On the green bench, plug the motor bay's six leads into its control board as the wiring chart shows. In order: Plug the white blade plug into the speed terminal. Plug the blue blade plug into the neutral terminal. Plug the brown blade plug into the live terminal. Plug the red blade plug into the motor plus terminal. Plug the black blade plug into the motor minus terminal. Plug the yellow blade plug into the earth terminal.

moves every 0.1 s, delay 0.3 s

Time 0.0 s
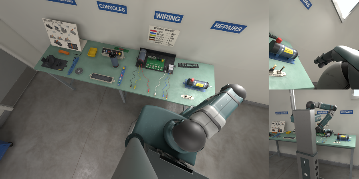C569 R609720291537588528576454546096t515488623i521606624m504606625e622624295

hold
Rm500498500
Ri498500500m500481499
Ri496500500m500456485
Ri495500500m501444462
Ri496500500m502456456
Rm502480467
Rm501495485
Rm501498493
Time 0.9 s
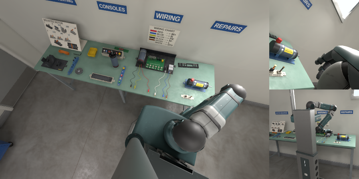C569 R609720291537588528576454546074t515488623i517605624m505549593e622624295

Rt500501501i500498501m500500495
R500501507499497501500t500511501i500483501
R501502517497494502500t500512501i500484501
R501503526495490503500t500513501i500487500
R499503531494489503500t500509501i500489500
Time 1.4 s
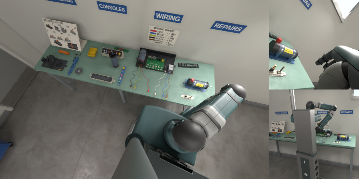C568 R608721292536589528575454547068t515489623i516601625m506544575e621623296

R496503534493487503500i499487500
R494502537493486503500t500503498i500487500
R492501540492486503500t500507499i500490500
R489500542492485503500t500510500i500495500
R484498543491484503500t500511500i500496500
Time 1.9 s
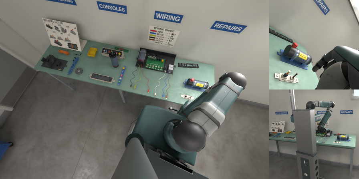C569 R607722308526593524566464566042t515504625i515578625m506544574e612610308

R480496545491483503500t500511500
R476494546491483502500t500501500i500499500
R473493546490482502500t500511498i501486497m500500498
R468490545490482502500t500504500i499500500m500499500
R464488545489482501500t500505500
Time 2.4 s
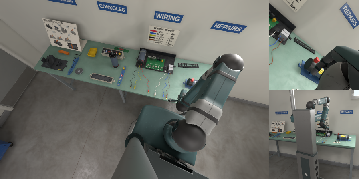C569 R599722330516597515545479587025t515517625i515572625m506544574e595592319

R460485543489481501500i499507501m500500501
R456482541489481500500
R452479539489481500500
R449477536489481500500
R447474532489481499500
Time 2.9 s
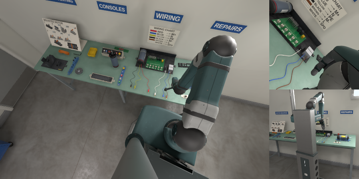C569 R580715352513599501513498599020t515522624i515571625m506543574e574575322

R445470529490481498500
R443467525490481498500
R442464521489481498500
R442462516489482498500
R442459512490482497500
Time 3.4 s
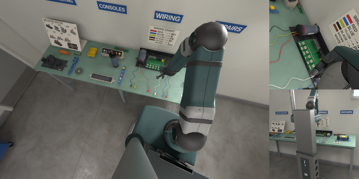C569 R554700368518598487479517596020t515522624i515572625m506544574e554561318

R443457508490482497500
R444455504490483497500
R446453500490484497500
R449452497491484496500
R453451494491485496500
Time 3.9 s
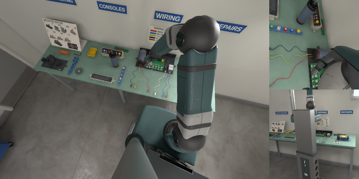C569 R525678373529593477451535580020t515522624i515572625m506544574e539552309

R456450491492486496500
R459451488492486496500
R462451486492487496500
R466452485492487496500
R470453484493488496500
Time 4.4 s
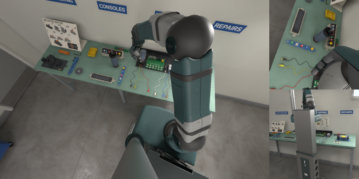C569 R502652370542587474435550557020t515522624i515572625m506544574e530546300

R474455483493489496500
R477456482494490496500
R480459483494491497500
R482461483495491497500
R485465484495492497500
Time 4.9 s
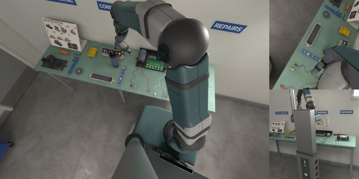C569 R487628361554580474428560535020t515522624i515572625m506544574e525544294

R488468485495493497500
R493478489
R497490496498498499500
R500498499
hold
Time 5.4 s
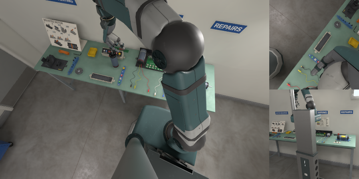C569 R480610353561576476427565521020t515522624i515572625m506544574e522543291

hold
R500501500
R501505500e500504500
R501510500e501510500
R500515500e501515499
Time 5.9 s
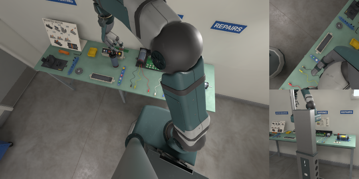C569 R480610353561575476427566520020t515522624i515572625m506544574e521543291

R500518500e500519500
R500523500e500521500
R500527500e500522500
R500525500e500521500
R501521500e501520499
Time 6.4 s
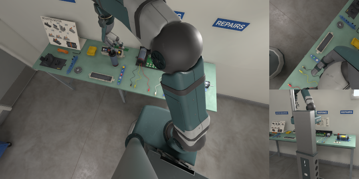C569 R480610353561575476427566520020t515522624i515572625m506544574e521543291

R501519500e501520499
R501519500e501520499
R500520500e500520500
R500520500e500520499
R500520500e500520499
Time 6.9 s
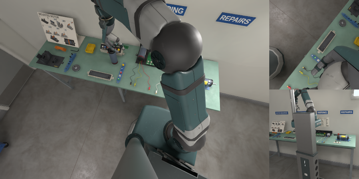C569 R480611353561575476427566520020t515522624i515572625m506544574e521544291

R500519500e500520499
R500519500e500520499
R500519499e500520499
R500520499e501520499
R500520500e500520499
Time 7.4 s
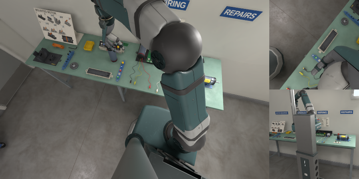C569 R480612353561575476427566520020t515522624i515572625m506544574e521544291

R501520500e500520500
R501520500e501520500
R500520500e500520499
R500520500e500520500
R500520500e500520500
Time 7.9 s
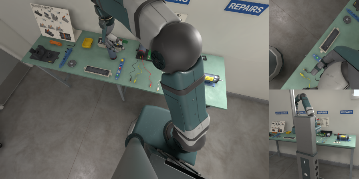C569 R480612353561575475427566520020t515522624i515572625m506544574e521543291

R500519500e501520499
R500519500e500520499
R500520500e500520499
R500520500e501520499
R501519500e501520499
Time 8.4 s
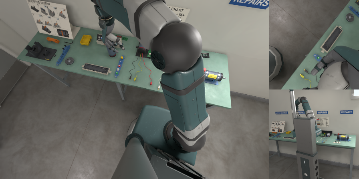C569 R480611353561575476427566520020t515522624i515572625m506544574e521544291

R501517500e501520499
R500513500e501519499
R500508500e500512499
Re500505500
hold
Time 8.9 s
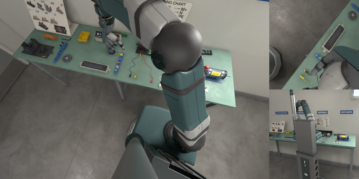C569 R480610353561575476427566520020t515522624i515572625m506544574e521543291

hold
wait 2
B501500496
B503500489
B504500481
B506500474
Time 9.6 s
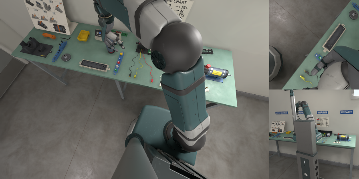C569 R480610353561575475427566520020t515522624i515572625m506544574e521543291

R501500500 B508500467
R501500500 B510500460
B511500453
B512499446
R501500500 B513499441
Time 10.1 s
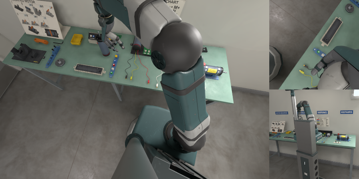C569 R480610353561575476427566520020t515522624i515572625m506544574e522543292

B515499436
B516499432
R501500500500501500500 B518499426
B518499423
B519499419
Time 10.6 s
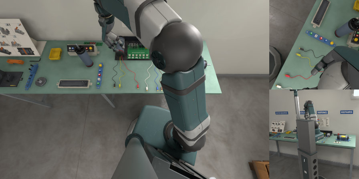C569 R480610353561575475427566520020t515522624i515572625m506544574e523543293

R501500500 B519498417
R501500500 B520498414
B521498414
B521498413
B521498413
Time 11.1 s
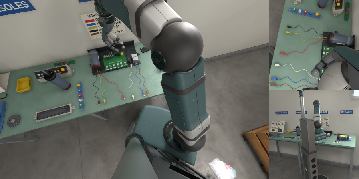C569 R480610353561575475428566521020t515522624i515572625m506544574e524543293

B520498413
B520498415
B520498416
B519498419
B518498422
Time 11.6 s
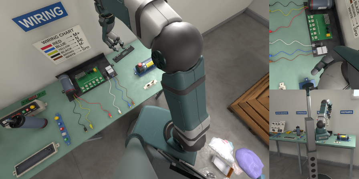C569 R480610353561575475428566521020t515522624i515572625m506544574e524543293

B518498426
B517498430
R500500500 B516499435
B514499439
B513499444
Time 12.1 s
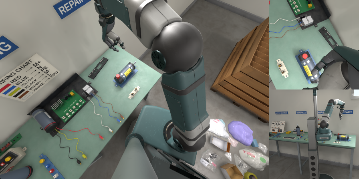C569 R480610353561575475428566521020t515522624i515572625m506544574e523543293

B511499450
B510499457
R499499499 B508499464
B507499470
R499500499 B505499478
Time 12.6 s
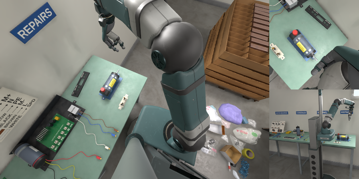C569 R480610353561575475428566521020t515522624i515572625m506544574e522543292

B503499485
R499500499500499500500 B501499492
B497499499
B489499505
B479499509
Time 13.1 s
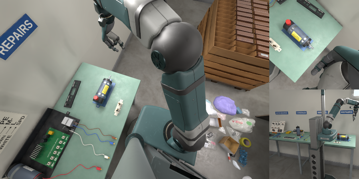C569 R480610353561575475428566520020t515522624i515572625m506544574e521543291

B468499511
B459499514
B450499519
B444499523
R499499498 B438499526
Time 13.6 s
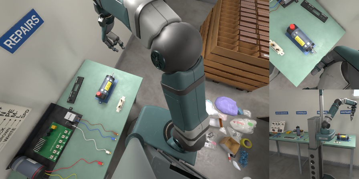C569 R480610353561575475428566520020t515522624i515572625m506544574e519544288

R499499498 B433498530
B430498533
B429498533
B429498532
B431499532
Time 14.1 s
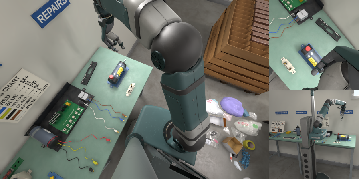C569 R479610353561575475427566520020t515522624i515572625m506544574e518543287

B434499530
B439499530
B445499528
B453499523
B461500519
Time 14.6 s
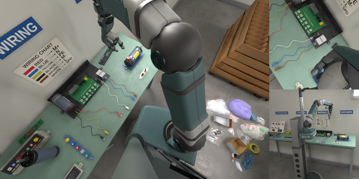C569 R479610353561575475428566520020t515522624i515572625m506544574e519543288

B471500515
R502501502 B481500511
B491500506
hold
hold
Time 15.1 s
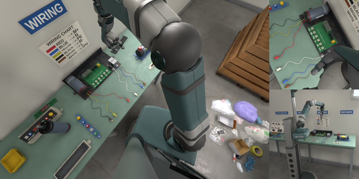C568 R479609353561575476428566520020t515522624i515572625m506544574e521543291

hold
hold
hold
hold
hold
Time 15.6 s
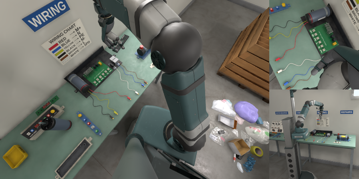C569 R480610353561575475428566520020t515522624i515572625m506544574e521543291

R504521493498497499500
R508543487497493499500
R510553483495490498500
R509553483495488498500
R509553484493486498500
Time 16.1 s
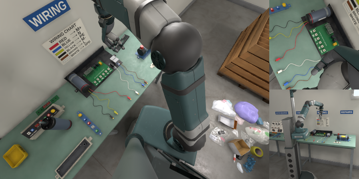C569 R481616351563574476428567517020t515522624i515572625m506544574e521543291

R509553484492485498500
R509553485491483498500
R509553484490481498500
R509553484488479498500
R509553484486478498500
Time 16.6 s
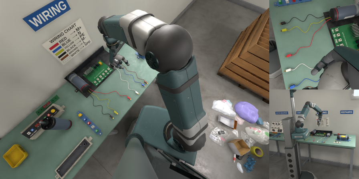C569 R486643343571569483429570491020t515522624i515572625m506544574e516549295

R509552486485476499500
R509551487483475500500
R509548487482475501500
R507545488481476501500
R506542490480477502500
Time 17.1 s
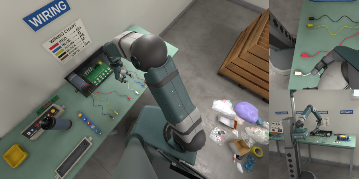C569 R490671335576565497444564448020t515522624i515572625m506544574e507564304

R506539492480479503500
R505534495481481503500
R503528496483485503500
R501516498490491502500
R500506499
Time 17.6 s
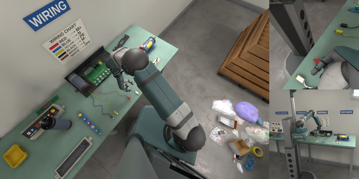C569 R494693330574567505472537412020t515522624i515572625m506544574e499585310

hold
hold
R511500496493500496500
R521502492486500493500
R521508493482500491500
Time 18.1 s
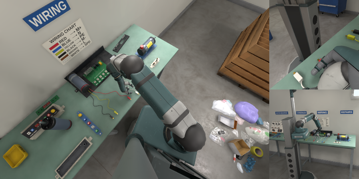C569 R494699330572570504481525405020t515522624i515572625m506544574e498591311

R512512496482499491500
R505515497487499493500
R502515498494500496500
R501510499498500499500
hold
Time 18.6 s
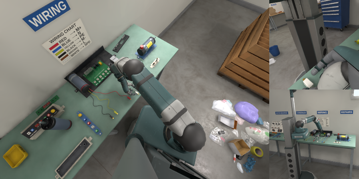C569 R502702327580559488484503401020t515522624i515572625m506544574e499608315

hold
hold
R501500500t499506500i500496500
R502500500t500506500
Ri500496500
Rt500505500i500496500
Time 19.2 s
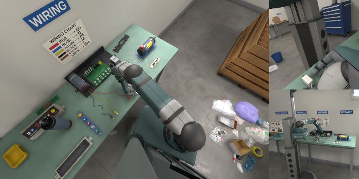C569 R502706326581557487484500401020t515522624i515572625m506544574e499612315

Rt499505500i500496500
Ri500496500
Rt499504500i500495500
Rt499505500i500495500
Rt499505500i500495500
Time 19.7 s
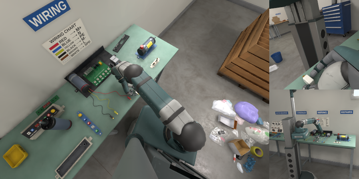C569 R502706326581557486484500401009t516530625i515566625m506544574e499612315

Rt499505500i500495500
Rt500503499i501497499
Rt500508497i501492497m500500498
Rt500509497m500500497
Rt500507497i501495498
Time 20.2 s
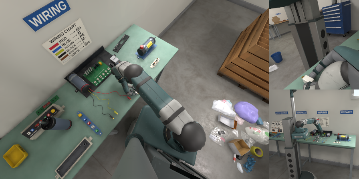C569 R502706326581557487484500401003t516534625i515561626m506544574e499612315

R500499500t500507498i501494498m500500497
Rm500500497
Rt501506499m500500497
hold
R501499500m500500497
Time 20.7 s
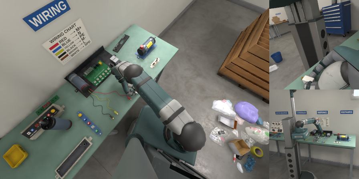C569 R502705326581557487484500401001t515536624i516560625m506544571e499612315

R501492500
R500483502502501500500
R498471511512506499500m500500497
R495462521521512499500
R492464531526516499500
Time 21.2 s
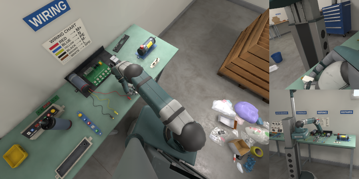C569 R502703326581558487484500401001t515536624i516560625m506544567e499608315

R490472537527518499500t501507497i501492498m500501499
R487481540526518500500t501509497i501491498m500501499
R485484540525519501500t501506498i500494498
R483487538525519501500i501493498
R481489537525520503500t501508498i501492497
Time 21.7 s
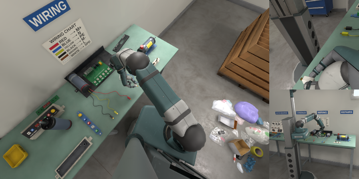C569 R499688341579560491461538416001t515536624i516560625m506544564e505589316

R479491535525520504500t502509497i502490497
R478492534524521505500t502511497i502489497
R477494531523521506500t502512496i502488496m500500499
R476495528523521508500t502513495i502486495
R474497525522521510500
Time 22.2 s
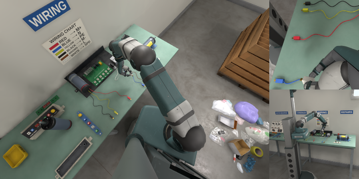C569 R489682360573567492436565459001t516536624i516560625m506545563e509582316

R473497523521521512500t502513496
R472499520520521513500
R471500517519521515500
R469502513518521517500
R467504510517520519500
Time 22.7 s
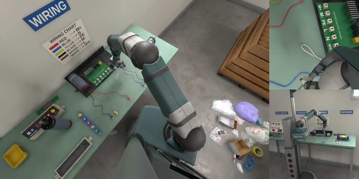C569 R475680374558581494420558513001t516537624i516559625m507545563e509575313

R465507507516518521500
R465511503514517522500t501514495
R467514500511512519500
R470517497507507515500
R478519497504503508500
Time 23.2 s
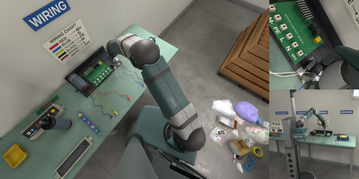C569 R457683381528596504419521555001t516537624i516559625m507545563e507571309

R485517497502500503500
R493510498t501509497i502490497
R498504498t500506498i501494498
R500500499500500500500m500500501
hold
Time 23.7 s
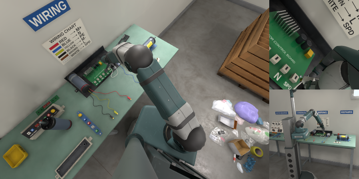C569 R445691381511599511423502564000t515537624i516559625m507545563e503577310

R500500500
R499502500
R499504500
R499505501
R499505501
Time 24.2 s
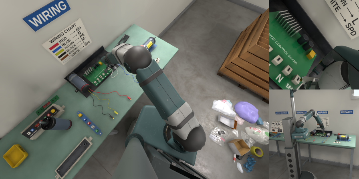C569 R444691381511599511423502563001t515536624i516560625m507545563e503578310

R499504501
R499504501
R500503501
R500503501
Rt502507498i501493498m500500501
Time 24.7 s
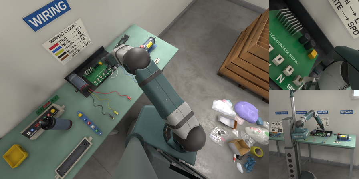C569 R444694382511599511423502563001t515536624i516560625m507545563e502580310

Rt502506498
Rt503507498i501492498
R501501499t503509497i501491497m500500499
Rt503510497i502489497
Rt503512496i502488496
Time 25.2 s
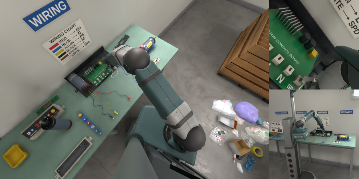C569 R443694382511599511423502563001t515536624i516560625m507545564e502581311

Rt503514495i502486495
R499501498500500501500t503514496
R498501497500501502500
R498501496500502502500
R498502496500501502500
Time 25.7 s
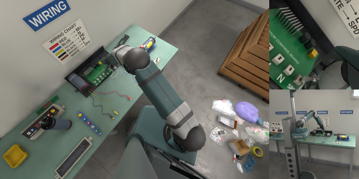C569 R443694382511599511423501564000t515537624i516559625m507545563e502580311

R498502496500501502500
R497502495500501502500
R497503495500502502500
R497503496500502502500
R499503497
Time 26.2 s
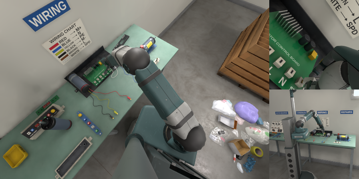C569 R442694380508599512424498565000t515537624i516559625m507545563e501579310

hold
hold
hold
R499503498500500500500t503522491i504479491
R499505497501500501500t505531485i506470485
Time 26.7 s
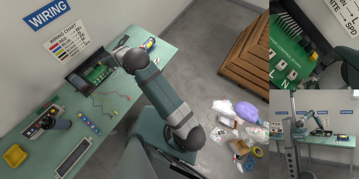C569 R442695379506599512425496567000t515537624i516559625m507545563e501579310

hold
R500506498501500501500t504531485i505469484
hold
hold
hold
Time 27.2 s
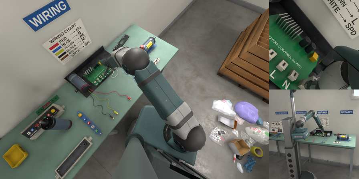C568 R441695379504599513425494566000t515538624i516559625m507545563e501579310

R500506498
R501507498500501501500
R501508498500502502500
R501509499500502502500
R501510499
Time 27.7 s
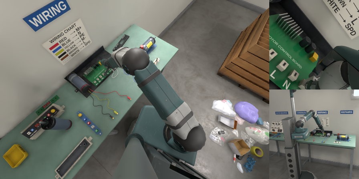C568 R441695379503599514426493567000t514538624i516559625m507545563e501580310

R501511499
R500508499500500500500
hold
hold
R500508499
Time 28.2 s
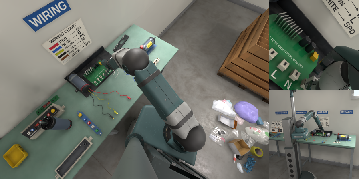C568 R441697379501599515427491568000t513538624i516559625m507545563e501580310

R500509499
hold
R500508499
R500505499
R500501500
R500499500
R500497500
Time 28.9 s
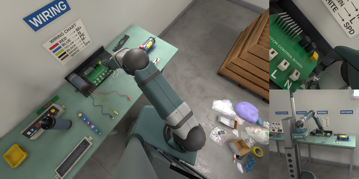C568 R441697379501599515427490568000t513538624i516559625m507545563e501580310

R500498499
R500500499t505528487i505472486
Rt506531485i506469484
Rt505528487i505471486
Rt504521491i503478491m500501499
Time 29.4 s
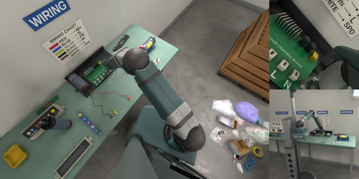C569 R442696379501599514427491568000t514538624i516559625m507545563e501580310

Rt503514495i502485495
Rt502511496i500489496m500500499
R499501499t500504499i497495498m500499500
R500502499t499499500i499500500m500499501
Rt500497500i500503500
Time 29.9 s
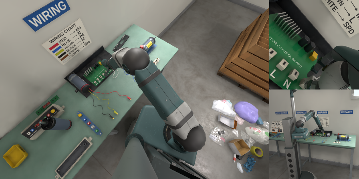C569 R442696379501599514427491568000t514538624i518560626m507546562e501580310

R500501500t500495500i500504500
R500496500t501488500i499510499m500498503
R500489499m500500506
R500476498t502493500i499504500m500500506
R501467497499499498500t501498500m500500506
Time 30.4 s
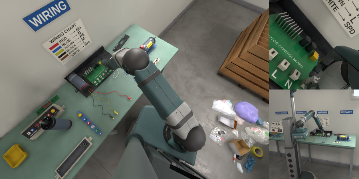C569 R442696379501599514427491568007t513532624i516565625m507544563e501579309

R506467495497492489500m500500506
R514476492494484479500m500500502
R522485489492480475500m500500502
R529491487490479475500m500500502
R535497484488478476500
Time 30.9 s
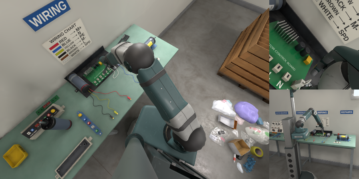C569 R445683376514598511420505559016t515525624i516569625m507544572e504569306

R538500483487477478500
R540503483485477479500
R542505483483476481500
R544508482481476483500
R544510482480476485500
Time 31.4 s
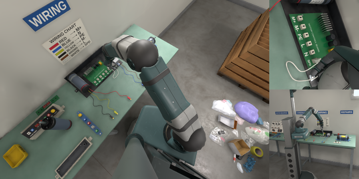C569 R464680368549587505414548519016t515525624i516569625m507544574e507568307

R545512481478477487500
R544513481476477490500
R544516482475478492500
R542518483473479494500
R540520484472480497500
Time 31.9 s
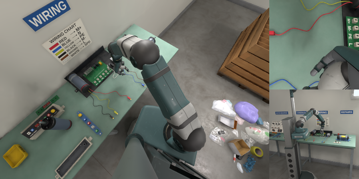C569 R487685358568573502432564464016t515525624i516569625m507544574e509574312

R535523485472481499500
R527525488474484501500
R517524492478487502500
R508516496486492501500
hold
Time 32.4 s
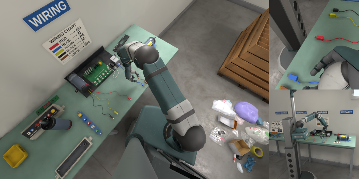C569 R507695350571570492455536418016t515525624i516569625m507544574e512591321

hold
hold
R510501493493500498500
R518503487485500496500
R518508488480499495500
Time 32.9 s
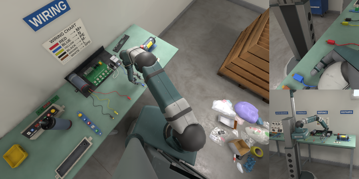C569 R509699349571570488461525412016t515525624i516569625m507544574e512600323

R511513492480499495500
R504516496486499496500
R501515498493499498500
R500509499
R500504499
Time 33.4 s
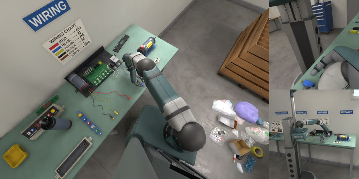C569 R516703344576558471463501407016t515525624i516569625m507544574e515619324

hold
hold
R502500500500501500500t499504500i499495500
R503501500
Ri500495500
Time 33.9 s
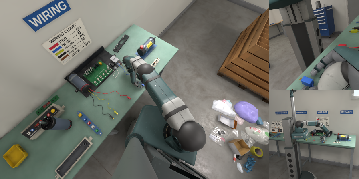C569 R516706344576557470463500407016t516525624i516569625m507544574e515623324

R501501500t499504500i500494500
Ri501494500
Rt499504500i500494500
Rt499504500i500493500
Rt499504500i500493500
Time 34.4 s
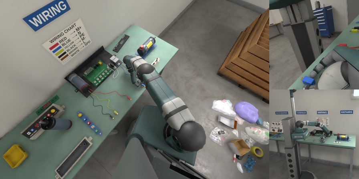C569 R516706344576557469463500407008t516530624i515563626m507544574e515623324

Rt499504500i501492499
Rt500503499i501494498
Rt500508497i502490496m500500498
Rt501514495i503485494m500500497
Rt500515495
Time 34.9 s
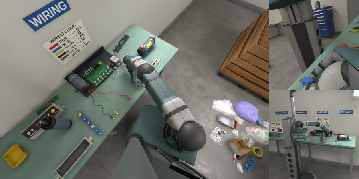C569 R516706344576557469463500407003t516532625i516557627m507544574e515623324

R500500500t500515495m500500497
Rt500510497i501490496m500500497
R500499500t499506499i500493498m500500497
R500492500m500500497
R499483501502501500500m500500497
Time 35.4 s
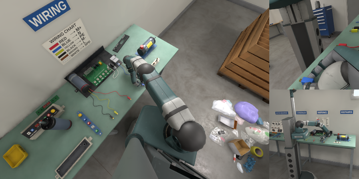C569 R516706344576557469463500407002t516533624i517556626m507544570e515623324

R493470506512503497500t501507498m500500497
R486462511522507494500
R478464516527510494500t502508498m500501498
R472472519528511495500t501507498
R468480521527512496500
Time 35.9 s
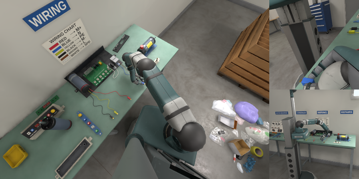C569 R513695346577559475459516410002t515533624i516557626m507544566e514606324

R466484522527514498500t501507498
R466488521527515500500t501508498
R465490521526516502500t502509498i502490497m500500499
R465492520525517504500t502511497i502489496
R465493519524518506500t502512496i502487495m500500498
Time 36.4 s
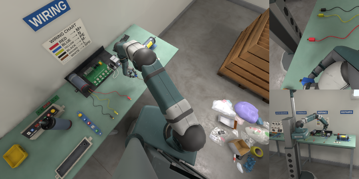C569 R496685357577563487443557441003t515533624i516557626m507545565e510589319

R466494517523519507500t501513496i502486495
R467496516522519509500t502515495i503485494
R466497515521519511500
R466498514520520513500
R467500512519520515500i501485494
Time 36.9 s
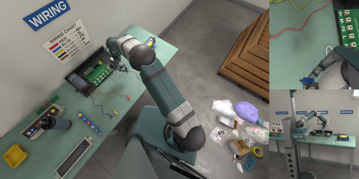C569 R477682367567574492425566490002t516533624i516556626m507545563e507579314

R467501510517520516500
R467503508516519518500
R467505507515519519500
R467507505513518521500
R468510503511517522500
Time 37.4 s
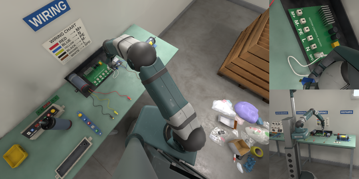C569 R459682373543590499416540538002t516534624i516556626m507545563e506572309

R470514502509513519500
R474517501506508514500
R481519500503503507500
R489517500t502512496i502488495
R495510499t502510497i502489496
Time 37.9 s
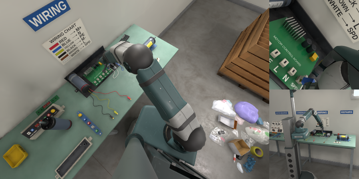C569 R442688376512599508423504563002t516534624i516556626m507545563e502574307

Rt501506498i501493498
Rm500500501
hold
R500500500
R499502499
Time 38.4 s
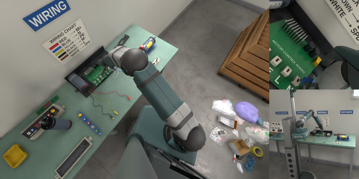C569 R438693376509599509423502563003t516533624i516557626m507545563e500578308

R499503499500499500500
R500505499
R500505500500500500500
hold
R500502500
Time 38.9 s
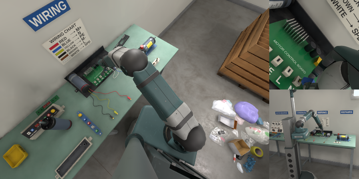C569 R438694376510599509422502563003t516533624i516557626m507545564e500579308

Rt502508498i502491497
Rt502509498i502490497
Rt502512497i502488496
R499501499500500501500t502513496i502486495m500500499
R499501497t502514495i502485494
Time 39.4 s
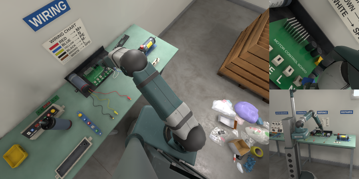C569 R438694376509599509422502563002t516533624i516557626m507545564e499580308

R498501496500500501500
R498501496500501501500t503514496
R498502496500501502500
R497502496
R497503496
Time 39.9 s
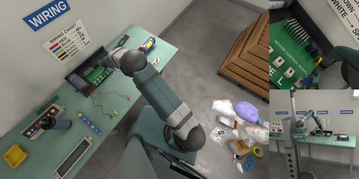C569 R437694375508599509423500563002t516534624i516556626m507545563e499579308

R497503496500500501500
hold
hold
hold
R500503499500501501500t503523491i504478490m500500501
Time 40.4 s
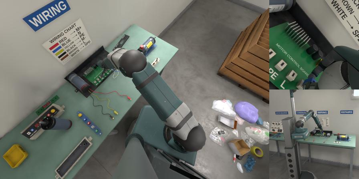C569 R436695373506599510423498564002t516533624i516556626m507545563e498579307

R501504498501501502500t504531486i506470484
R501505498t504532485i506469483
R501506498501500501500t504532485i506468483m500500499
R500506499t503531486i507467482
hold
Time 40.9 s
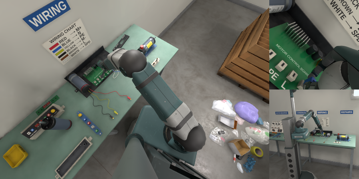C569 R436695373504599511424496564001t516535624i516556626m507545564e498579307

hold
hold
hold
R501506499500500500500
R501508499500500501500
R501509499501500501500
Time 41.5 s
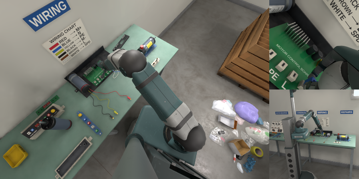C568 R436695373503599512424495564001t516535624i516556626m507545563e498579307

R501509499501500501500
R501510499
R501511500
R501509500
hold
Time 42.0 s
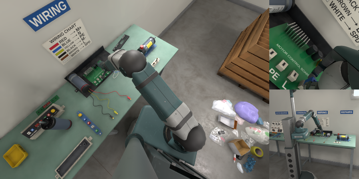C568 R436696373502599514424492564001t516535624i516556626m507545563e498580308

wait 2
R501509499
hold
R501508499
R500505500
R500502500
R500499500
R500497500
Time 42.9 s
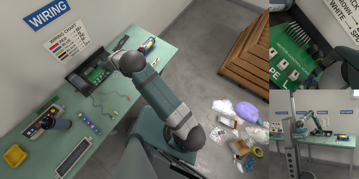C568 R436696374502599514424492564001t515535624i516556626m507545563e498580308

R500498500
R500500500t503529487i506469484
Rt504532485i507466481
Rt503529487i506469484
Rt502522492i505475489m500500499
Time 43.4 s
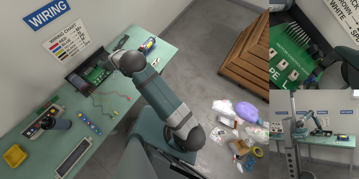C569 R436696373502599513424493564001t515535624i516556626m507545563e498579307

Rt501515495i503483493
Rt501511497i502487495
R500501499t500504499i501495499m500500501
R500502499t500499500i500501500m500500501
Rt500498500i500503500
R500501500t501496499i500504499
R500496500t500488500i499513499m500498503
R500489499t500490500i499513499m500499503
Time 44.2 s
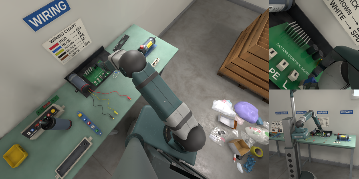C569 R436696373502599513424493564004t515532624i516558626m507545563e498580307

R500476498t499495501i499508500m499499508
R502467497500499498500m499500508
R508468496498492490500t500502500i500499500
R516476495495485480500m500500502
R526485494493481475500m500500502
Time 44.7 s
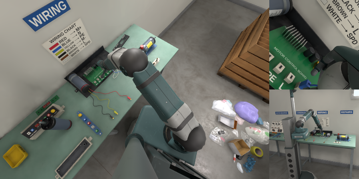C569 R436688373502599513423493564019t515523625i515570625m506543570e500573305

R535491493492479475500m500500502
R542497491490479476500
R545500491488478478500
R548503491486478479500
R551505491484477481500
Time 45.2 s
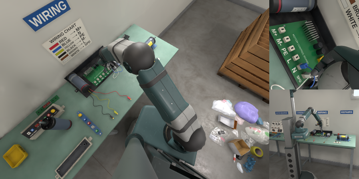C569 R452680369537592509412532535017t515525624i515570625m506543574e504567304

R553508490482477483500
R554510490480477485500
R554512490478478487500
R554514490476479490500
R553516490474479493500
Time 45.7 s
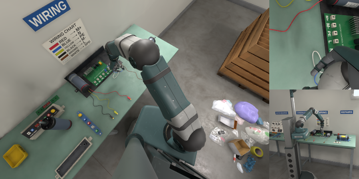C569 R479682364562578506423562485017t515525624i515570625m506543574e509571310

R551518490473480496500
R546520491473482499500
R539522492474484501500
R529524494476486503500
R518523496480488503500
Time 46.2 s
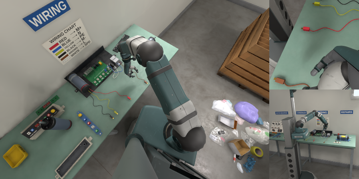C569 R506690359569572496444550434017t515525624i515570625m506543574e515584321

R508515497488493502500
R502506498
hold
R499500499500500500500
hold
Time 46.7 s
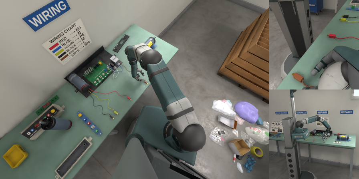C569 R515699356567573487455526414017t515525624i515570625m506543574e518600326

R501500499499500500500
R509501493492500498500
R517504488485500497500
R516510489480499496500
R510514493480498497500
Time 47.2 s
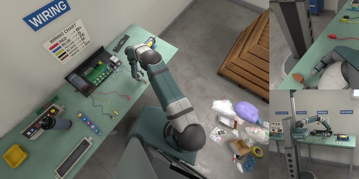C568 R517699355568572484456522413017t515525624i515570625m506543574e519602327

R504516496486499498500
R501515498493499498500
R500509498
hold
hold
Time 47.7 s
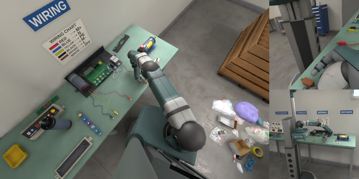C569 R522705351571562467457500410017t515525624i515570625m506543574e521626326

hold
R501500500500500500500t499504500i500496500
R502500500
Rt499504500i500496500
Rt499504500i500495500
Rt499504500
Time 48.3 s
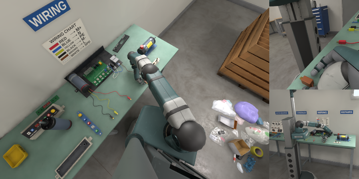C569 R522706351572561466457500410015t516526624i515568625m506543574e522627326

Rt499504500i500495500
Rt499504500i500495500
Rt499505500i500495500
R501500500500500500500t499505500i501495500
Rt499501500i500498500
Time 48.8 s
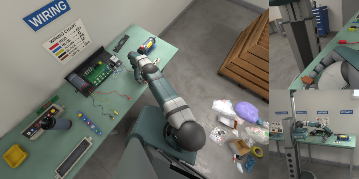C569 R522706351571561466457500410007t516531625i515562625m506543574e522627326

Rt500506498i501494498m500500499
Rt500510496i502489496m500500497
Rt500508497i501492497
Rt500506498i501495498m500500497
Rm500500497
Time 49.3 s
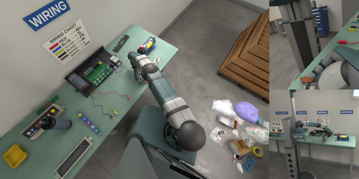C569 R522706351571561466457500410002t516533625i516558626m506543574e522627326

Rm500500497
R500499500m500500497
R500492500
R499483501502500499500m500500497
R490471502511503496500
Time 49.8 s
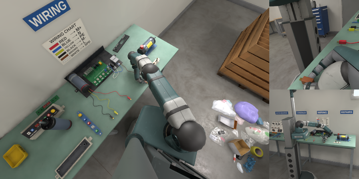C569 R522706351571561466457500410002t516534624i516558625m506544569e522627326

R480462503521506493500
R469464505527508492500i501493498m500501498
R462472507528509493500t501507498i501492497m500501498
R458480509528510495500t501506498i500493498m500501498
R456484510527512497500t502508498i501492498
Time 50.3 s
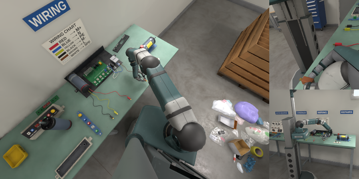C569 R516693352574562475453521414002t515534624i516558625m506544566e517601325

R457487510527514499500t502509497i502491497m500500499
R457490510526515502500t502510497i502489496m500500499
R458492510525516504500t501512496i502488495
R459494510524517506500t501513496i501487495
R460495510522519508500i502487495
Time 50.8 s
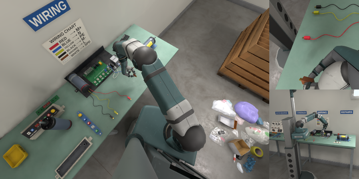C569 R493684357575565491441561447002t516534624i516558625m506545564e508584317

R461496510521519510500
R462497509520520512500t502513496
R464498509518520514500
R465500508517520515500
R466502507515520517500
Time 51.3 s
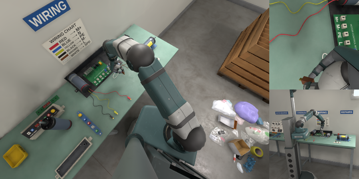C569 R471682362564577496423564495002t516534624i516557625m506545563e505574309

R466503506514520518500
R467504506512520520500
R469507506511519521500
R470510505509518522500
R472514503507514518500
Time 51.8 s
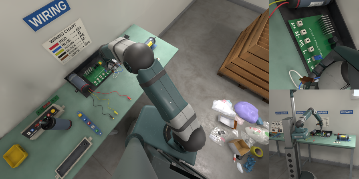C569 R451683366538593500415535540002t516534624i516557625m506545563e503569305

R475517503505509514500
R482518502
R490517501501501503500
R496510500t502511497i502489496
R499504500t501506498i500494498
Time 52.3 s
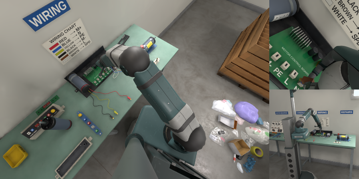C569 R436689369508599506422503563002t516534624i516557625m506545563e499575305

Rt501505499i500495499
Rm500500501
hold
Ri501494498
hold
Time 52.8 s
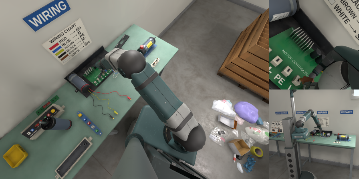C569 R434693369507600506423501563002t517534624i516558625m506545563e498577305

R501499500
hold
hold
hold
R501502500
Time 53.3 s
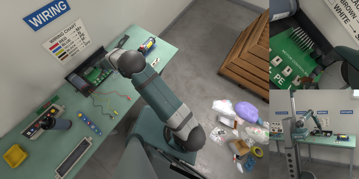C569 R434692369507600507422501563003t517534624i516558625m506545564e498577305

R501503499
R501505500
R500505500
hold
hold
R500501500t501507498i501493497
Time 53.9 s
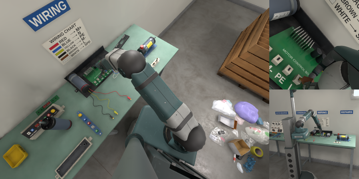C569 R434694369507600507423501563003t517534624i516558625m506545564e497578306

Rt501505499i501494498
Rt501508498i501492498
R499500499t501509497i501491497m500500499
R498500497t501511497i502490497
R497500497500499500500t501512496i502488495
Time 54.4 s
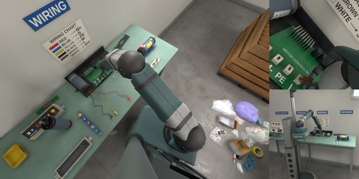C569 R434694369507600507423501563003t516534624i516558625m506545564e497578306

R497501497t501513496i502487495
R496501497t502513496
R496501496
R496502496
R496502496499499500500
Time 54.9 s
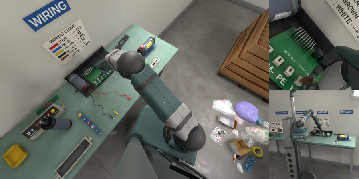C569 R433694369507600507422501563002t516534624i516557625m507545563e497578305

R496502496
R497503496
R498503497
hold
hold
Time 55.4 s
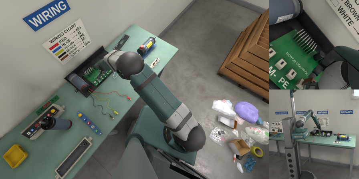C569 R431694367507600506422502562002t516534624i516557625m507545563e496579304

hold
R500503498501500501500t503521492i504480491
R501505498501500502500t505530486i506472485
R501506498501500502500t505531486i506471485
R501506499501500501500
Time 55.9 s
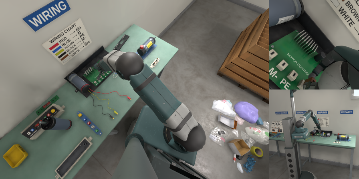C569 R431694367507600506421502562002t516534624i516557625m507545563e496579304

Rt504530486
hold
hold
R501504500
R501504500501499499500
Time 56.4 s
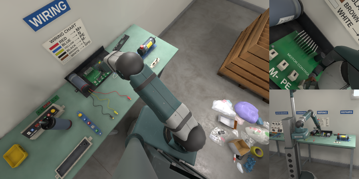C568 R431695367504600508422498562000t517535624i516557625m507545563e496579305

R501506500
R501508499
R501510499
R501511500
R501511500
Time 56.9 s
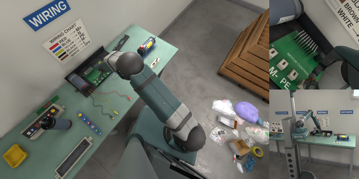C568 R431695367505599509421498561000t517536624i516557625m507545563e496579305

R501512499
Rt502530486i506470484
hold
hold
R502511500501499500500t504535482i507466480
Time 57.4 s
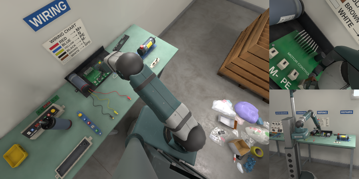C568 R430696367504599510421497561000t517536624i516557625m507545563e495579305

R502512500502499500500t504536481i507465479
R502512500502499500500
R502512500501499500500
R502512500
hold
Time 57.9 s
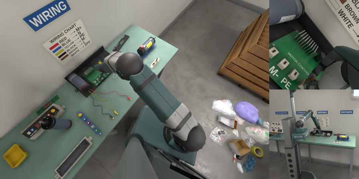C568 R431696367503599512420495560000t516536623i516557625m507545563e495579305

hold
Rt507535481
hold
hold
R501509500
Rt506535481
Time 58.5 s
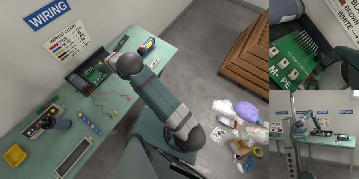C568 R431696367503599513420494560000t517536623i516557625m507545563e495580305

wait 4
R501505500
R501502500
R500499500
R500497500
R500498500
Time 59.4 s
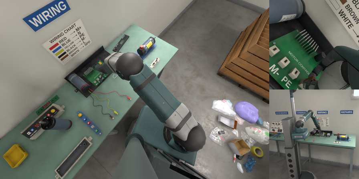C568 R431696367503599513420495560000t518536623i516557625m507545563e496579305

R501500500
hold
R500500499
R500500499
hold
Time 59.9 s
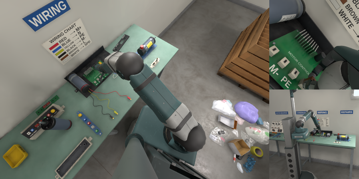C569 R431696367504599513420495560000t519536623i517557625m507545563e496579304

Rt504527487i505472486
R500501499t501510497i501490497
Rt500499500i500501500
R500502500t500497500i500503500
R500501500t501495500i500504500
R501496500t499492500i500508500m500498503
R501489499t497493501i499508500m500499504
R500477499i499505500m500499508
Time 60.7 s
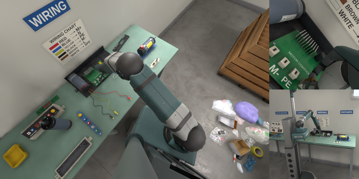C569 R431697367504599513420495560004t518533624i516560625m507545563e496579305

R502466500500499498500t498499500
R518466509498495489500m500500503
R537472520496491481500m500500502
R551480528494492479500m500500502
R559485531493494482500
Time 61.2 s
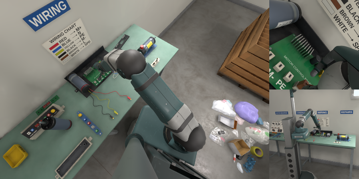C569 R433686367506599513419497558014t516526624i515567625m507543571e499570302

R563489530492495484500m500500502
R565491529492496486500m500500502
R567493528491497487500
R568493526490497489500
R568494523490497490500
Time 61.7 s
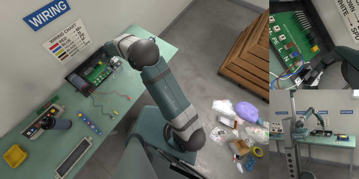C569 R461677380536593504417530546013t516527624i515567625m507543573e511568310

R569495520489497491500
R570495518489498493500
R571495516488498494500
R571496512488498495500
R570497509488498496500
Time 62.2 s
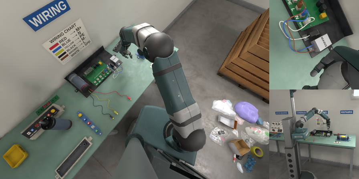C569 R496673391552585490422552534013t516527624i515567625m507543574e524572319

R570497506488498498500
R570496503487499499500
R570497499487499500500
R569497495488500501500
R568497490488500502500
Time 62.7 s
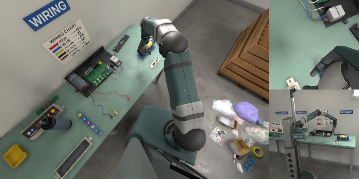C569 R534671396558577475425563519013t516527624i515567625m507543574e541579327

R567497486488500503500
R566498482489501504500
R564497478490502505500
R562497472490503506500
R560497469491503506500
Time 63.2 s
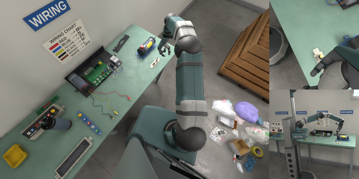C569 R570669391556572459422563505013t516527624i515567625m507543574e560587330

R558498465491504507500
R556499461492504507500
R553499456493505507500
R549498453494506507500
R546498450495507507500
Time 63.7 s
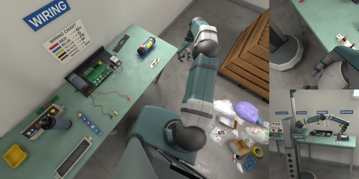C569 R603668374545570444416554500013t516527624i515567625m507543574e580588325

R544499448496508507500
R542499446497509506500
R539499444497510506500
R536499441498511506500
R533499440498511506500
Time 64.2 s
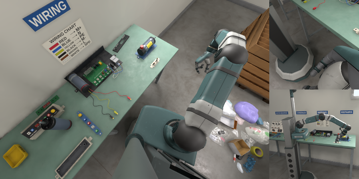C569 R628667347527570434409542507013t516527624i515567625m507543574e598583314

R531499439499512506500
R529499438499513505500
R527499436499514504500
R525499436500514504500
R523500435500515504500
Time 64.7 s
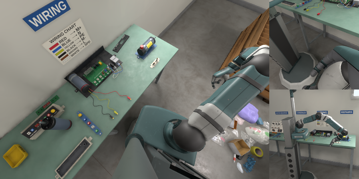C569 R646667315505570429408532524013t516527624i515567625m507543574e614578297

R519500439500514503500
R511500462500509502500
R503500488
R499500503
hold
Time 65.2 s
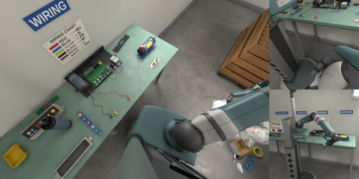C568 R657667281482570431416526548013t516527624i515567625m507543574e624576277

hold
hold
hold
hold
hold
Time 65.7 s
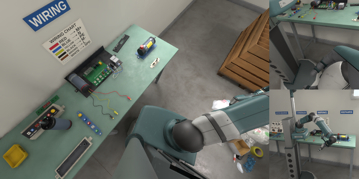C568 R658667281481570431416525548013t516527624i515567625m507543574e624577277

hold
B494500504
B483500511
B469499520
R498499498 B458499529
B448498535
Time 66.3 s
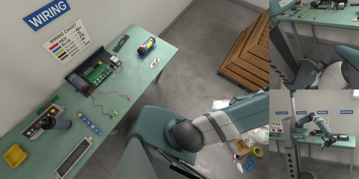C569 R658667280481569431416526548013t516527624i515567625m507543574e623577276

B441498539
B436498542
B433497542
B433497544
B436497541
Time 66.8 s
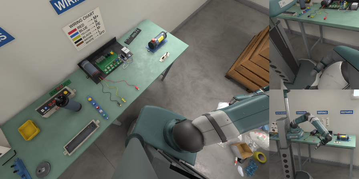C569 R658667281481570431416526548013t516527624i515567625m507543574e622577275

R500500500 B442498536
B450498531
B460499526
B471499519
R501501500 B483499510
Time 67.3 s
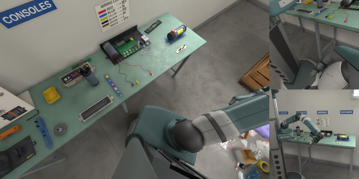C568 R658667281482570431416526548013t516527624i515567625m507543574e623576277

B495500505
B502500507
B505500516
B507500527
R499499500 B510500536
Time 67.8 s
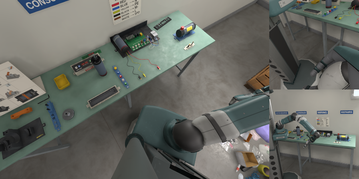C568 R658667281481570431416526548013t516527624i515567625m507543574e624576278

R500500502 B512500544
B514500552
B516501560
B517501566
B519501571
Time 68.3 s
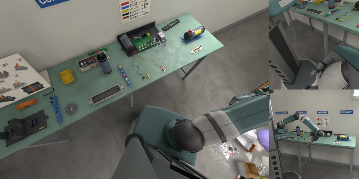C569 R658667281481570431416526548013t516527624i515567625m507543574e623577280

B520501576
R499500501 B522501581
B523502584
B523502586
B523502587
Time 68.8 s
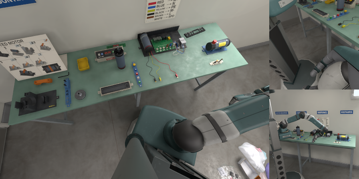C569 R657667281481570431416526548013t516527624i515567625m507543574e623577281

B523502586
B523502586
B523502583
B522502579
B520502575
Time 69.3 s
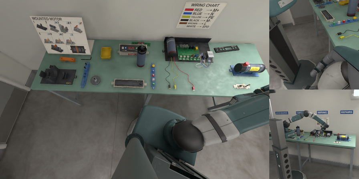C569 R657667281482570431416526548013t516527624i515567625m507543574e623577281

B519501570
R500499499 B517501563
B516501556
B513501550
R500500499 B511501541
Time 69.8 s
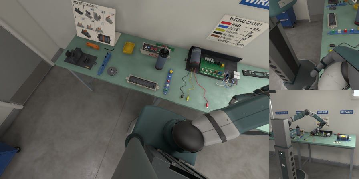C569 R657667281482570431416526548013t516527624i515567625m507543574e624576280

B509501533
R500500498 B507501523
B504500514
R501500498
hold
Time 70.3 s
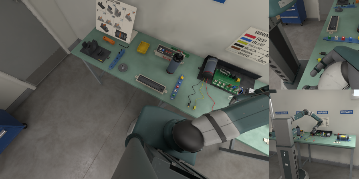C569 R658667281482570431416526548013t516527624i515567625m507543574e624576278

hold
hold
R500503500
R501520498500501500500
R502538496
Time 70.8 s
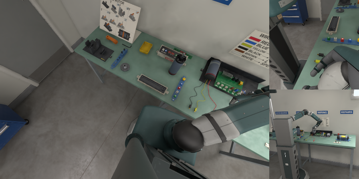C569 R658667281481570431416525548013t516527624i515567625m507543574e624577277

R502547495500501500500
R502546495500501500500
R501542495
R501537496500501499500
R501531497
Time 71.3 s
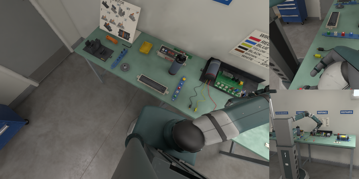C569 R658682279480569431417525550013t516527624i515567625m507543574e629589277

R501525498
R501515499
hold
hold
R500499500500500500500
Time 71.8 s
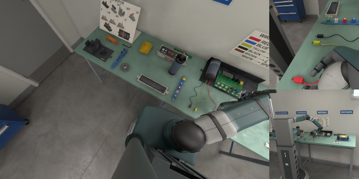C569 R659699278479570431418525551013t516527624i515567625m507543574e631601277

hold
R498500498500500501500
R492500490499500508500
R485502483498500515500
R486507484498499520500
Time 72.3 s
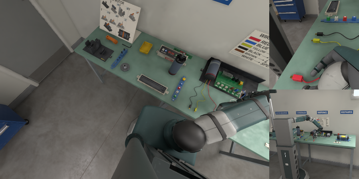C569 R659699277479570431418525551013t516527624i515567625m507543574e631601277

R492512491498499520500
R496516496498499514500
R497516499499499507500
R498510500
R499504501500500501500
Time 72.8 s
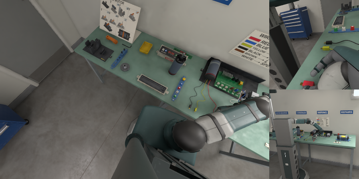C569 R653703271461559429413502550013t516527624i515567625m507543574e632621274

R500500501
hold
R500500500t499503500i500495500
hold
R500500499t499503500i500495500
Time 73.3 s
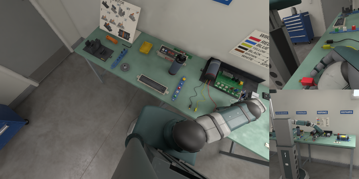C569 R653706271460557429413500549013t516527624i515567625m507543574e631626274

Rt499503500i500495500
Rt500503500i501495500
Rt500503500i501495500
Rt500504500i501495500
Ri500495500
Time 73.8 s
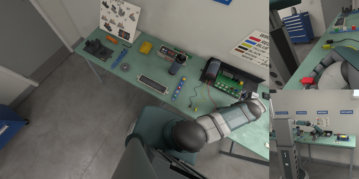C569 R653706271460558429413500549006t516531624i516560626m507543574e632626274

Rt499501500i500497499
R500499500t500505498i501493497m500500499
R500493500t500509497i502490496m500500497
R499483502499500498500t500506498i501495498
R495470513496500489500t501507498i501495498m500500497
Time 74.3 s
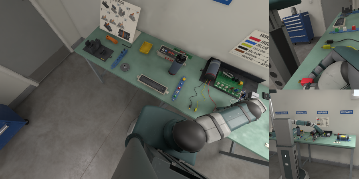C569 R653706271460558429413500549003t516532624i516556626m507543574e632625274

R490461527494501479500m500500497
R487462541494501472500t501508498i501493498m500500497
R485469551496501469500t500509498i501491497m500500497
R488477555498503468500t501510497i502489496m500500497
R491482556501506468500t501512497i502488496m500500497
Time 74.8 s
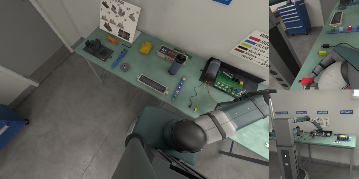C569 R650691281475561425416525549002t516533624i516557625m507543569e629595282

R496487553505509469500t501513496i502487495m500500497
R501489549508512471500t501514496i502486495m500500497
R507492544510514473500
R511494540513516475500m500501498
R514496536514518477500
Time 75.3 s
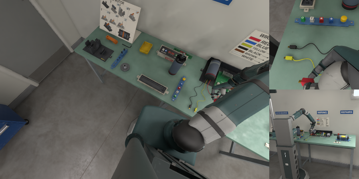C569 R646683310502569428449563559001t515533624i516556625m507544565e611569293

R516497534516519479500
R519499530517520481500
R521501527519521483500
R524503523520521484500
R526505520521521485500
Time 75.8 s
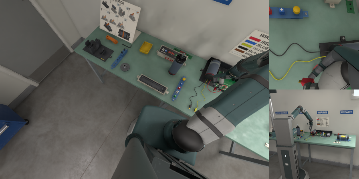C569 R653681330511583445497555583002t515533624i516556625m507545563e604560293

R529507517521520486500
R531509514522520488500
R532513511519517490500
R531517507515513493500
R525519505509508496500
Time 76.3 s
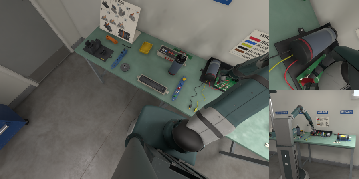C569 R667684342519595473541518590002t515533624i516556625m507545563e605561293

R517518502
R509513500501501499500t502512496i502488496
Rt501508498i501493498
Rt501506498i501495498
Ri501494498
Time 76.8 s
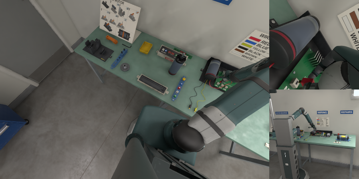C569 R678692345522596484553502585002t515533624i516556625m507545563e611570294

Rm500500501
R500501499
R500503499
R500504499
R501505500
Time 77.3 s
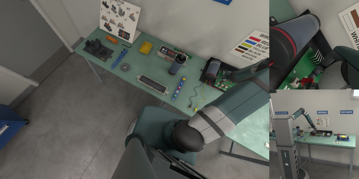C569 R678692345522596484553501585002t516533624i516557626m507545564e611571294

R500504500
hold
Ri501493498
R500501500t501508498i501491497
Rt501506498i501492497
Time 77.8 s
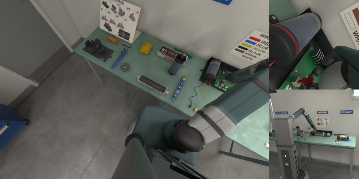C569 R678694345523596484553501585002t516533624i516557626m507545564e612572295

R499501500501501500500t501508498i501490497m500500499
R497501500503502499500t502510497i502489496
R496501501504502499500t502512497i502488496
R495502501504502499500t502513496i502487495
R495502501504502499500t502514496
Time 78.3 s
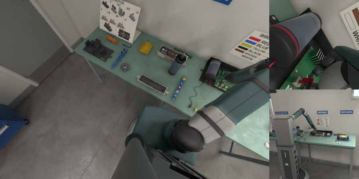C569 R678694345523596486554500584002t515533624i516556625m507545563e612572295

R495502501504502499500
hold
R498502500
hold
hold
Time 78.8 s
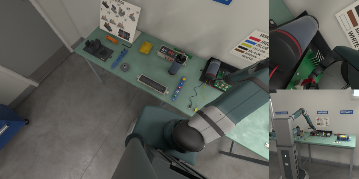C569 R676694346524597491557493582002t515534624i516556625m507545563e611571295

hold
hold
hold
Rt502509498i501491497
Rt502506499i501494498
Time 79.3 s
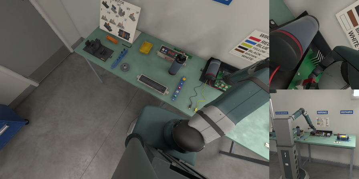C569 R676695346524597491557493582002t515534624i516556625m507545563e611571295

R500501500501500500500t503510497i502489496
R499503500501500499500t503517494i503483493m500500501
R499504499501500499500t503522491i504479490
R499505499t504525490i505475488m499500500
R500505500501501500500t504527488i506472486
Rt504530486i506470483
Rt505530486
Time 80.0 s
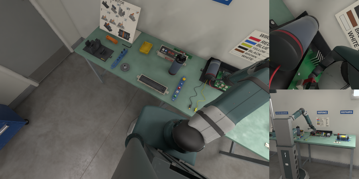C569 R676695346526596492557492582001t516534624i516556625m507545564e612572295

Ri506469483
Rt505531485
R500505499t506535482i508464479
R499506499501501500500t506536481i508464477
R499507499i508463477
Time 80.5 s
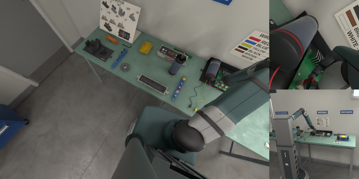C568 R676695346526596493558491581000t515535624i517556625m506545563e612572295

R499508499501501500500
R500508499
R499509499
hold
R499508500500501501500
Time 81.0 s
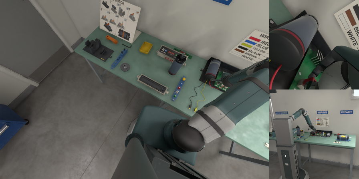C568 R676696346526596494559489580000t515536623i516556625m506545563e612573295

hold
hold
R500505499
R500502499
R500499500
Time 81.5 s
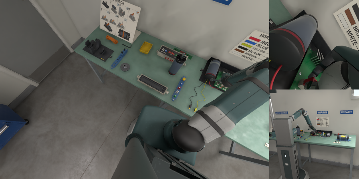C568 R676696346526596495559488580000t515536623i516556625m506545563e613573296

R500497500
R499498499
R499500499t506532484i507466480m500501499
Rt507535481i508463477
hold
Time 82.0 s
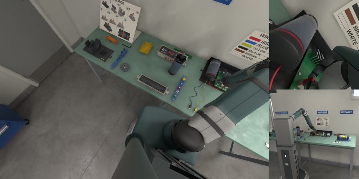C569 R675696345525597494559489580000t515536623i516556625m506545563e612572295

hold
R499501500t503519493i503479491
Rt499500500i500499500
R499502500t500498500i499502500
R499502500t500496500i496504499
R499497500t500490500i498510499m500499503
R499489500t500485500i498515499m500499504
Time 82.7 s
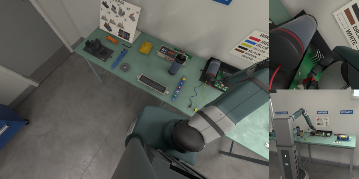C568 R676696345526597495559489580002t515535624i519558626m506546562e612572295

R497476501500499500500t500490501i499512500m500498507
R495467501498498500500t500496501i499505500m500499504
R489468498490492503500m500500506
R483476494480485507500t500501500m500500505
R477485490476481509500m500500502
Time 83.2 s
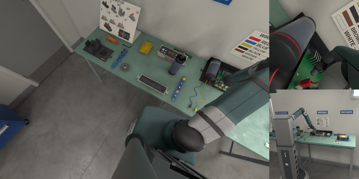C569 R675690345526596494559489580022t515521624i515572625m506544568e609566293

R473491487476479510500m500500502
R469496484477478511500m500500502
R467500483478477512500
R466503482480477513500
R465504481481476514500
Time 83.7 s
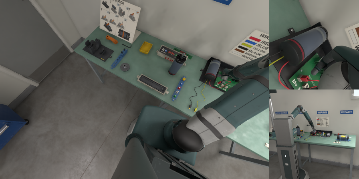C569 R664680340519593468532525591021t515522624i515572625m506543572e602557291

R464506480482476514500
R464507480483475515500
R465509480484475516500
R465510479485475517500
R465512479486476518500
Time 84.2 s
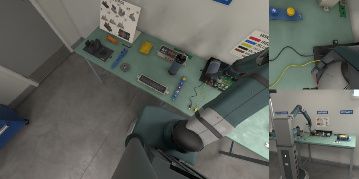C569 R645681329518582445484557580021t515522624i515572625m506543574e600557294

R466513479487476519500
R467515479488476521500
R469516480489476521500
R471518481490478522500
R473520483490479523500
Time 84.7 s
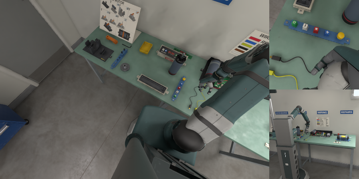C569 R628686318521573435435560547021t515522624i515572625m506543574e600564301

R480523486491481522500
R487524490493485520500
R493516495496491512500
hold
hold
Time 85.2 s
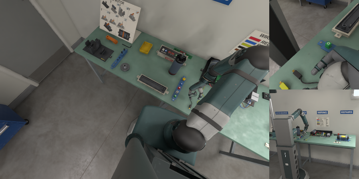C569 R614697309519570431406532508021t515522624i515572625m506543574e602580309

R501500499500500500500
hold
R500500500
R499499498499500501500
R497500488495501506500
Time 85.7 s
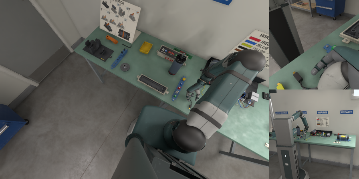C569 R613699308517570430403525502021t515522624i515572625m506543574e603583310

R496502478491501512500
R497508479488500516500
R498513487488499516500
R498516494491499511500
R499515498496500506500
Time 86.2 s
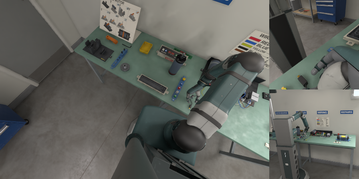C569 R611700302509565425401514501021t515522624i515572625m506543574e607590310

R499509499499500502500
hold
hold
hold
R500500500t500505500i500496500
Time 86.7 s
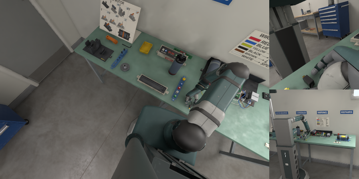C569 R611706299500557418400500499021t515522624i515572625m506543574e609602311

R501500499
Ri500496500
R500500499t500504500i500495500
Rt500504500
Ri500495500
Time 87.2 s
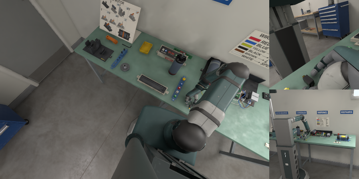C569 R611706299500558418400500500015t515526624i515569625m506543574e609602311

Rt499504500i500495500
Rt499504500i500495500
Ri500495500
Rt500504500i501495500
Rt500505500i501494500
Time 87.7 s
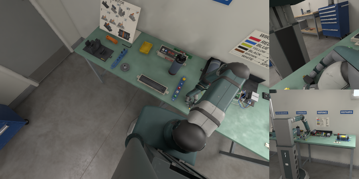C569 R611706299500558418400500500007t515531624i515562626m506543574e609602311

Rt500503499i501496499
Rt500508497i501493497m500500497
R500499500t500510496i501491496
Rt500506498i500495498m500500497
Rm500500497
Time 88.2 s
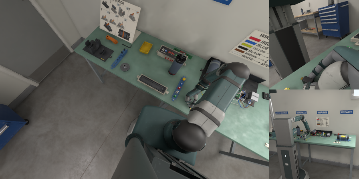C569 R611706299500558418400500500003t515533624i516559626m506544574e609602311

Rm500500497
Rt502505499m500500497
hold
R500494500m500500497
R501486500500500499500
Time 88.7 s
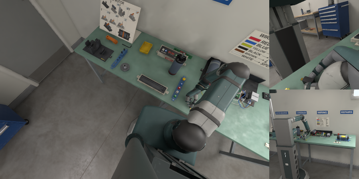C569 R611705299500558418400500500002t515534624i516559625m506544569e609602311

R507473503502504491500
R514462507504509480500m500501498
R523462512505514474500i501494498
R528471515506516474500t501507498i501493498m500501498
R532480517507517475500t501509497i501491497m500500498
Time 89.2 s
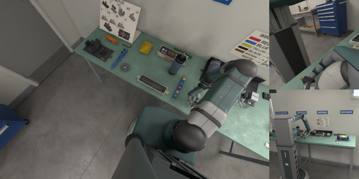C569 R614695300503560420401513506002t515534624i516559625m506544566e608588308

R534484518507518475500t501508498i501492498m500500498
R534487519508519476500t501504499i501495498
R534490519509519476500t501505499i501494498
R534492519509520477500t501507498i501492497
R534493519510521478500t501508497i501491497
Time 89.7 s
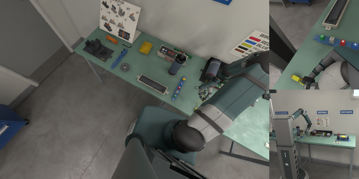C569 R630684310508566426424552538002t515534624i516559625m506545563e607570299

R534495518511520479500t502510497i502490497
R533496518512520480500t502511497i502489496
R533497518513521480500t502512496i502487495
R533498517515521481500
R531500516516521482500t502512496
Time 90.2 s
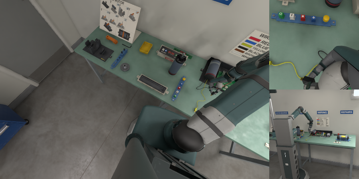C569 R648682320509576435468564570002t516535624i516559625m506545563e606563293

R531501516517521483500
R531503516518521483500
R530505516519520484500
R529507515520519485500
R529510514521518486500
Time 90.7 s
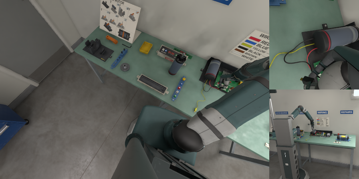C569 R665682329514588454518543588001t516535624i516558625m506545563e607560290

R528513513519516488500
R525517512515512491500
R519519509509507494500
R511519506504502497500
R505513503t501511497i502488496
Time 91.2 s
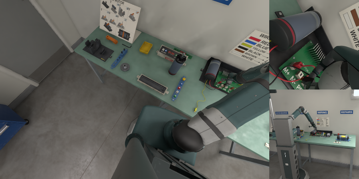C569 R681687337523595479551506586001t516535624i516558625m506545563e611566290

Rt500507498i501493498m500500499
Rt500504499i501495499
Rm500500501
Rt501505499i501494498
R498502501i501493498
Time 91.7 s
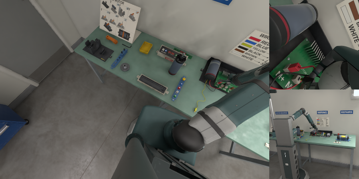C569 R684692339526595482553502585002t515535624i516559625m506545563e614571291

R496504502
R497504505500499500500
R500502508
R502501509500499500500
R502501509500499500500
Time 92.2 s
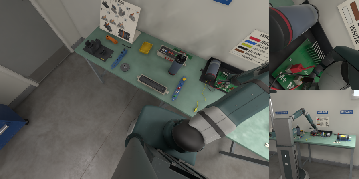C569 R683694340526595482553502585002t515534624i516558625m506545564e614572292

R501503507
R501504505
R501501502t502507498i501493498
R501497499t502508498i501492498
R500496495t502510497i501490497
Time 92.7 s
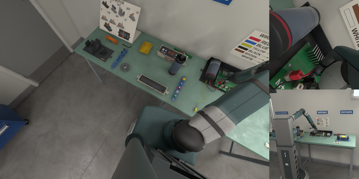C569 R684694344526595483551502586002t514534624i516558625m506545564e614574294

R499497491500501500500t501506499i501494498m500500499
R499499490500502500500
R500499491i501494498m500499500
R500500494t501507498m500500501
hold
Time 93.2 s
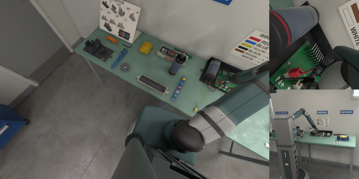C569 R684693341526595482553502585002t515534624i516558625m506545563e614572292

hold
hold
R494500501500499500500
R489500503
R490503503500499500500
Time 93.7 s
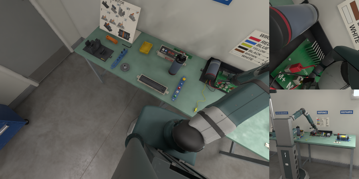C569 R684693340526595482553502585002t515534624i516558625m506545564e614572292

R495506503500499500500
R501505505
R505502508
R506500511500499500500
R506500511
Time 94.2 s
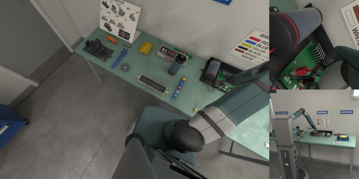C569 R681695341526595482551502586002t515534624i516558625m506545564e613572293

R506500510
R506501508
R504503505
R502505502
hold
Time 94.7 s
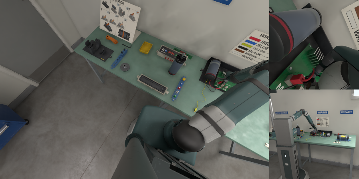C569 R684695346526595483551502586002t515534624i516558625m506545564e614576295

hold
R500500500
hold
R501500499
R503500497
R506499495500501500500
R506498495
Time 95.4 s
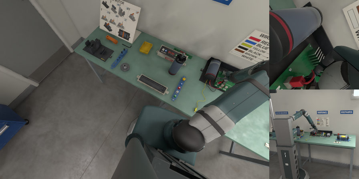C569 R685696347526595483551502586002t515534624i516558625m506545564e614577295

R504495496500501500500
R501493497
R499492496
R497495495
R496497493500501500500
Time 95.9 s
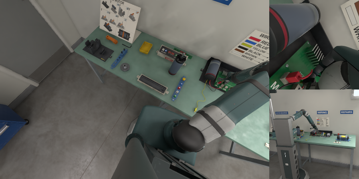C569 R687695345526595482552502586002t515534624i516558625m506545564e615576294

R495500493
R496500494
R498500496
hold
hold
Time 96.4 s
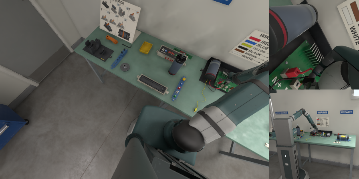C569 R685693342526595482553502585002t515534624i516558625m506545564e614573293

hold
R499500500
R498501500
R499503500
R500505500
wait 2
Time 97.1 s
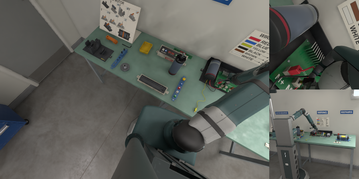C569 R684694341526595482553502585002t515534624i516558625m506545564e614573292

Rt501508498i501492498
Rt502507498i501493498m500500499
R500501500501501500500t502509497i502491497
R498501500503503500500t502511497i502489496
R496502500506505500500t502512497i502488496
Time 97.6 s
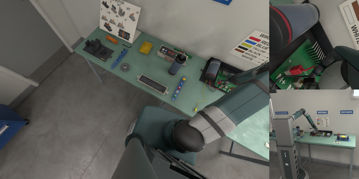C569 R685694341526595482553502585002t514534624i516558626m506545564e614574293

R495503500508507500500t502513496i501487495
R495503500508507500500t503515496i502486495
hold
hold
Rt504515495i503485494
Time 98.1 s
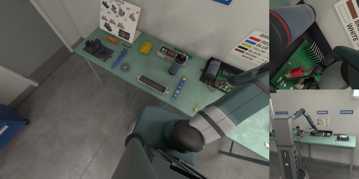C569 R683695341525596489559494580001t513535624i516557625m506545563e614573293

hold
R499503500t504518494i503481493
R498504499501500499500t505528488i504472487
R497505499502500497500t506532485i505468483
R497506499501499497500i506467482
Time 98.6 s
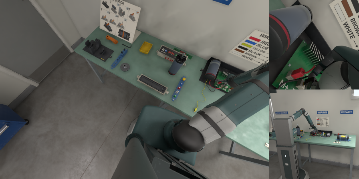C569 R683695341525596490561492579000t513536624i517558625m506545563e614573293

R498506499
R499506499500500500500
hold
hold
Rt512531485
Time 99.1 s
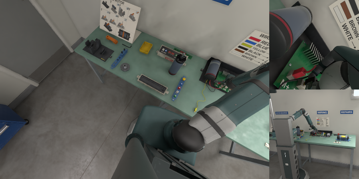C569 R683695341529596493560488579000t511537624i516558626m507545563e615573293

Rt514530485
Rt515530485
hold
Rt512531485
hold
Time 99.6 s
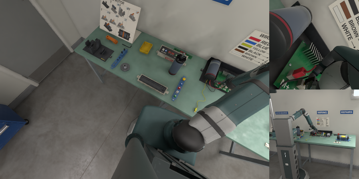C568 R683695341529596493560488579000t514537624i516558626m507545563e615573293

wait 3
R498507500499499500500t500514496i502486495m500499510
R498508500t502529488i505472487m500499507
R498510500499499500500t505540479i508462477m500500503
R499511500t507540478m500500497
R499511500i508461476
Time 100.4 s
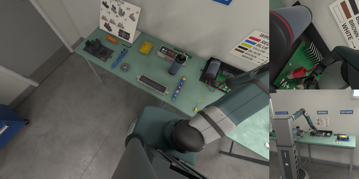C568 R682695341529595493559488580000t514536624i516558626m507544568e615573293

R499512500m500500497
R499512500
Rm500500497
hold
Rm500501498
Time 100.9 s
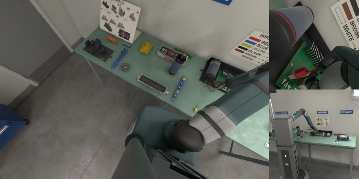C568 R683696342530595493559488580000t510539623i516558626m507544566e615574293

R499510500
R500506500
R500501500
R500501500
hold
hold
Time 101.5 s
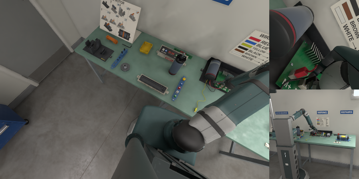C569 R682696341530595492559488580000t511539623i516559626m507545563e615574293

Rt508534482i507464479
R500503500499499500500t506517493i503480491m500498503
R500502501496497501500t504497500i500500498m500499508
R500501501494496502500t504489501i499508500m500499509
R501500501493495503500t504489501i499509500
R502497501493495502500t503489500i499509500m499500504
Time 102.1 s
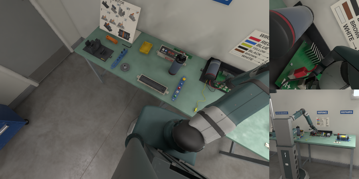C569 R682696341529595491558489581000t511538624i516559626m507544565e614574293

R503495500495497501500t501496500i500504500
R503494500i500501500
Rt499502500i500499500m500500501
R501498500500500500500i500499500
hold
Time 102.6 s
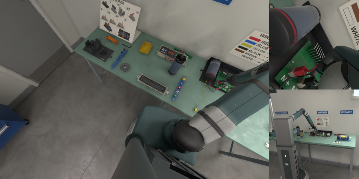C569 R683695341527595484553500585015t516525624i515568625m506544574e614573293

hold
R500501500t500504500i500496500
hold
Rt500504500i500496500
R500501500t500504500i500496500
Ri500496500
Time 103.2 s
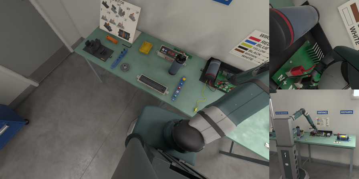C569 R683694341527595483553500585011t515529624i515565625m506543574e614573293

Rt500503500i500496500
Rt500504500i501495500
Ri501495500
Rt500504499i501494499
R499501500502501498500t502518494i503481493m500500497
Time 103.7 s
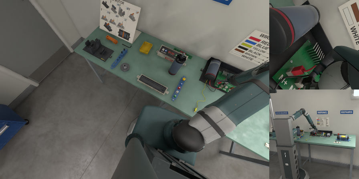C569 R683695341527595483553500585003t515533624i516560626m506544574e614573293

R498502499504502497500t503530487i505470485
R497503498504502497500t504534484i507467482m500500497
R498503499503501498500m500500497
R499503499502501499500m500500497
Rm500500497
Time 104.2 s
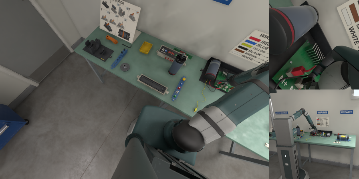C569 R683695341529595487554495584000t515536624i517557626m506544572e614573293

Rm500500497
hold
Rm500500497
R499504499501501500500
R499506499502503501500m500500497
R500507499503503501500
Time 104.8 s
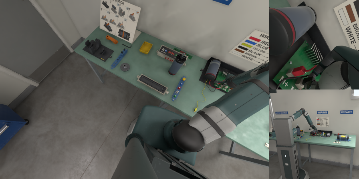C569 R683695341531594489555492583000t514536624i516557626m506544567e614573293

R500508499503503501500
R499510499502502501500m500501498
R499511499
R499510499500501501500
hold
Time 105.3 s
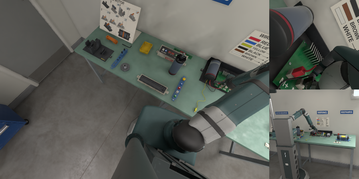C568 R683695341531595492558488580000t512537624i516558626m506544564e615573293

hold
R499510499t511531485i507467482
Rt513530485
Rt515530485
Rt514526488
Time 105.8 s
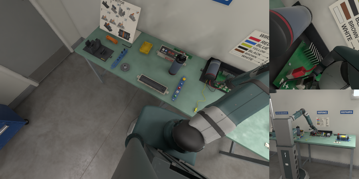C568 R683695341530595493559487580000t512537623i516558626m506545563e615574293

hold
Rt512527488
hold
hold
hold
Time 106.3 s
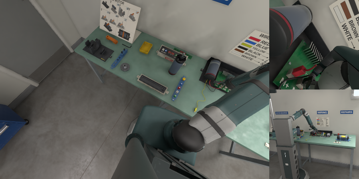C568 R683696341530595493559487580000t517536624i516557625m506545563e615574293

R499506500497498502500t498515495i502487495m500498510
R499504501495497502500t500529488i505474487m500499507
R499507501496497502500t503540478i508463477m500500503
R500509500t505540479m500500497
R500510499m500500497
R500510499m500500497
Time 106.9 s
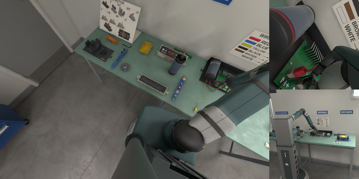C569 R683696341529595489557492582000t515536624i516557625m506544569e615574293

hold
Rm500500497
hold
hold
R500505500m500501499
R500502500
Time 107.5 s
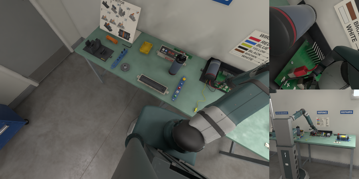C568 R683696341529595489557492582000t514536624i516557625m507544564e615574293

R500499500
R500497500
R500498500
R500500500
hold
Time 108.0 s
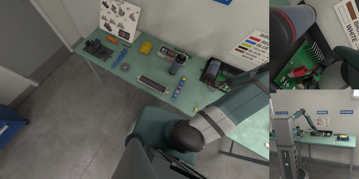C569 R683696341529595489557493582000t515536624i516557625m507545563e614574293

hold
R500501500t505536482i507466481
Rt502518492i503483492m500499504
Rt501496499i500505499m500497506
Rt500488500i499513500m500499506
R499496500t500486500i499514500
R498489500i499512501m500500502
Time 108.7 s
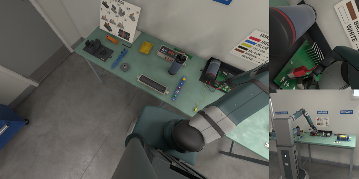C569 R683696341529595489557493582000t515536624i516557625m507544565e614574293

R496477501500499500500t500495500i499505500m500500502
R494467502498498500500t500500501m499500505
R488468498489492504500i500499500
R482476493480485509500t500501500m500500502
R476485487475480512500i500498500m500501501
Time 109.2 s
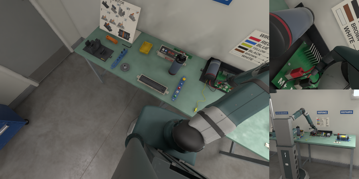C569 R682690341529595489556493583020t515522624i515572625m507543571e611567291

R471492483475479513500
R467497480477478514500
R465501478478477515500
R464504476479476516500
R464506475481476517500
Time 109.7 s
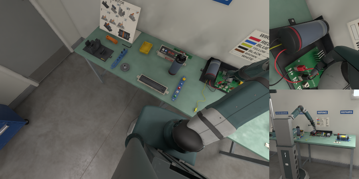C569 R670680335521591463527531591019t515523624i515571625m506544574e605559290

R463508475482476519500
R463510475484476520500
R463512474485475521500
R464513474487476522500
R465515474488477523500
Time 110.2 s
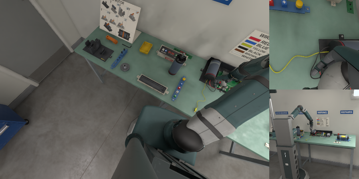C569 R651682321517579442476561576019t515523624i515571625m506544574e605560292

R466518475489477524500
R468520476490477526500
R471522478492479526500
R478525483493482525500
R486525489495486522500
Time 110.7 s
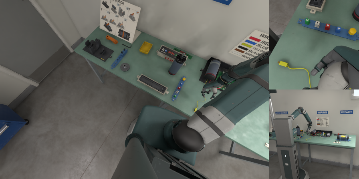C569 R632689308514572432426553541019t515523624i515571625m506544574e608570298

R493517494497492513500
R497506498499497505500
R499500499
hold
R500501498500500501500
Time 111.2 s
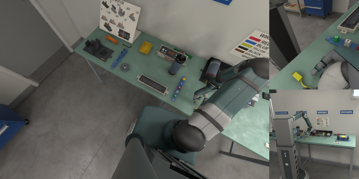C569 R624699301507570428405526516019t515523624i515571625m506544574e611585303

R496501488496501506500
R493503479492501513500
R494507480490500517500
R496513487491499518500
R498516494493499513500
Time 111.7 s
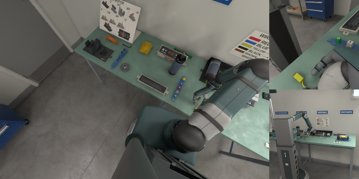C569 R622699298502567426403520516019t515523624i515571625m506544574e614588302

R499515498
R499509499499500502500
hold
hold
Ri500499500
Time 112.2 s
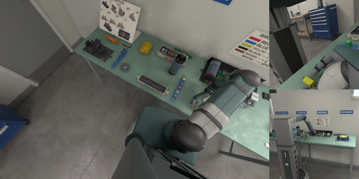C569 R621706293489558419401500514019t515523624i515571625m506544574e617604302

Rt500505499i501495499m500500498
Rt500506499i501494499m500500497
R499501499m500500497
Rt500505499i500495499m500500497
Rt500506499i500494499m500500497
Rt500507499i501493499m500500497
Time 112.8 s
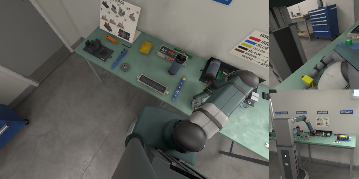C569 R620706293489557419401500514013t516527623i516566624m506544572e617604302

Rt500507499i501493499m500500497
Rm500500497
Rt500503500i500497500m500500497
R500498500t500504499i500496499m500500497
R500492500i500495499m500500497
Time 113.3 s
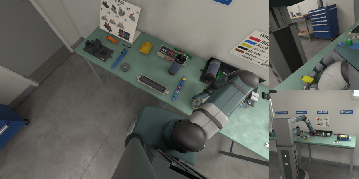C569 R620706292489557419401500514003t516534623i517560624m506544567e617604302

R501483501500501498500t500505499i500494498m500501498
R508470505501504488500
R514461510502508478500t501505499m500501499
R521463514503512473500t501507498i501494498
R526472518504514473500t501508498i501492498
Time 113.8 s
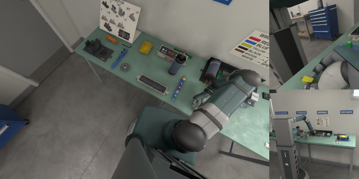C569 R621701293489558419401502515002t515534623i516559624m506544563e617596301

R531480520505515474500t501509497i501491497
R532485521506516475500t501510497i502490497
R532488521507517475500t501510497i502489496
R532490521508517476500
R532491521509518477500
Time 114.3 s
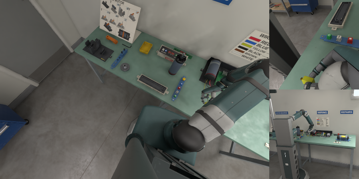C569 R634686302501565424419545538002t516535623i516559624m506545563e612574295

R532493520510519477500
R532495520511519478500
R531497519512519479500
R531498518513519480500
R531499517514520481500
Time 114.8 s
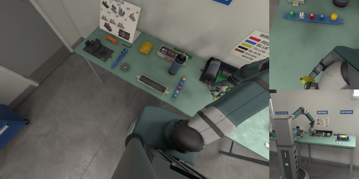C569 R651682313507574433460564566001t515535623i516559624m506545563e610565291

R531500517515520482500
R531501517516519482500
R530503516518519483500
R530505515519519483500
R530508514520518484500
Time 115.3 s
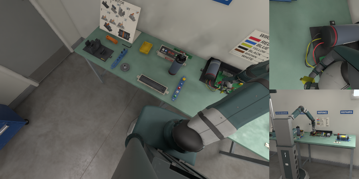C569 R668682323513585449509550586001t515535623i516559624m506545563e609561288

R529511513520516485500
R527515512517513488500
R524517511513509491500
R517519507507505495500
R510517504
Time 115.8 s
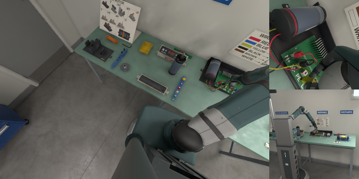C569 R684685332525593473547512587001t515535623i516559624m506545563e613566288

R504511502
R501505501500500500500
hold
hold
hold
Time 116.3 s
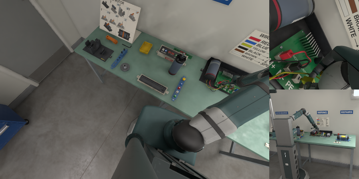C569 R691693335529594480553502585001t515535623i516559624m506545563e616573289

R500501501
R501504502
R501505501
R501504500
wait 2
R498502501
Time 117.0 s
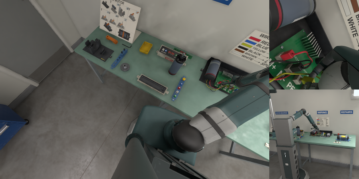C569 R691694335529594480553502585001t515535623i516559624m506545563e617574290

R497502502501501501500
R497502502
R497502502501501501500
R497502503
R497502503500501501500
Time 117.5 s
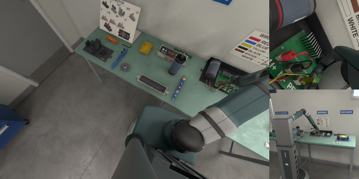C569 R691694336528594481554501584001t514535623i516558624m506545563e617574290

R497502502
R498502501500500501500
hold
hold
R499502500503503500500
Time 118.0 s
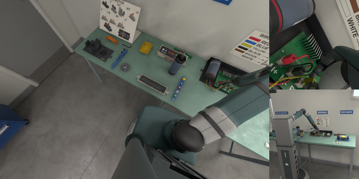C569 R690694337527594481555501584001t514535623i516558624m506545563e616574290

R499502499505505500500
R499503499
R499503500501502501500
hold
hold
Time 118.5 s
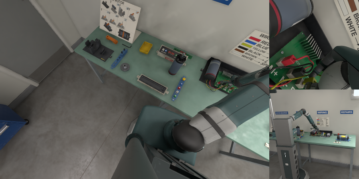C569 R689694337526595484558498581001t514535623i516558624m506545563e616574290

hold
R500504499500500499500t503518494i503482493m500500501
R500505499t504527488i505473487
R500505499500500499500t504528488
R499506499500500499500
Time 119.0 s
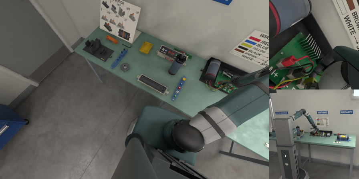C569 R689694337525595484559497581001t514535623i516558624m506545563e617574290

Rt505528487i505472486
Rm500500499
hold
hold
R499506499501500499500
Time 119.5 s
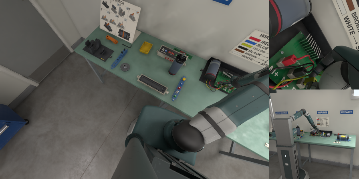C569 R690695337528595485558495581000t513537623i517558624m506545563e617575290

R499507498502501498500
R499508498502501498500
R499509498502501499500
R499510498
R499511498
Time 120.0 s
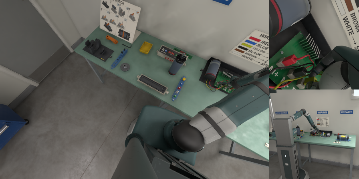C568 R690695337530595487559492580000t512538622i517559624m507545562e617575290

hold
hold
Rt512525489i505470485
Rt515525489
hold
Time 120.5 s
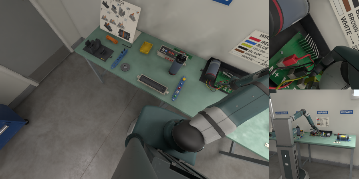C568 R690696337531594489559490580000t512539622i517559625m507545562e618575291

Rt512526488
hold
hold
hold
hold
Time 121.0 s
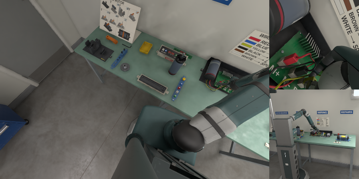C568 R690696337531594489559490580000t517537623i516558624m507545562e617576291

hold
Rt506527487
hold
hold
hold
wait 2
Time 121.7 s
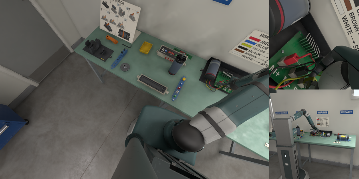C568 R690696337531594489559490580000t516537623i516558624m507545562e617576291

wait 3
R499508499
hold
R499508499
hold
R499505499
R499501499
R500498499500500500500
R500497499
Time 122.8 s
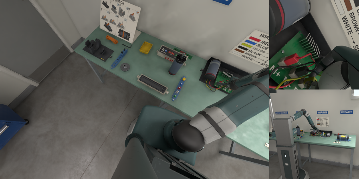C568 R690696337531594489559490580000t515537623i516558625m507545562e617576291

R499498500
R499500500
hold
hold
Rt499487502i499508501m500499511
R499501500t498484502i498514501
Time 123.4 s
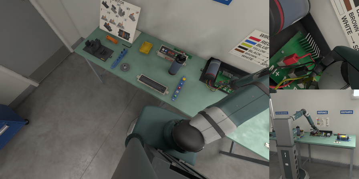C569 R689696336531594489559490580000t516537623i516558625m507545562e617575290

Rt498483502i498515501
Rt499491500m500500504
R500496500t500500499i499506500
R499489500t501504500i500502500
R497477501
R494468499500499499500i500497500
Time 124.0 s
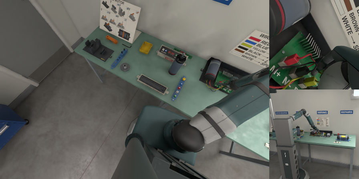C569 R689696336531594489559490580021t514521625i515572626m507543574e617575290

R491469488499496492500t500501500i500495500
R489476474498493483500
R490487463497494479500
R492496458497496479500
R494504459496497480500
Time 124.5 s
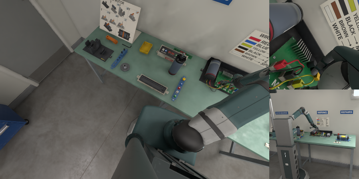C569 R687683333539592489555486582016t515525625i515570626m507543574e612563286

R496507463495498482500
R497511470496499484500
R498513477496499486500
R499510487497499491500
R500504495
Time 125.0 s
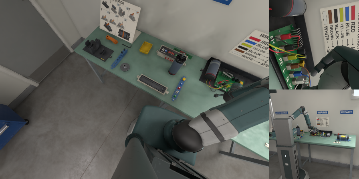C569 R684682314568572488542474587015t515525625i515569626m507543574e616566282

hold
hold
hold
hold
hold
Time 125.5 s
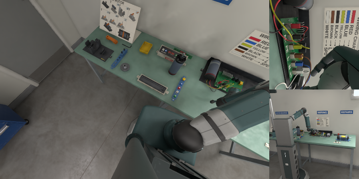C569 R684685310576564486539473588016t515525625i515569626m507543574e619570282

hold
hold
hold
hold
hold
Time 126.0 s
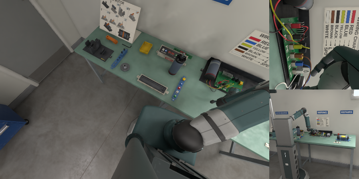C569 R684685310576564486539473588016t515525625i515569626m507543574e619570282

hold
hold
hold
hold
hold
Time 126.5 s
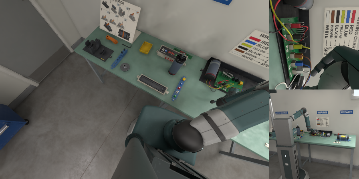C569 R684685310576564486539473588016t515525625i515569626m507543574e619570282

done
